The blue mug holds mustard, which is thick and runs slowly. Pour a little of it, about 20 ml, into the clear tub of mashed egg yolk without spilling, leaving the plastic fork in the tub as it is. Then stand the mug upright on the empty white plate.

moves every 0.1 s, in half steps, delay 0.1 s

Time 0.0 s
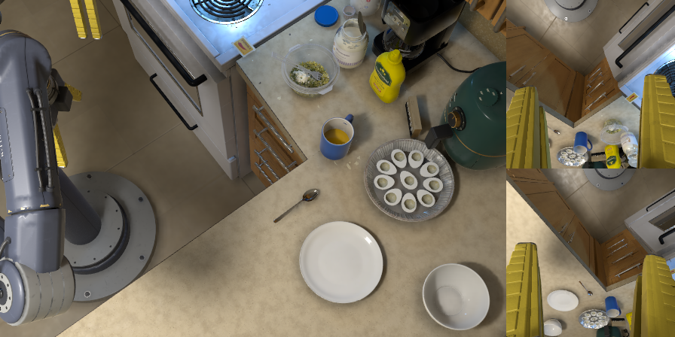C567 R409751382500600500509500600110e414724302 L416760459500600500509500600110e437729538

hold
R500502494501502502500
R501506483504502502500
R504512465511506504500
R508518445517510504500
R509524428522514507500
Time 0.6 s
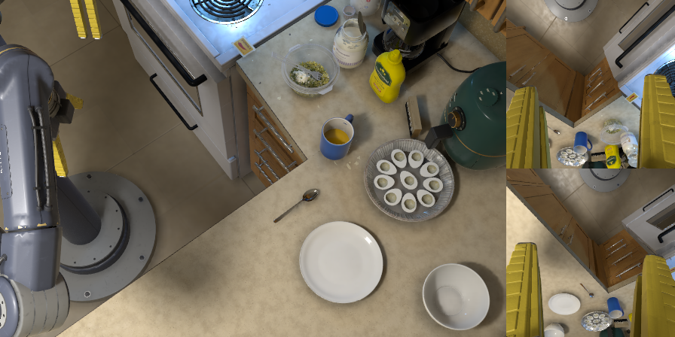C567 R410754375498600508514493599110e408731292 L416760459500600500509500600110e437729538

R509530418528518508500
R509534416529520506500
R507534420529522506500
R506532428529522506500
R507532435529522506500
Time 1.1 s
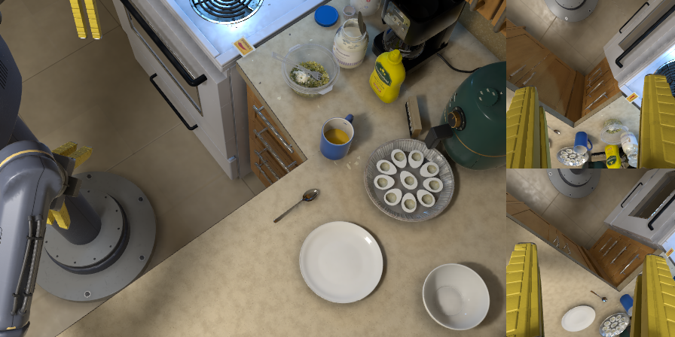C567 R412762354495593536533468589110e381753268 L416760459500600500509500600110e437729538

R511532443529522506500
R513532451530522503500
R517532461530522503500
R518530469530524503500
R523530477530524503500
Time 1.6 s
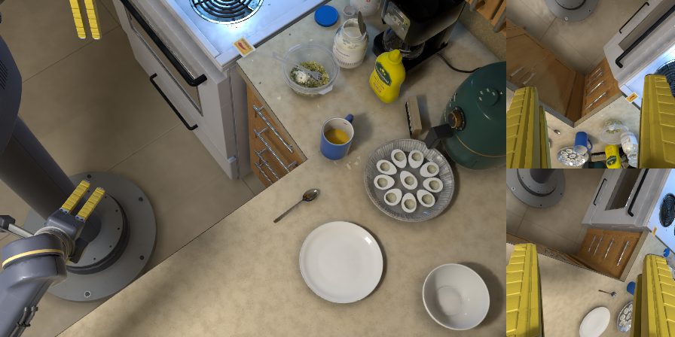C567 R415771342501579561551447568110e354764259 L416760459500600500509500600110e437729538

R525528483530524503500
R532530491530524503500
R537530497530524503500
R541528504531524505500
R546528510531524505500
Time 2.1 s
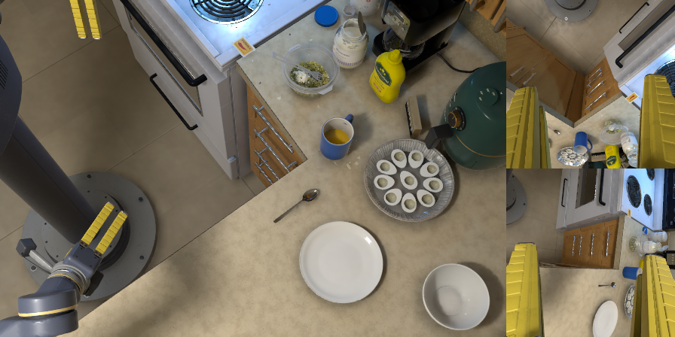C567 R424779340514560579565435538110e341765257 L416760459500600500509500600110e437729538

R551530516528524505500
R555530521528524505500
R561532527529524506500
R564532531528526508500
R571532536528526508500
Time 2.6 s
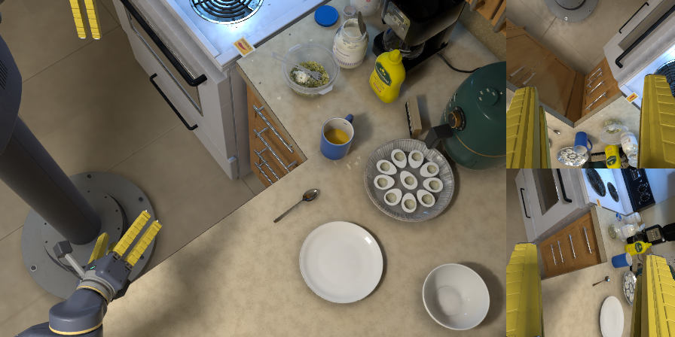C567 R440787345529539587574433505110e344771258 L416760459500600500509500600110e437729538

R576532542528526508500
R582534545528526510500
R587536549526526512500
R590538552525526513500e573550524
R591536556523524514500e577544528
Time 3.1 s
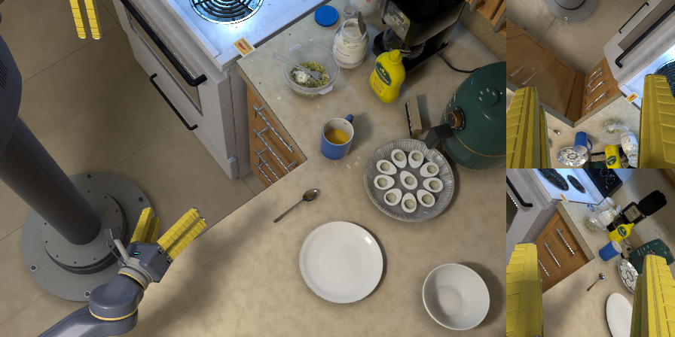C567 R462797357547522586578445472110e361784262 L416760459500600500509500600110e437729538

R591536556520522514500e581538533
R591536556517522514500
R590536554516520515500
R588536556514518517500
R590538557513518518500
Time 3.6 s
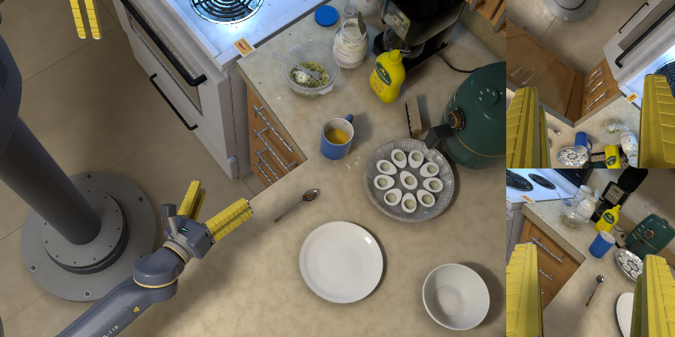C567 R489808372560516578578465447110e383792272 L416760459500600500509500600110e437729538

R590538557511518519500
R587540557509518519500
R587540560509516519500
R585542561507516520500
R584544563504518523500
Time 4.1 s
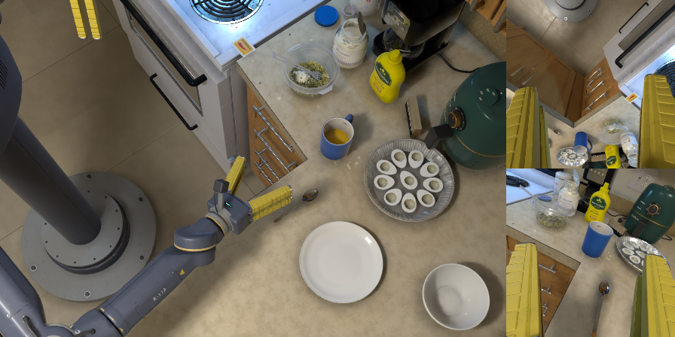C567 R510818386567520571574483435110e407788288 L416760459500600500509500600110e437729538

R582540564503520521500
R579540564503520521500
R568538557501520520500
R556530549499518517500
R541520538498514513500
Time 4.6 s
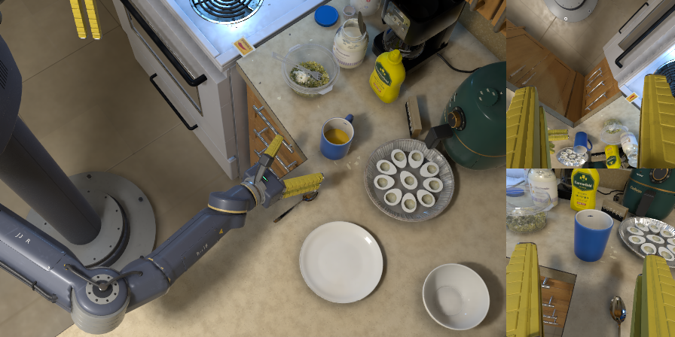C567 R529829400574530560563498423110e428776311 L416760459500600500509500600110e437729538

R526512527497508508500
R514506517498504504500
hold
hold
hold
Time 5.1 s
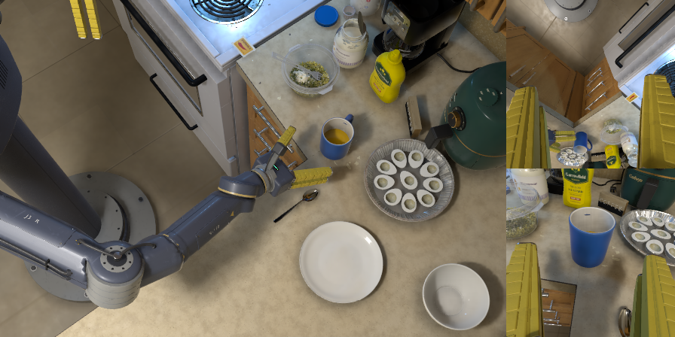C567 R533831404575534557560500420110e433773317 L416760459500600500509500600110e437729538

R501500502
R507504505
R513510512
R527518522
R539524532500502503500
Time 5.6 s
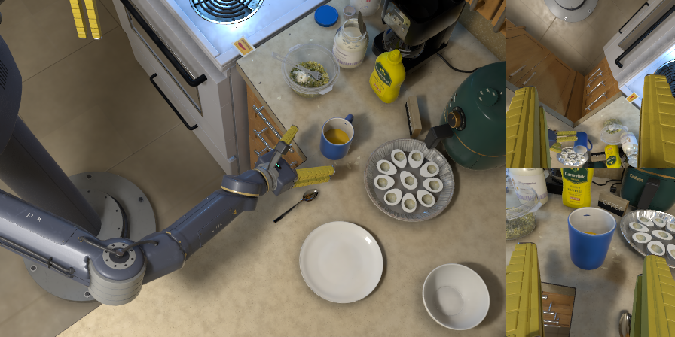C567 R536833407575534557560500420110e434775321 L416760459500600500509500600110e437729538

R548528537
R550528539
R546526534
R540520531
R532516525
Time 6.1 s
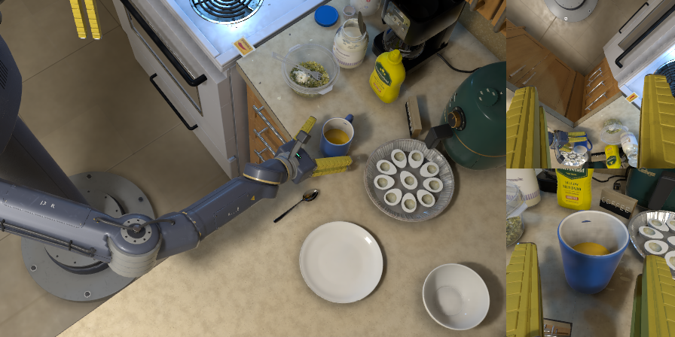C567 R548840416575535556560501420110e439786338 L416760459500600500509500600110e437729538

R526512517
R519508513
R512506508
hold
hold
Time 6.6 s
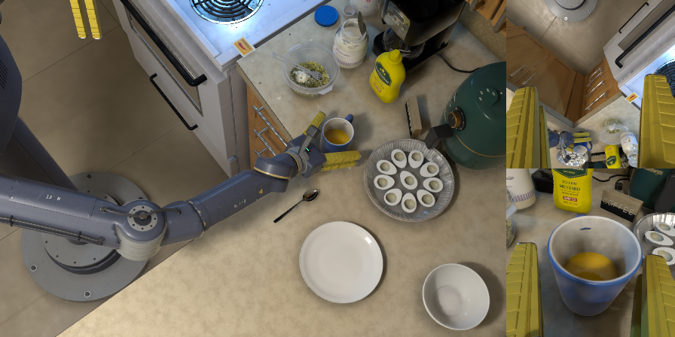C567 R553842419575535556560500420110e439792345 L416760459500600500509500600110e437729538

R500500500
hold
R500500500500500500460
R500500500500500500460
R500500500500500500460
hold
R500500500500500500462
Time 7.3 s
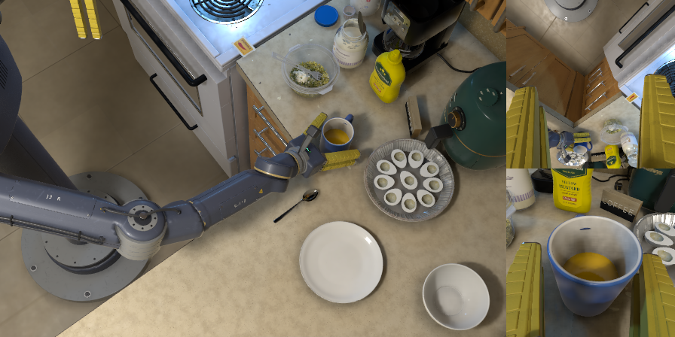C567 R553842419575535556560500420092e439791345 L416760459500600500509500600110e437729538

hold
hold
hold
R500498500
R500488500
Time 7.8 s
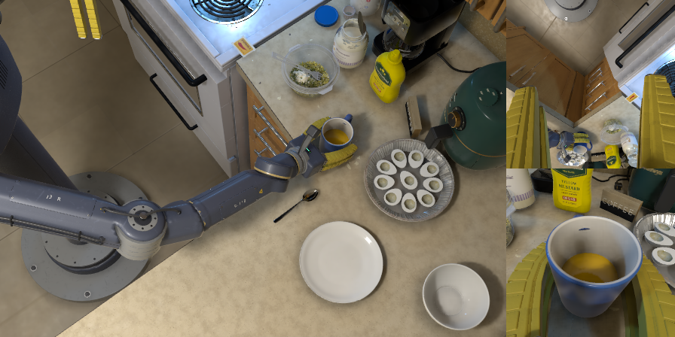C567 R553842419575535556560500420074e439792345 L416760459500600500509500600110e437729538

R500476500
R500454500
R498436504500498500500
R499416508500496500500
R499404520500494500500
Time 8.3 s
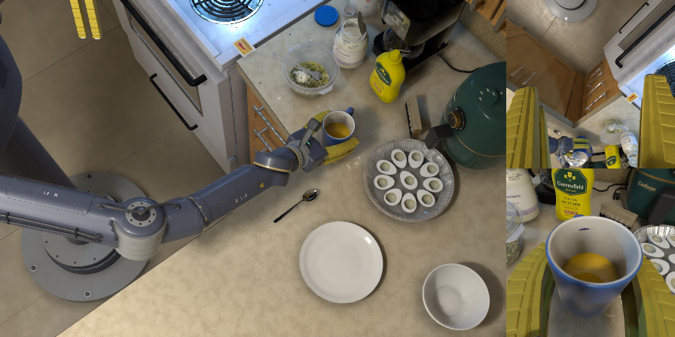C567 R553829420575534557560500420074e441778342 L416760459500600500509500600110e437729538

R497404537500488500500
R495412555497482500500
R495434568492476494500
R496454575488474486500
R498474576486474481500
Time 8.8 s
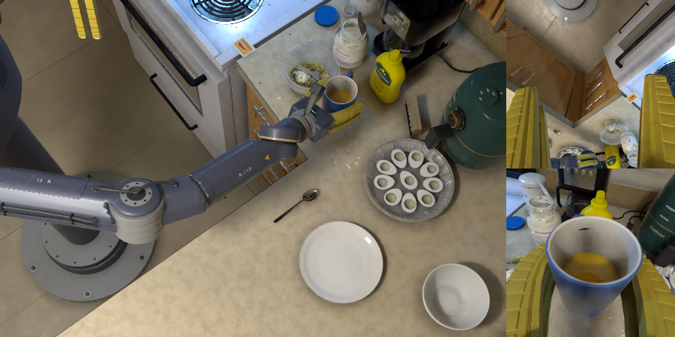C567 R552810435565535567573493432074e443768349 L416760459500600500509500600110e437729538

R499484569483478478500
R500492561482480476500
R500494555482482473500
R499498551482486470500
R501498547482488470500
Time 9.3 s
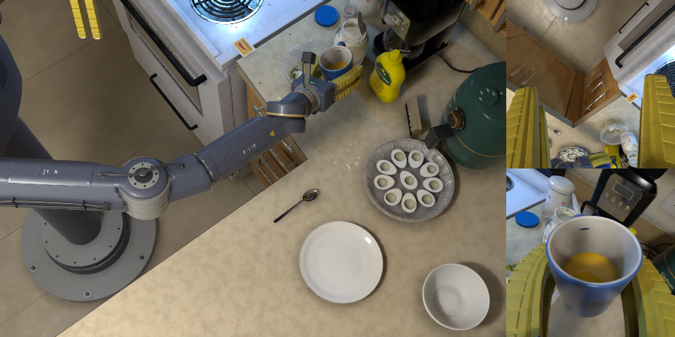C567 R552807453560532573579462452074e445775363 L416760459500600500509500600110e437729538

R502498536482490470500
R501498528485492471500
R502498517488496474500
R501498510489498478500
R500496503493498485500
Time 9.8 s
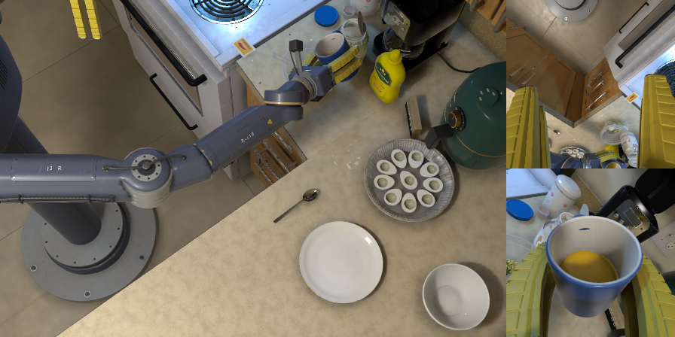C567 R552808459563528573570440462074e444779368 L416760459500600500509500600110e437729538

R500496500495500491500
R500498500498500494500
hold
hold
hold
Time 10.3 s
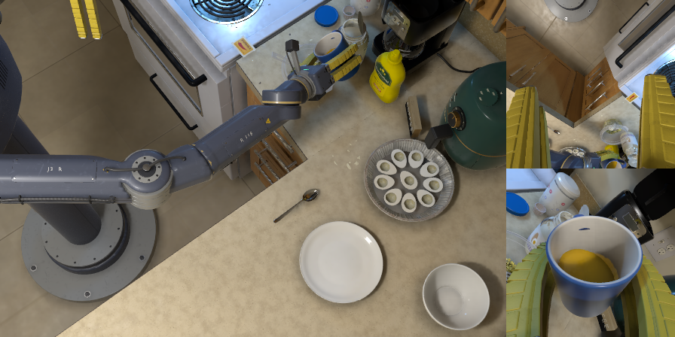C567 R552807459564526572567436464074e444780368 L416760459500600500509500600110e437729538

hold
hold
hold
R500498500496500495500
R502496499492500488500
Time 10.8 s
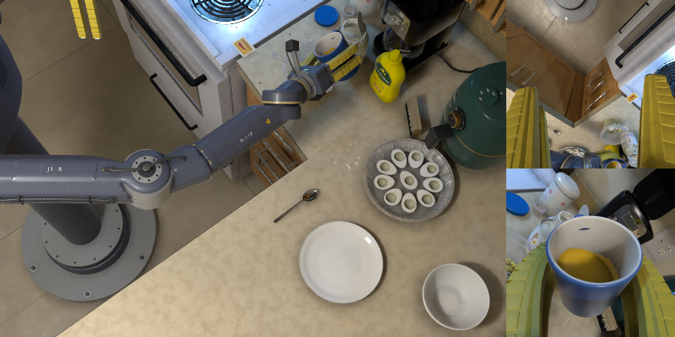C567 R552807459565526572566433465074e444780368 L416760459500600500509500600110e437729538

R502494499490500479500
R500496500486500472500
R498496501484500469500
R498498501484500469500
R498498501485500471500
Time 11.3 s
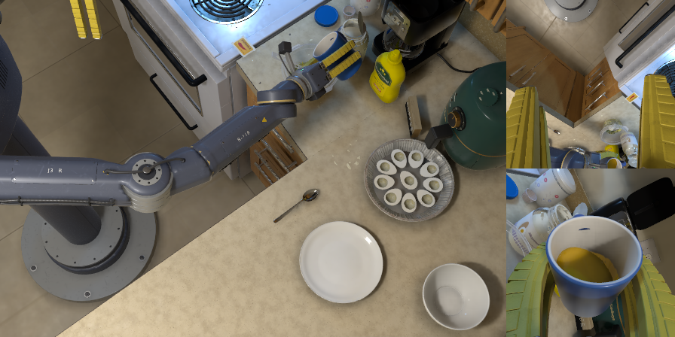C567 R553807459570518569546415475074e444781366 L416760459500600500509500600110e437729538

R497500503484500469500
R495500504484500469500
R494500502484500469500e496520498
R494502502484500469500e496522498
R493502504484500469500e496522498
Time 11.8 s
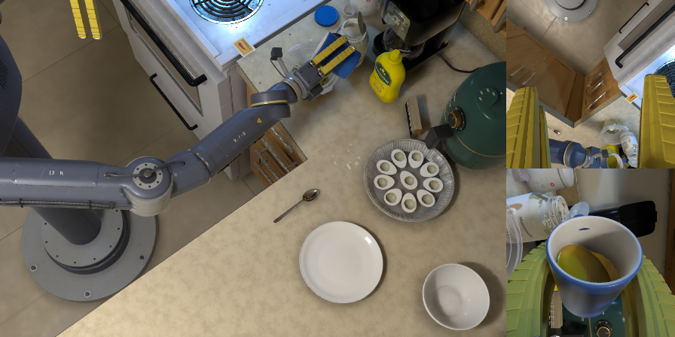C567 R551807460574507567519402490074e443785365 L416760459500600500509500600110e437729538

R491504505484500469500e496522501
R491504505484500469500
R490504506485500471500
R490504506486500472500
R491504505489500478500
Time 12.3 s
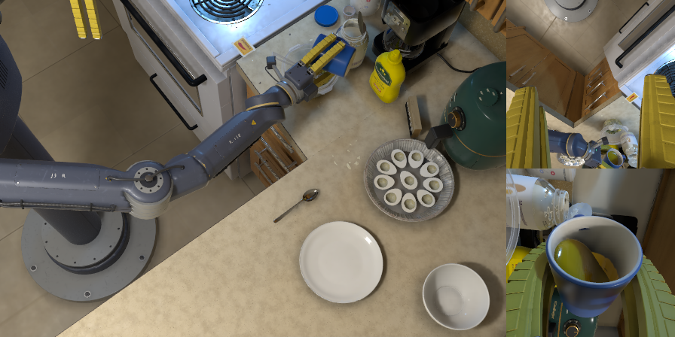C567 R549808461575497566494400503074e442791366 L416760459500600500509500600110e437729538

R494502502494500487500
R498500501498500494500
hold
hold
hold
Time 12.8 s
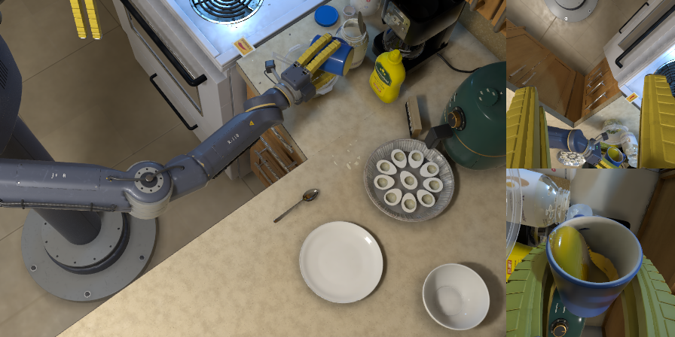C567 R549809461575495566488401506074e442792366 L416760459500600500509500600110e437729538

hold
hold
hold
hold
hold
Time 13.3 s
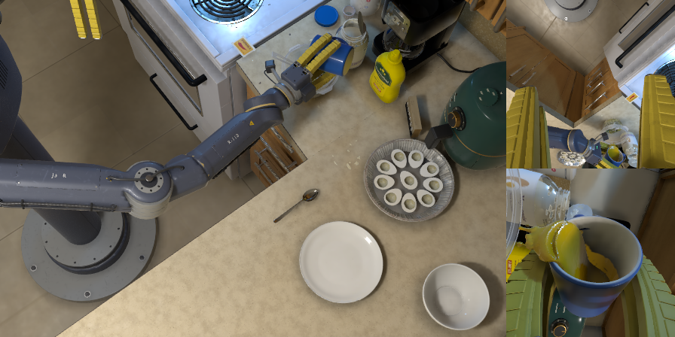C567 R549809461575495566488401506074e442792366 L416760459500600500509500600110e437729538

hold
hold
hold
hold
hold
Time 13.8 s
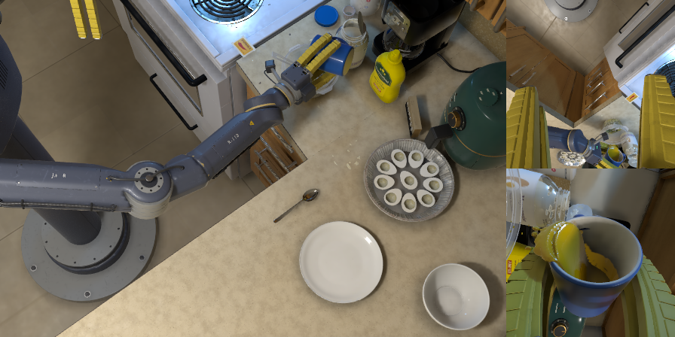C567 R549809461575495566488401506074e442792366 L416760459500600500509500600110e437729538

hold
hold
hold
hold
hold
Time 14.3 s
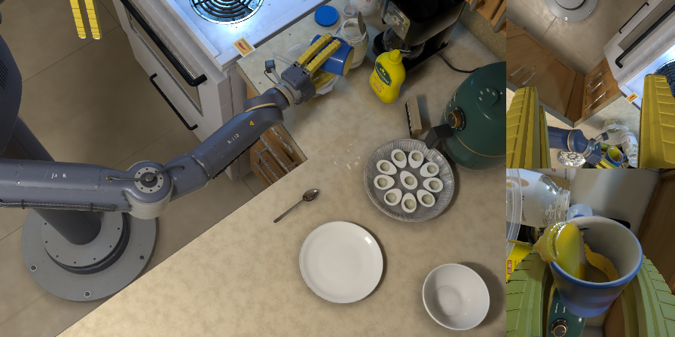C567 R549809461575495566488401506074e442792366 L416760459500600500509500600110e437729538

hold
hold
hold
R502498499502500506500
R504496499506500513500
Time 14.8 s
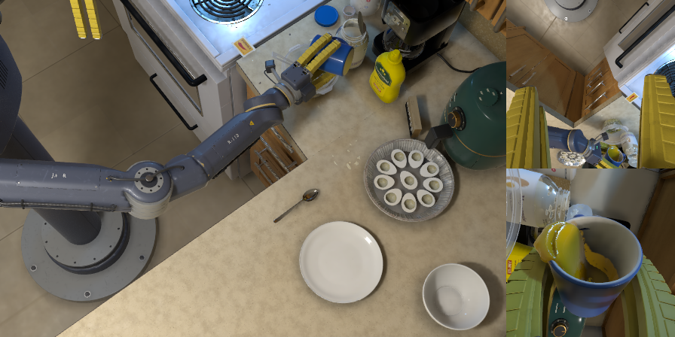C567 R549809461575496566490401505074e442791366 L416760459500600500509500600110e437729538

R509492495513500524500
R510490494515500529500
R510490494518500532500
R509492495518500532500
R509496495516500534500
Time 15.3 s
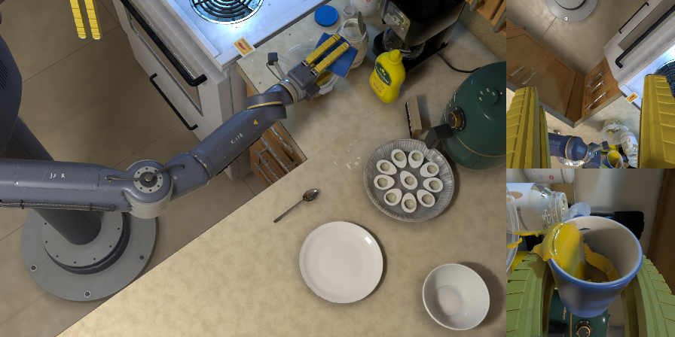C567 R551807460574507567519402489074e443787365 L416760459500600500509500600110e437729538

R509496495516500534500
R507494496518500532500
R506496498518500532500
R504498499516500531500
R502498499515500532500
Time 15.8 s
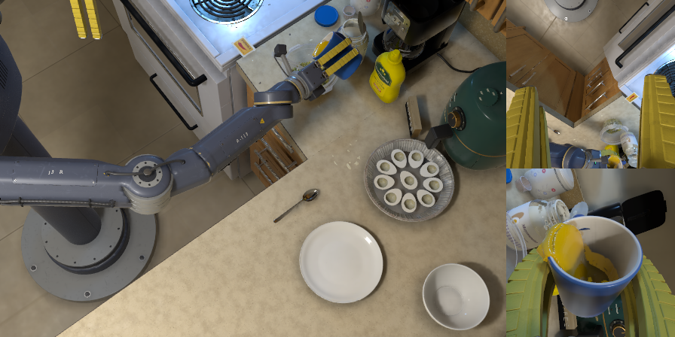C567 R553807459571517569545414476074e444782366 L416760459500600500509500600110e437729538

R502500499516500534500
R502500499518500532500
R498502501518500532500
R498502501518500532500
R497504500518500532500
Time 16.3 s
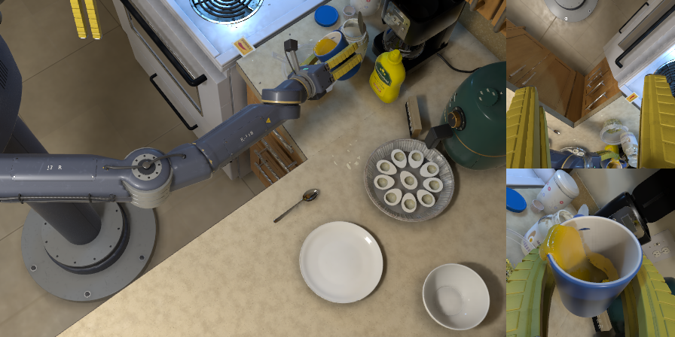C567 R553807459564527572568437463074e444779369 L416760459500600500509500600110e437729538

R496506501516500534500
R494506502515500532500
R493506504516500531500
R494506502514502525500
R496504501509500516500
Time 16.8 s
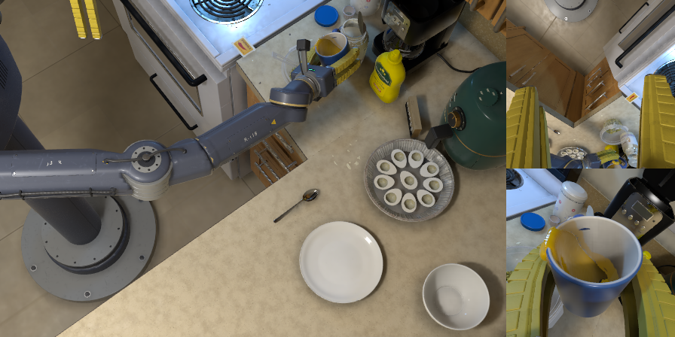C567 R551809460555533577583466455074e444778372 L416760459500600500509500600110e437729538

R498502501504500507500
R498500501
hold
hold
hold
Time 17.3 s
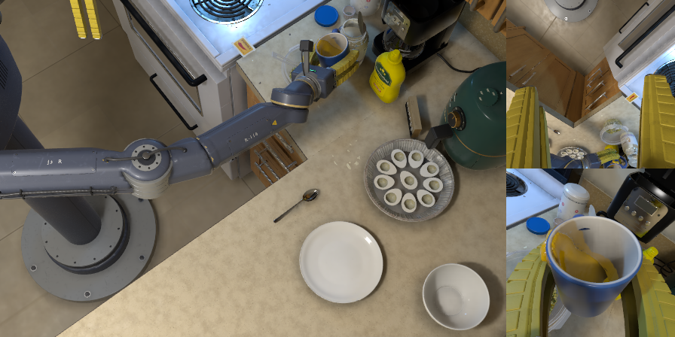C567 R551810460554533577583469455074e444778373 L416760459500600500509500600110e437729538

R502498499497500497500
R503496497494500490500
R506492498490500479500
R507490496488500474500
R506490495485500471500
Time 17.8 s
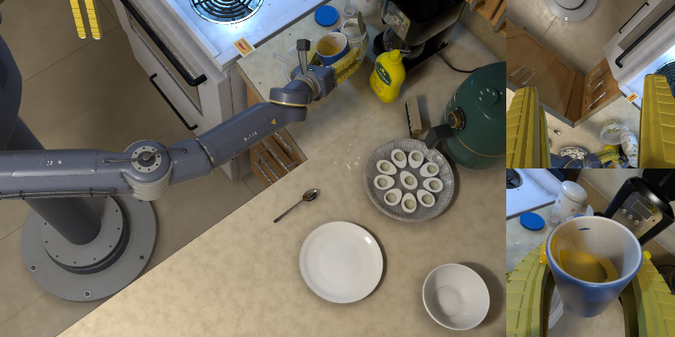C567 R552809460559531575578455457074e444778371 L416760459500600500509500600110e437729538

R505492496484500469500
R503492497482500468500
R502494499482500468500
R502494499484500469500
R502496499484500469500
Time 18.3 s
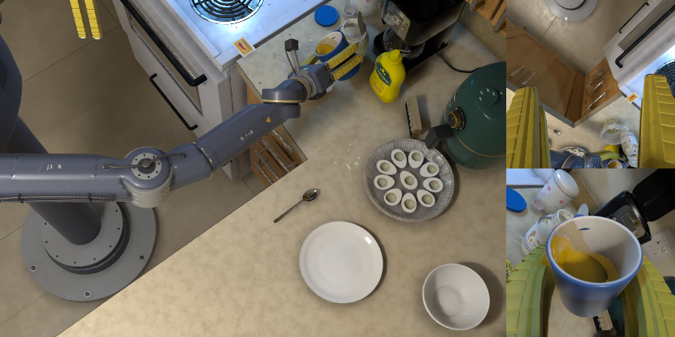C567 R553807459567524570561428467074e444779368 L416760459500600500509500600110e437729538

R500496500484500469500
R497496500484498469500
R496498501484498469500
R495500504484500466500
R495500504485500468500
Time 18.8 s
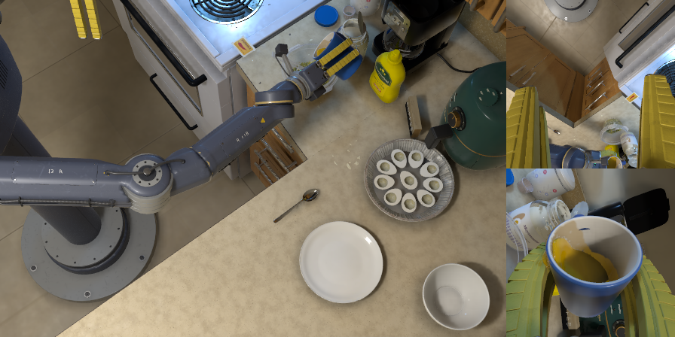C567 R553807459572515568537409480074e443783366 L416760459500600500509500600110e437729538

R494500502484500469500
R493502501484500469500
R491502505484500469500
R493502504487500476500
R494500502491500484500
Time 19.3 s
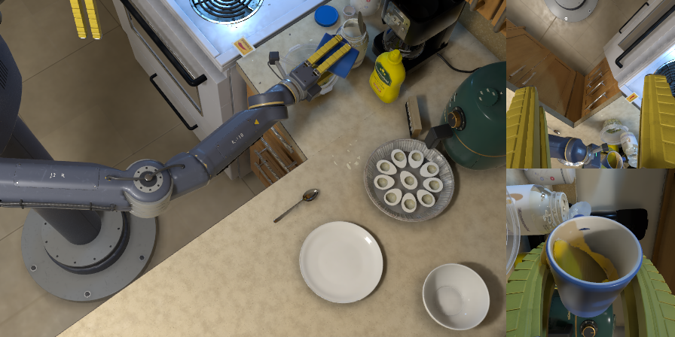C567 R551807460575504566511401494074e443788366 L416760459500600500509500600110e437729538

Re496518501
R498500501500500497500
R500500500
hold
hold
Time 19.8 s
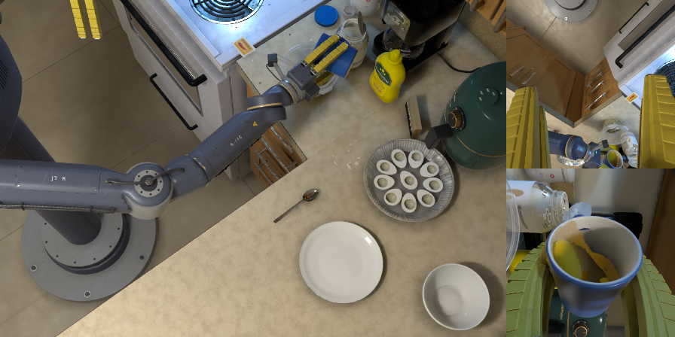C567 R550808460575502566507400496074e442792366 L416760459500600500509500600110e437729538

hold
hold
hold
R500498500499500498500
hold
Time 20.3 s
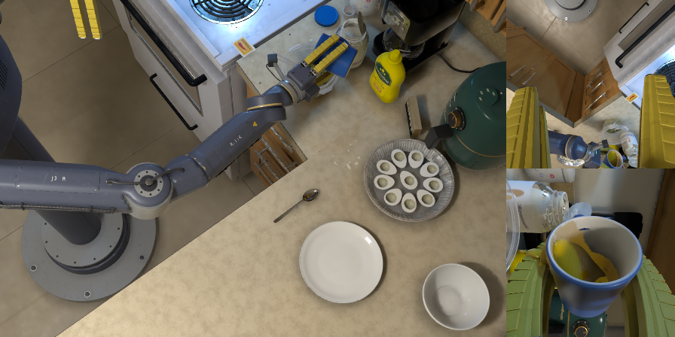C567 R550808460575502566507400496074e442791366 L416760459500600500509500600110e437729538

hold
R500498500
hold
R500498500501500502500
R502498499502500506500
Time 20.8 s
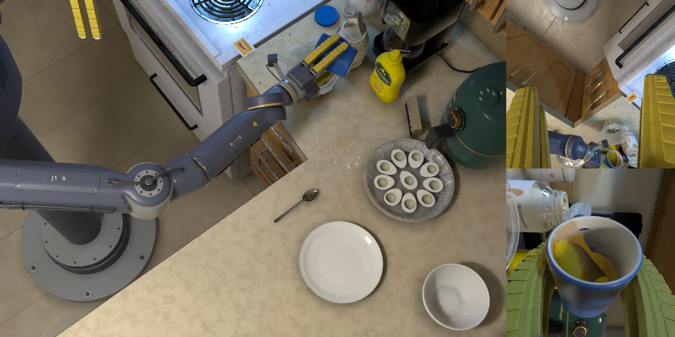C567 R551808460575503566508400495074e442791366 L416760459500600500509500600110e437729538

R503496497505500512500
R506496498509500519500
R507496496514500525500
R507494496516500528500
R507494496516500531500
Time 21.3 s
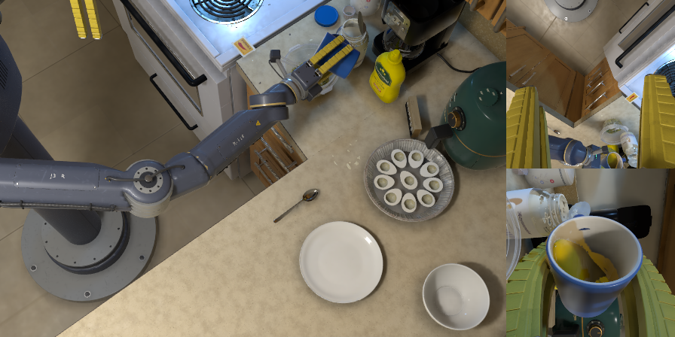C567 R552807459574509567525404486074e443787366 L416760459500600500509500600110e437729538

R506496498516500534500
R506496498515500532500
R503498497516500531500
R502498499516500531500
R500502500518500532500
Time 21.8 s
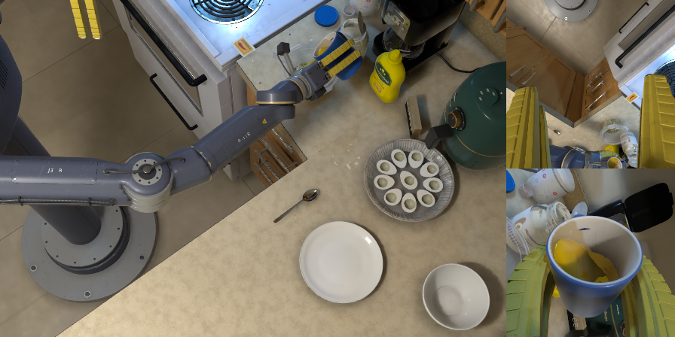C567 R553807459569520569552420472074e444781367 L416760459500600500509500600110e437729538

R500502500516500531500
R500502500516500531500
R498502501516500531500
R496502501516500531500
R496504501518500532500
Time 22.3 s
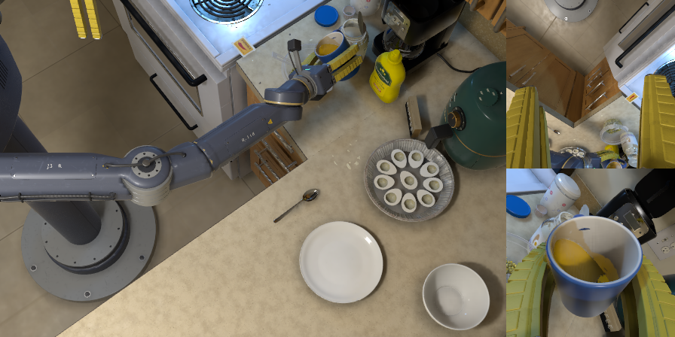C567 R553808459562528573573444461074e444778370 L416760459500600500509500600110e437729538

R494506502516500534500
R494508505515500532500
R493506504516500531500
R490508504516500531500
R490510504516500531500
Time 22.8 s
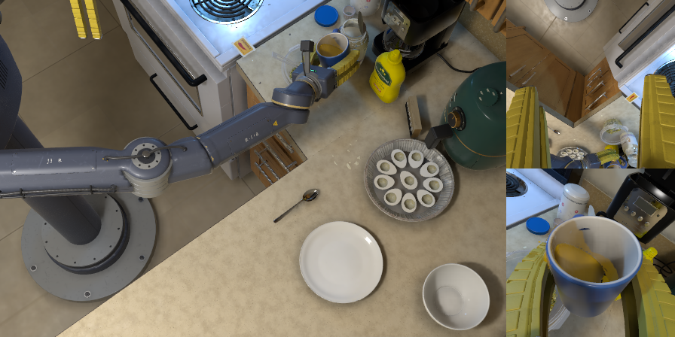C567 R550810460551534579586478454074e444778374 L416760459500600500509500600110e437729538

R490508506515500529500
R491508505514500525500
R493506504510500521500
R495504504506500513500
R498500501504500507500
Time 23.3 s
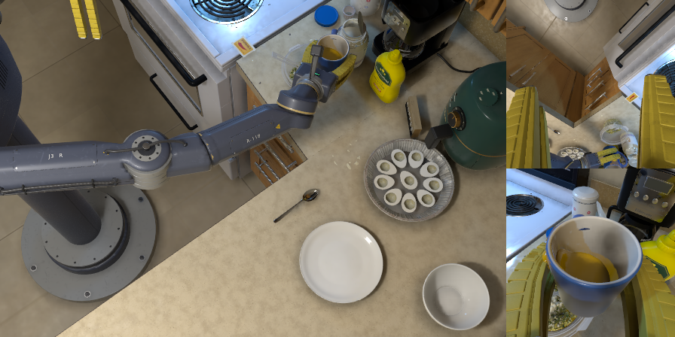C567 R549812461545535582588499453074e444779379 L416760459500600500509500600110e437729538

hold
hold
hold
hold
R499494493
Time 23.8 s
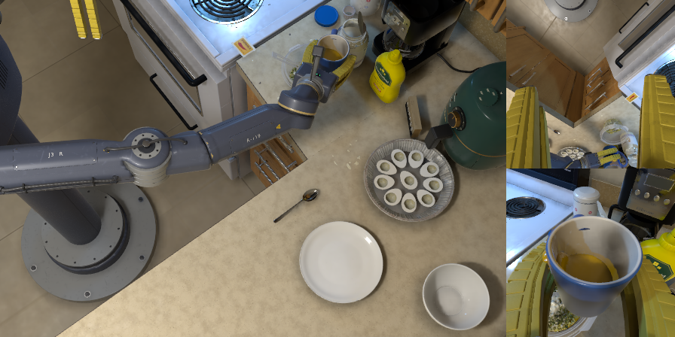C567 R549812461544535583588500453074e444779380 L416760459500600500509500600110e437729538

R500490482501502502500
R501486462
R501484446500502500500
R502484426500504500500
R503486410500506500500
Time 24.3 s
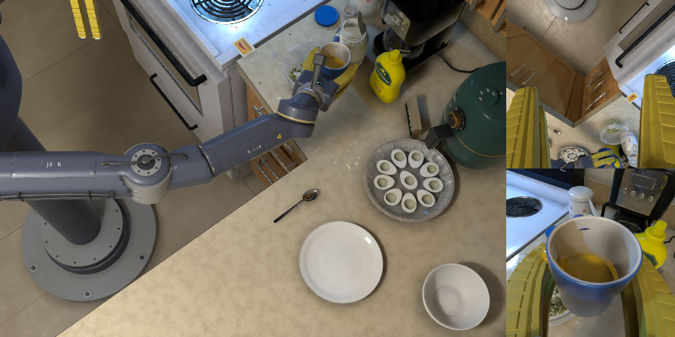C567 R549809448547535581586501450074e444777365 L416760459500600500509500600110e437729538

R503490397500506500500
R503492391500508500500
R504496388500508500500
R504500388501508502500
R505504390501508502500
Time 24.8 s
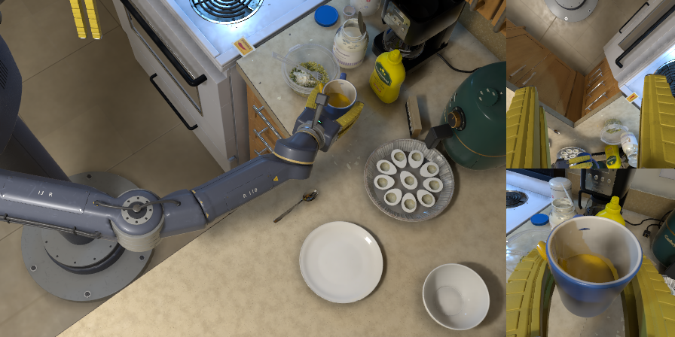C567 R550808418553535577582501443074e441775340 L416760459500600500509500600110e437729538

R505506390500508500500
R504508388500510500500
R504510388500510500500
R503512391500510500500e477504446
R503516391500510500500e476506452
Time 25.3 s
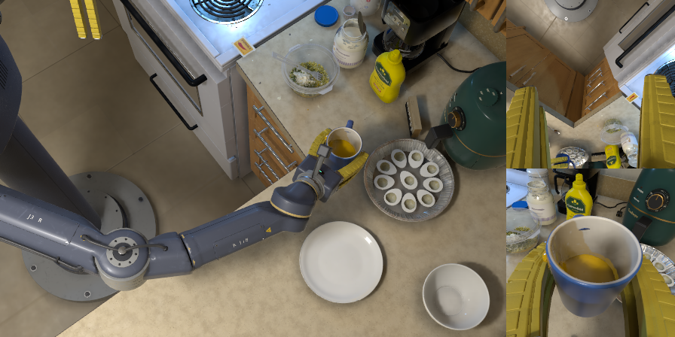C567 R551811391559535573577501437074e435777323 L416760459500600500509500600110e437729538

R503520391500510500500e478512456
R505524390500510500500
R505526393500510500500
R502530395500510500500
R501540398500510500500
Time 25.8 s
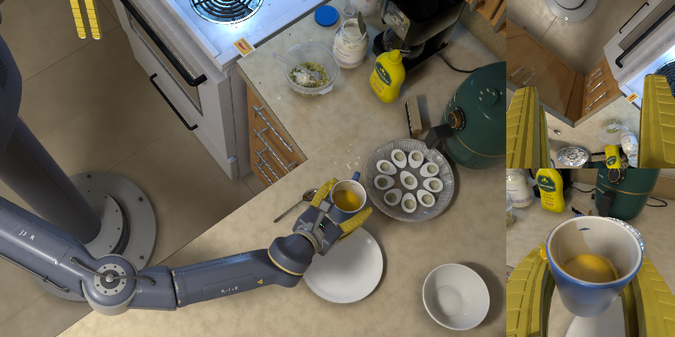C567 R552819359566535566571501429074e429782313 L416760459500600500509500600110e437729538

R504546404500510500500
R503554421
R501558441500504500500
R501556465
R501548483
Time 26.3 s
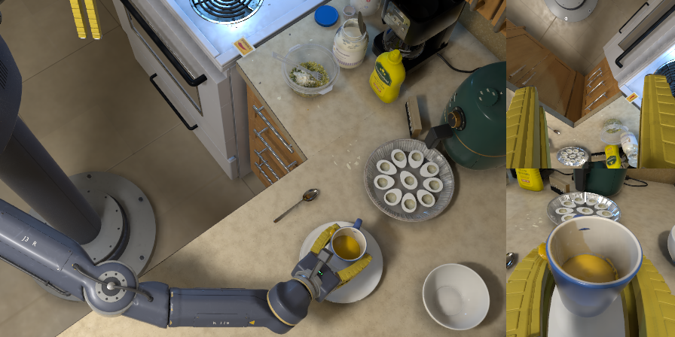C567 R552834343569535564568501427074e428791316 L416760459500600500509500600110e437729538

R502534493
R502522499
hold
hold
R500498500
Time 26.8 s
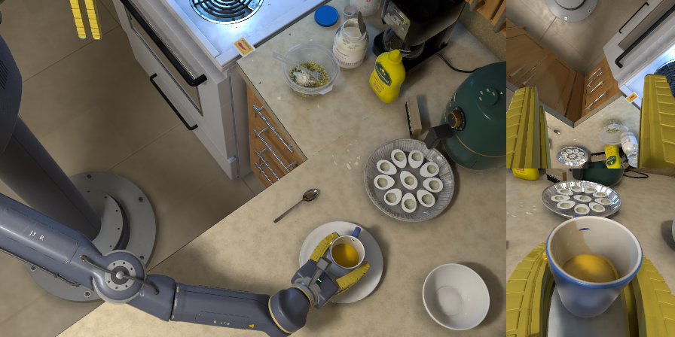C567 R552838342569535564568501426074e430795321 L416760459500600500509500600110e437729538

hold
hold
hold
hold
hold
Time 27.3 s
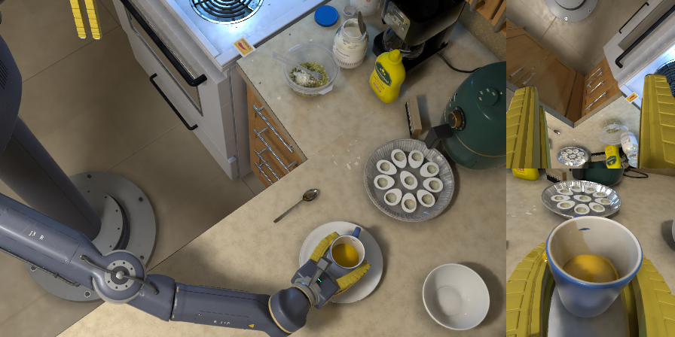C567 R552838342569535564568501426074e430795321 L416760459500600500509500600110e437729538

hold
R500506500
R500512500
R500514500
R500510500
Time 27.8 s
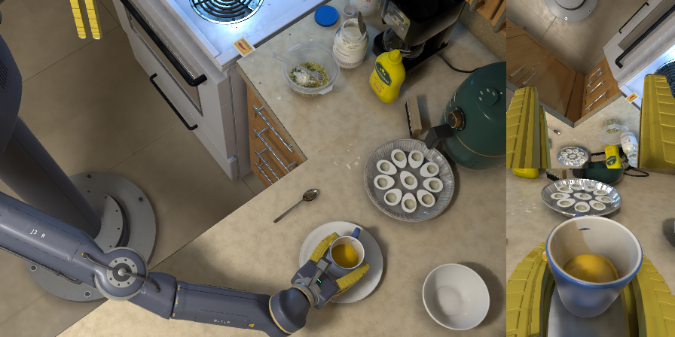C567 R552841342569535564568501426074e431796323 L416760459500600500509500600110e437729538

hold
R502502499
hold
hold
hold
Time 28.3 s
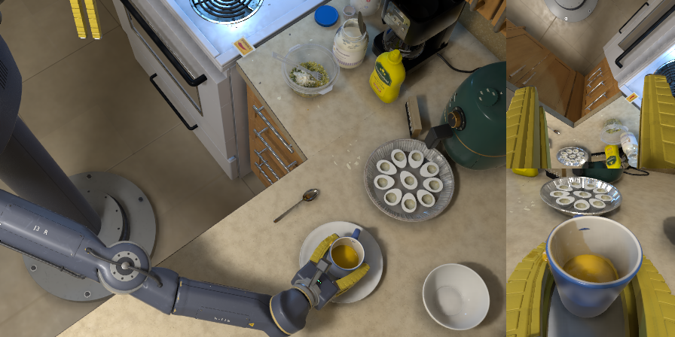C567 R552841342569535564568501426074e432796326 L416760459500600500509500600110e437729538

R500498500
hold
hold
hold
hold
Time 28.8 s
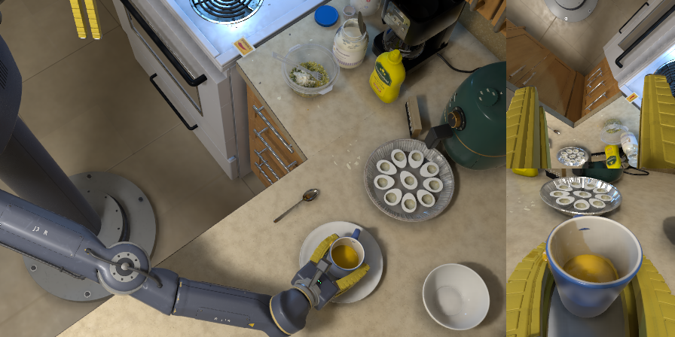C567 R552841342569535564568501426074e432796325 L416760459500600500509500600110e437729538

R500500500500500500533
hold
hold
hold
hold
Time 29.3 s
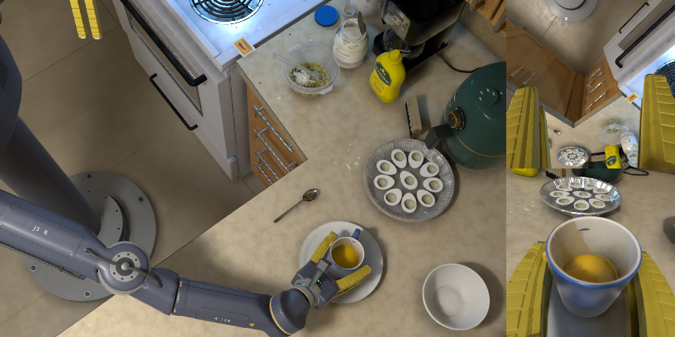C567 R552841342569535564568501426106e432796325 L416760459500600500509500600110e437729538

hold
hold
hold
R497500497
R492498494
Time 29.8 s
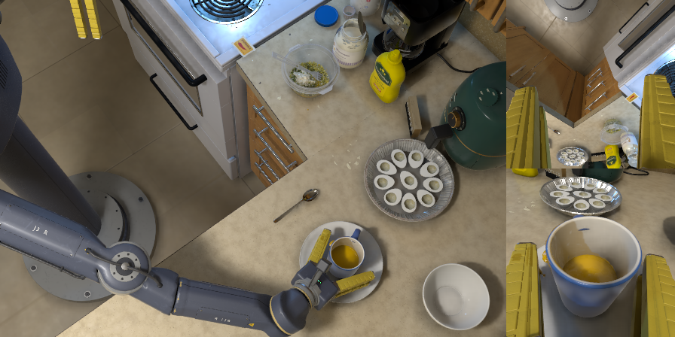C567 R552841342569535564568501426110e431796325 L416760459500600500509500600110e437729538

R483494483
R472484474
R460472463
R449462454
R444450448500500500500
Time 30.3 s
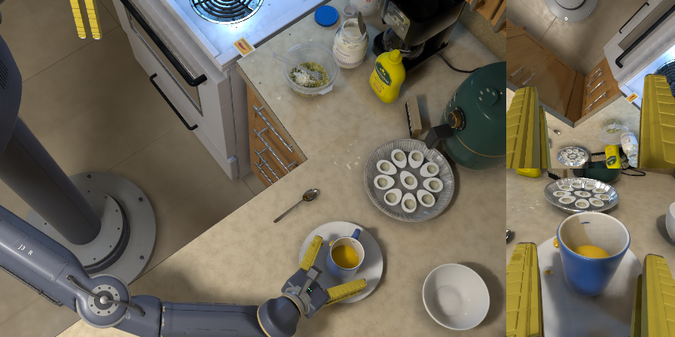C567 R542834333569535563567501426110e420793303 L416760459500600500509500600110e437729538

R443440449
R447436454
R456440461
R469450471
R480466480
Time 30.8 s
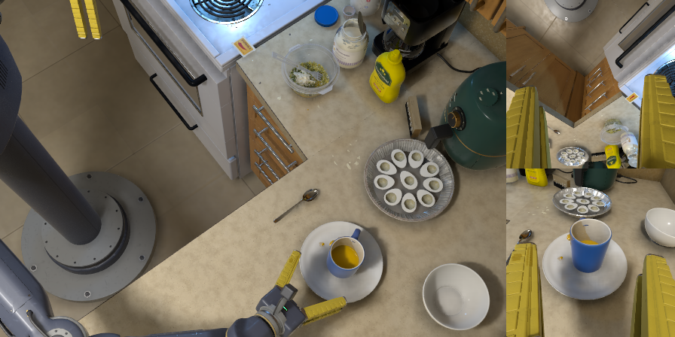C567 R531820323570535563567500426110e405783285 L416760459500600500509500600110e437729538

R489480491
R496492495
hold
hold
hold
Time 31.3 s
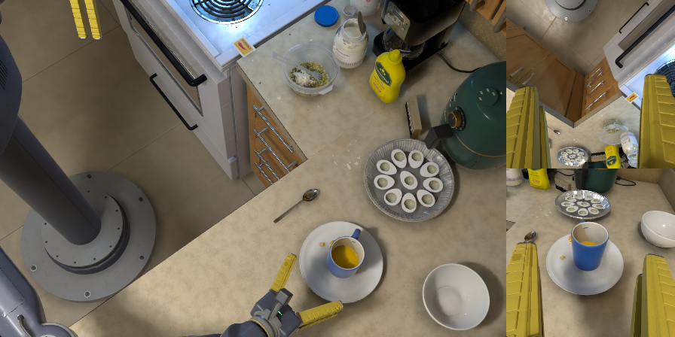C567 R530817321569535563567501426110e404782284 L416760459500600500509500600110e437729538

hold
hold
hold
hold
hold
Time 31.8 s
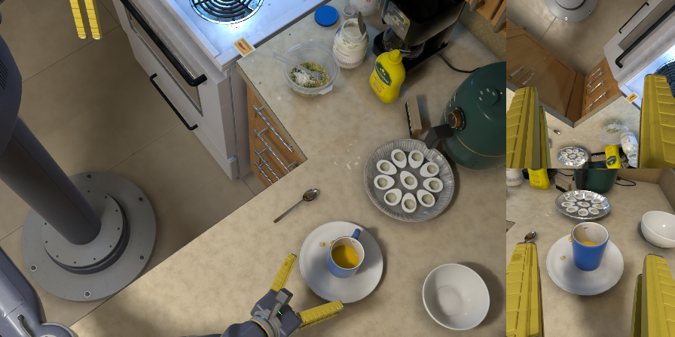C567 R530817321569535563567501426110e404782284 L416760459500600500509500600110e437729538

hold
hold
hold
hold
hold
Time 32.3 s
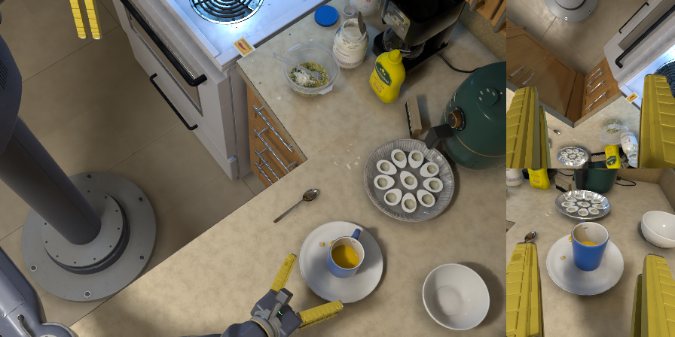C567 R530817322569535563567501426110e404782284 L416760459500600500509500600110e437729538

hold
hold
hold
hold
hold
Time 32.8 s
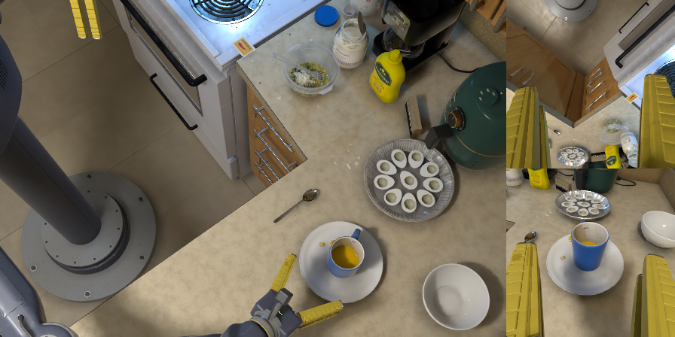C567 R530817322569535563567501426110e404782284 L416760459500600500509500600110e437729538

hold
hold
hold
hold
hold
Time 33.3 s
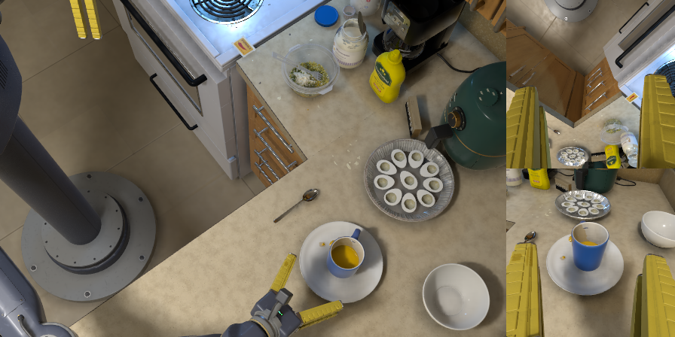C567 R530817322569535563567501426110e404782284 L416760459500600500509500600110e437729538

hold
hold
hold
hold
hold
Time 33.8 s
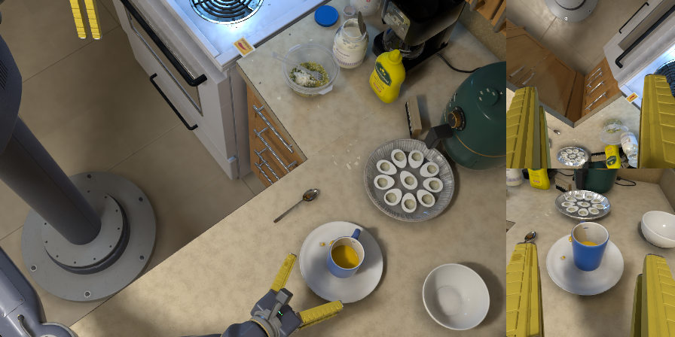C567 R530817322569535563567501426110e404782284 L416760459500600500509500600110e437729538

hold
hold
hold
hold
hold
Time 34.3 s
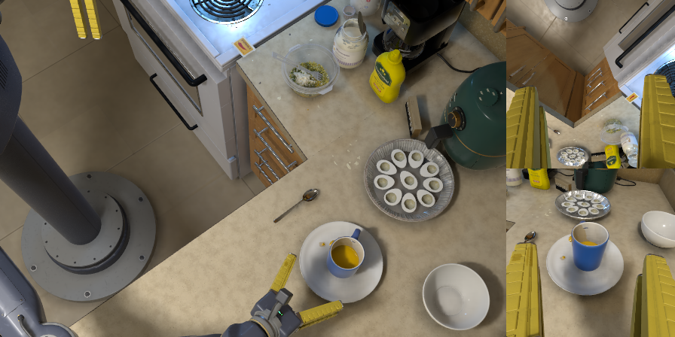C567 R530817322569535563567501426110e404782284 L416760459500600500509500600110e437729538

hold
hold
hold
hold
hold
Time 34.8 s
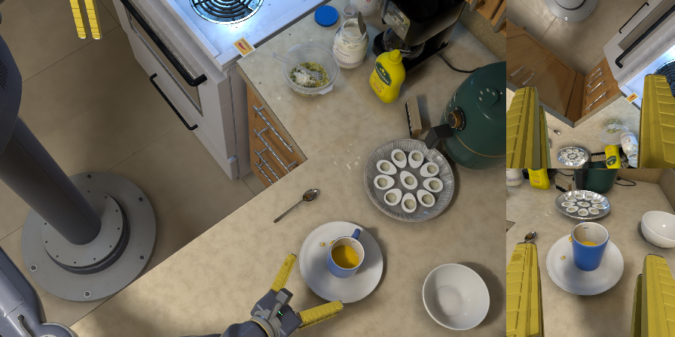C567 R530817322569535563567501426110e404782284 L416760459500600500509500600110e437729538

hold
hold
hold
hold
hold
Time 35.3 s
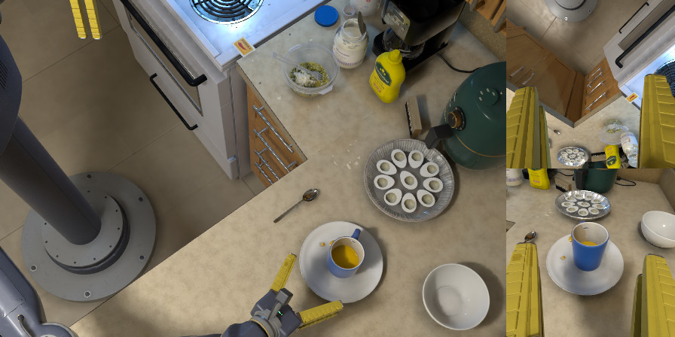C567 R530817322569535563567501426110e404782284 L416760459500600500509500600110e437729538

hold
hold
hold
hold
hold
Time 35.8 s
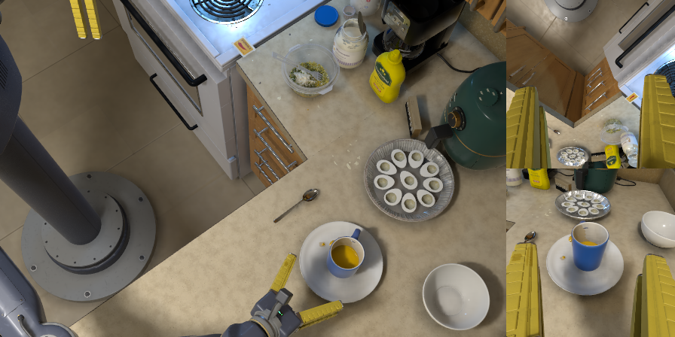C567 R530817322569535563567501426110e404782284 L416760459500600500509500600110e437729538

hold
hold
hold
hold
hold
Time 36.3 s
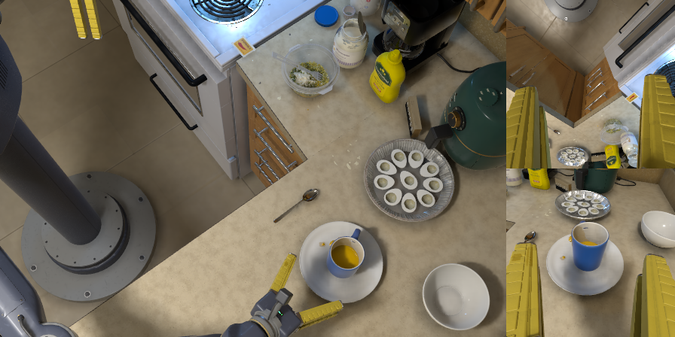C567 R530817322569535563567501426110e404782284 L416760459500600500509500600110e437729538

hold
hold
hold
hold
hold
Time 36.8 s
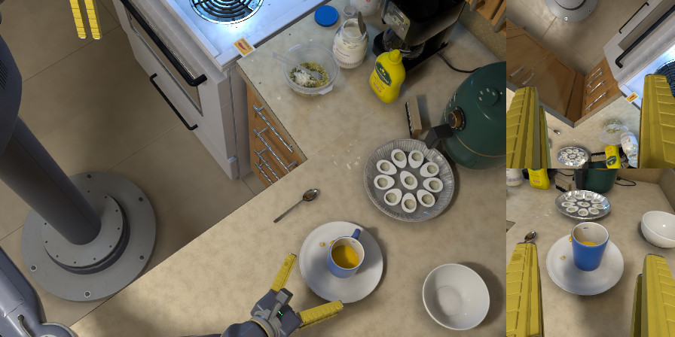C567 R530817322569535563567501426110e404782284 L416760459500600500509500600110e437729538

hold
hold
hold
hold
hold
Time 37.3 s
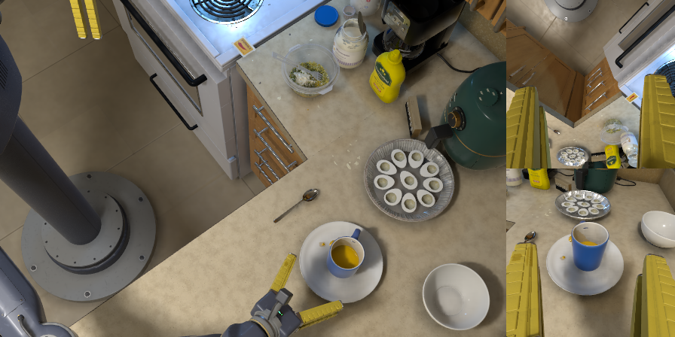C567 R530817322569535563567501426110e404782284 L416760459500600500509500600110e437729538

hold
hold
hold
hold
hold
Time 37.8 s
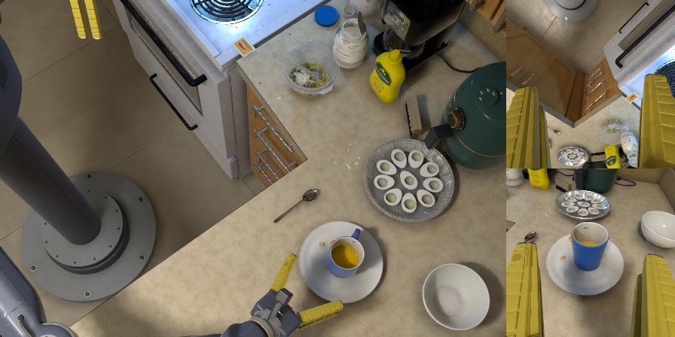C567 R530817322569535563567501426110e404782284 L416760459500600500509500600110e437729538

hold
hold
hold
hold
hold
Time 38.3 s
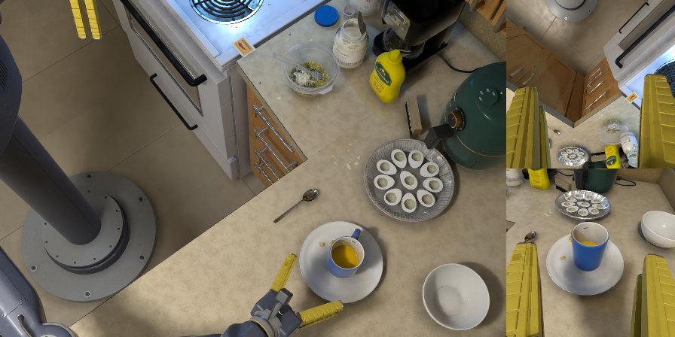C567 R530817322569535563567501426110e404782284 L416760459500600500509500600110e437729538

hold
hold
hold
hold
hold
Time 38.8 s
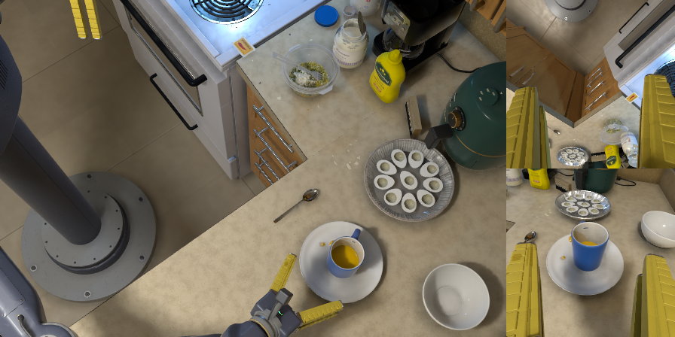C567 R530817322569535563567501426110e404782284 L416760459500600500509500600110e437729538

hold
hold
hold
hold
hold
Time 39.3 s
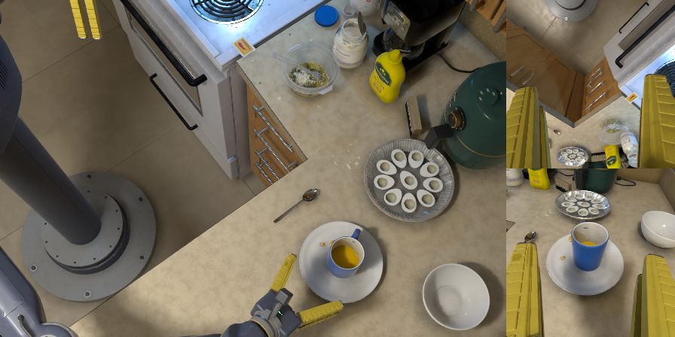C567 R530817322569535563567501426110e404782284 L416760459500600500509500600110e437729538

hold
hold
hold
hold
hold
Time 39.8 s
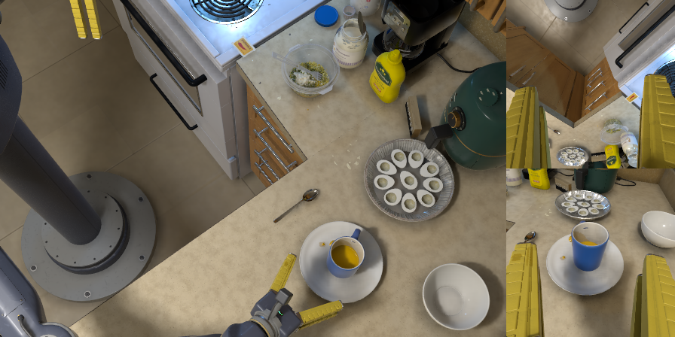C567 R530817322569535563567501426110e404782284 L416760459500600500509500600110e437729538

hold
hold
hold
hold
hold
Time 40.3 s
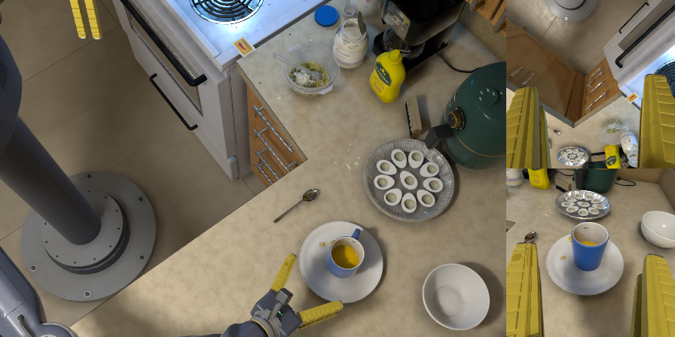C567 R530817322569535563567501426110e404782284 L416760459500600500509500600110e437729538

hold
hold
hold
hold
hold
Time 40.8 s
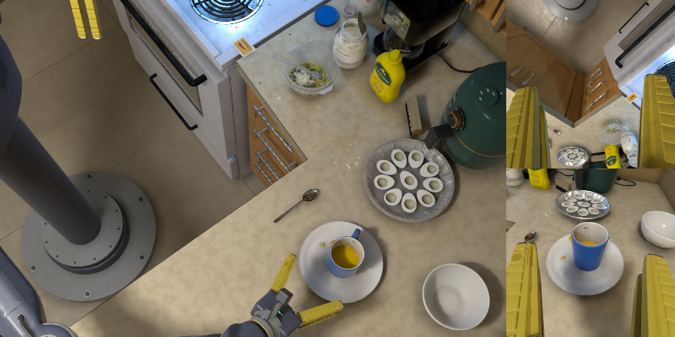C567 R530817322569535563567501426110e404782284 L416760459500600500509500600110e437729538

hold
hold
hold
hold
hold
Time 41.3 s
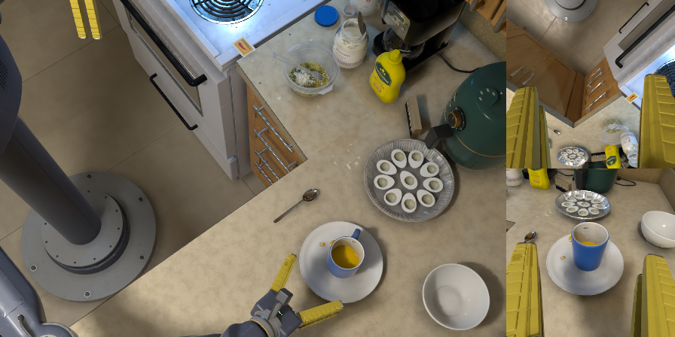C567 R530817322569535563567501426110e404782284 L416760459500600500509500600110e437729538

hold
hold
hold
hold
hold
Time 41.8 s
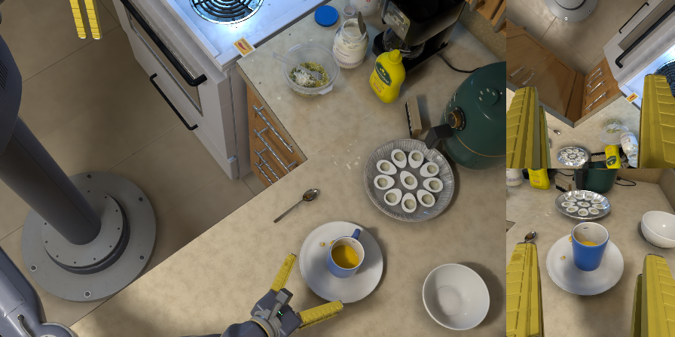C567 R530817322569535563567501426110e404782284 L416760459500600500509500600110e437729538

hold
hold
hold
hold
hold
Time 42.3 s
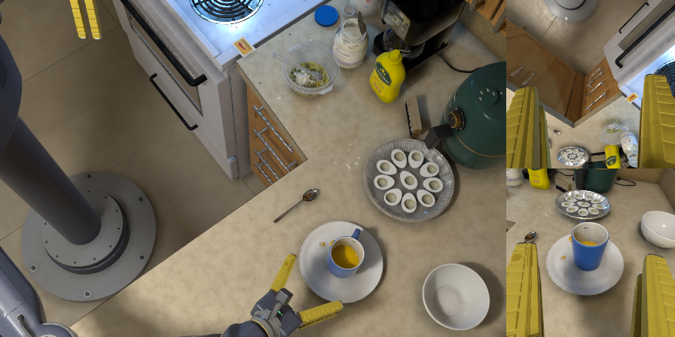C567 R530817322569535563567501426110e404782284 L416760459500600500509500600110e437729538

hold
hold
hold
hold
hold
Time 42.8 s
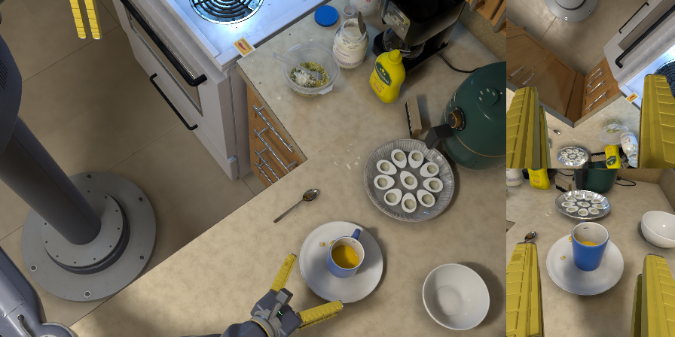C567 R530817322569535563567501426110e404782284 L416760459500600500509500600110e437729538

done
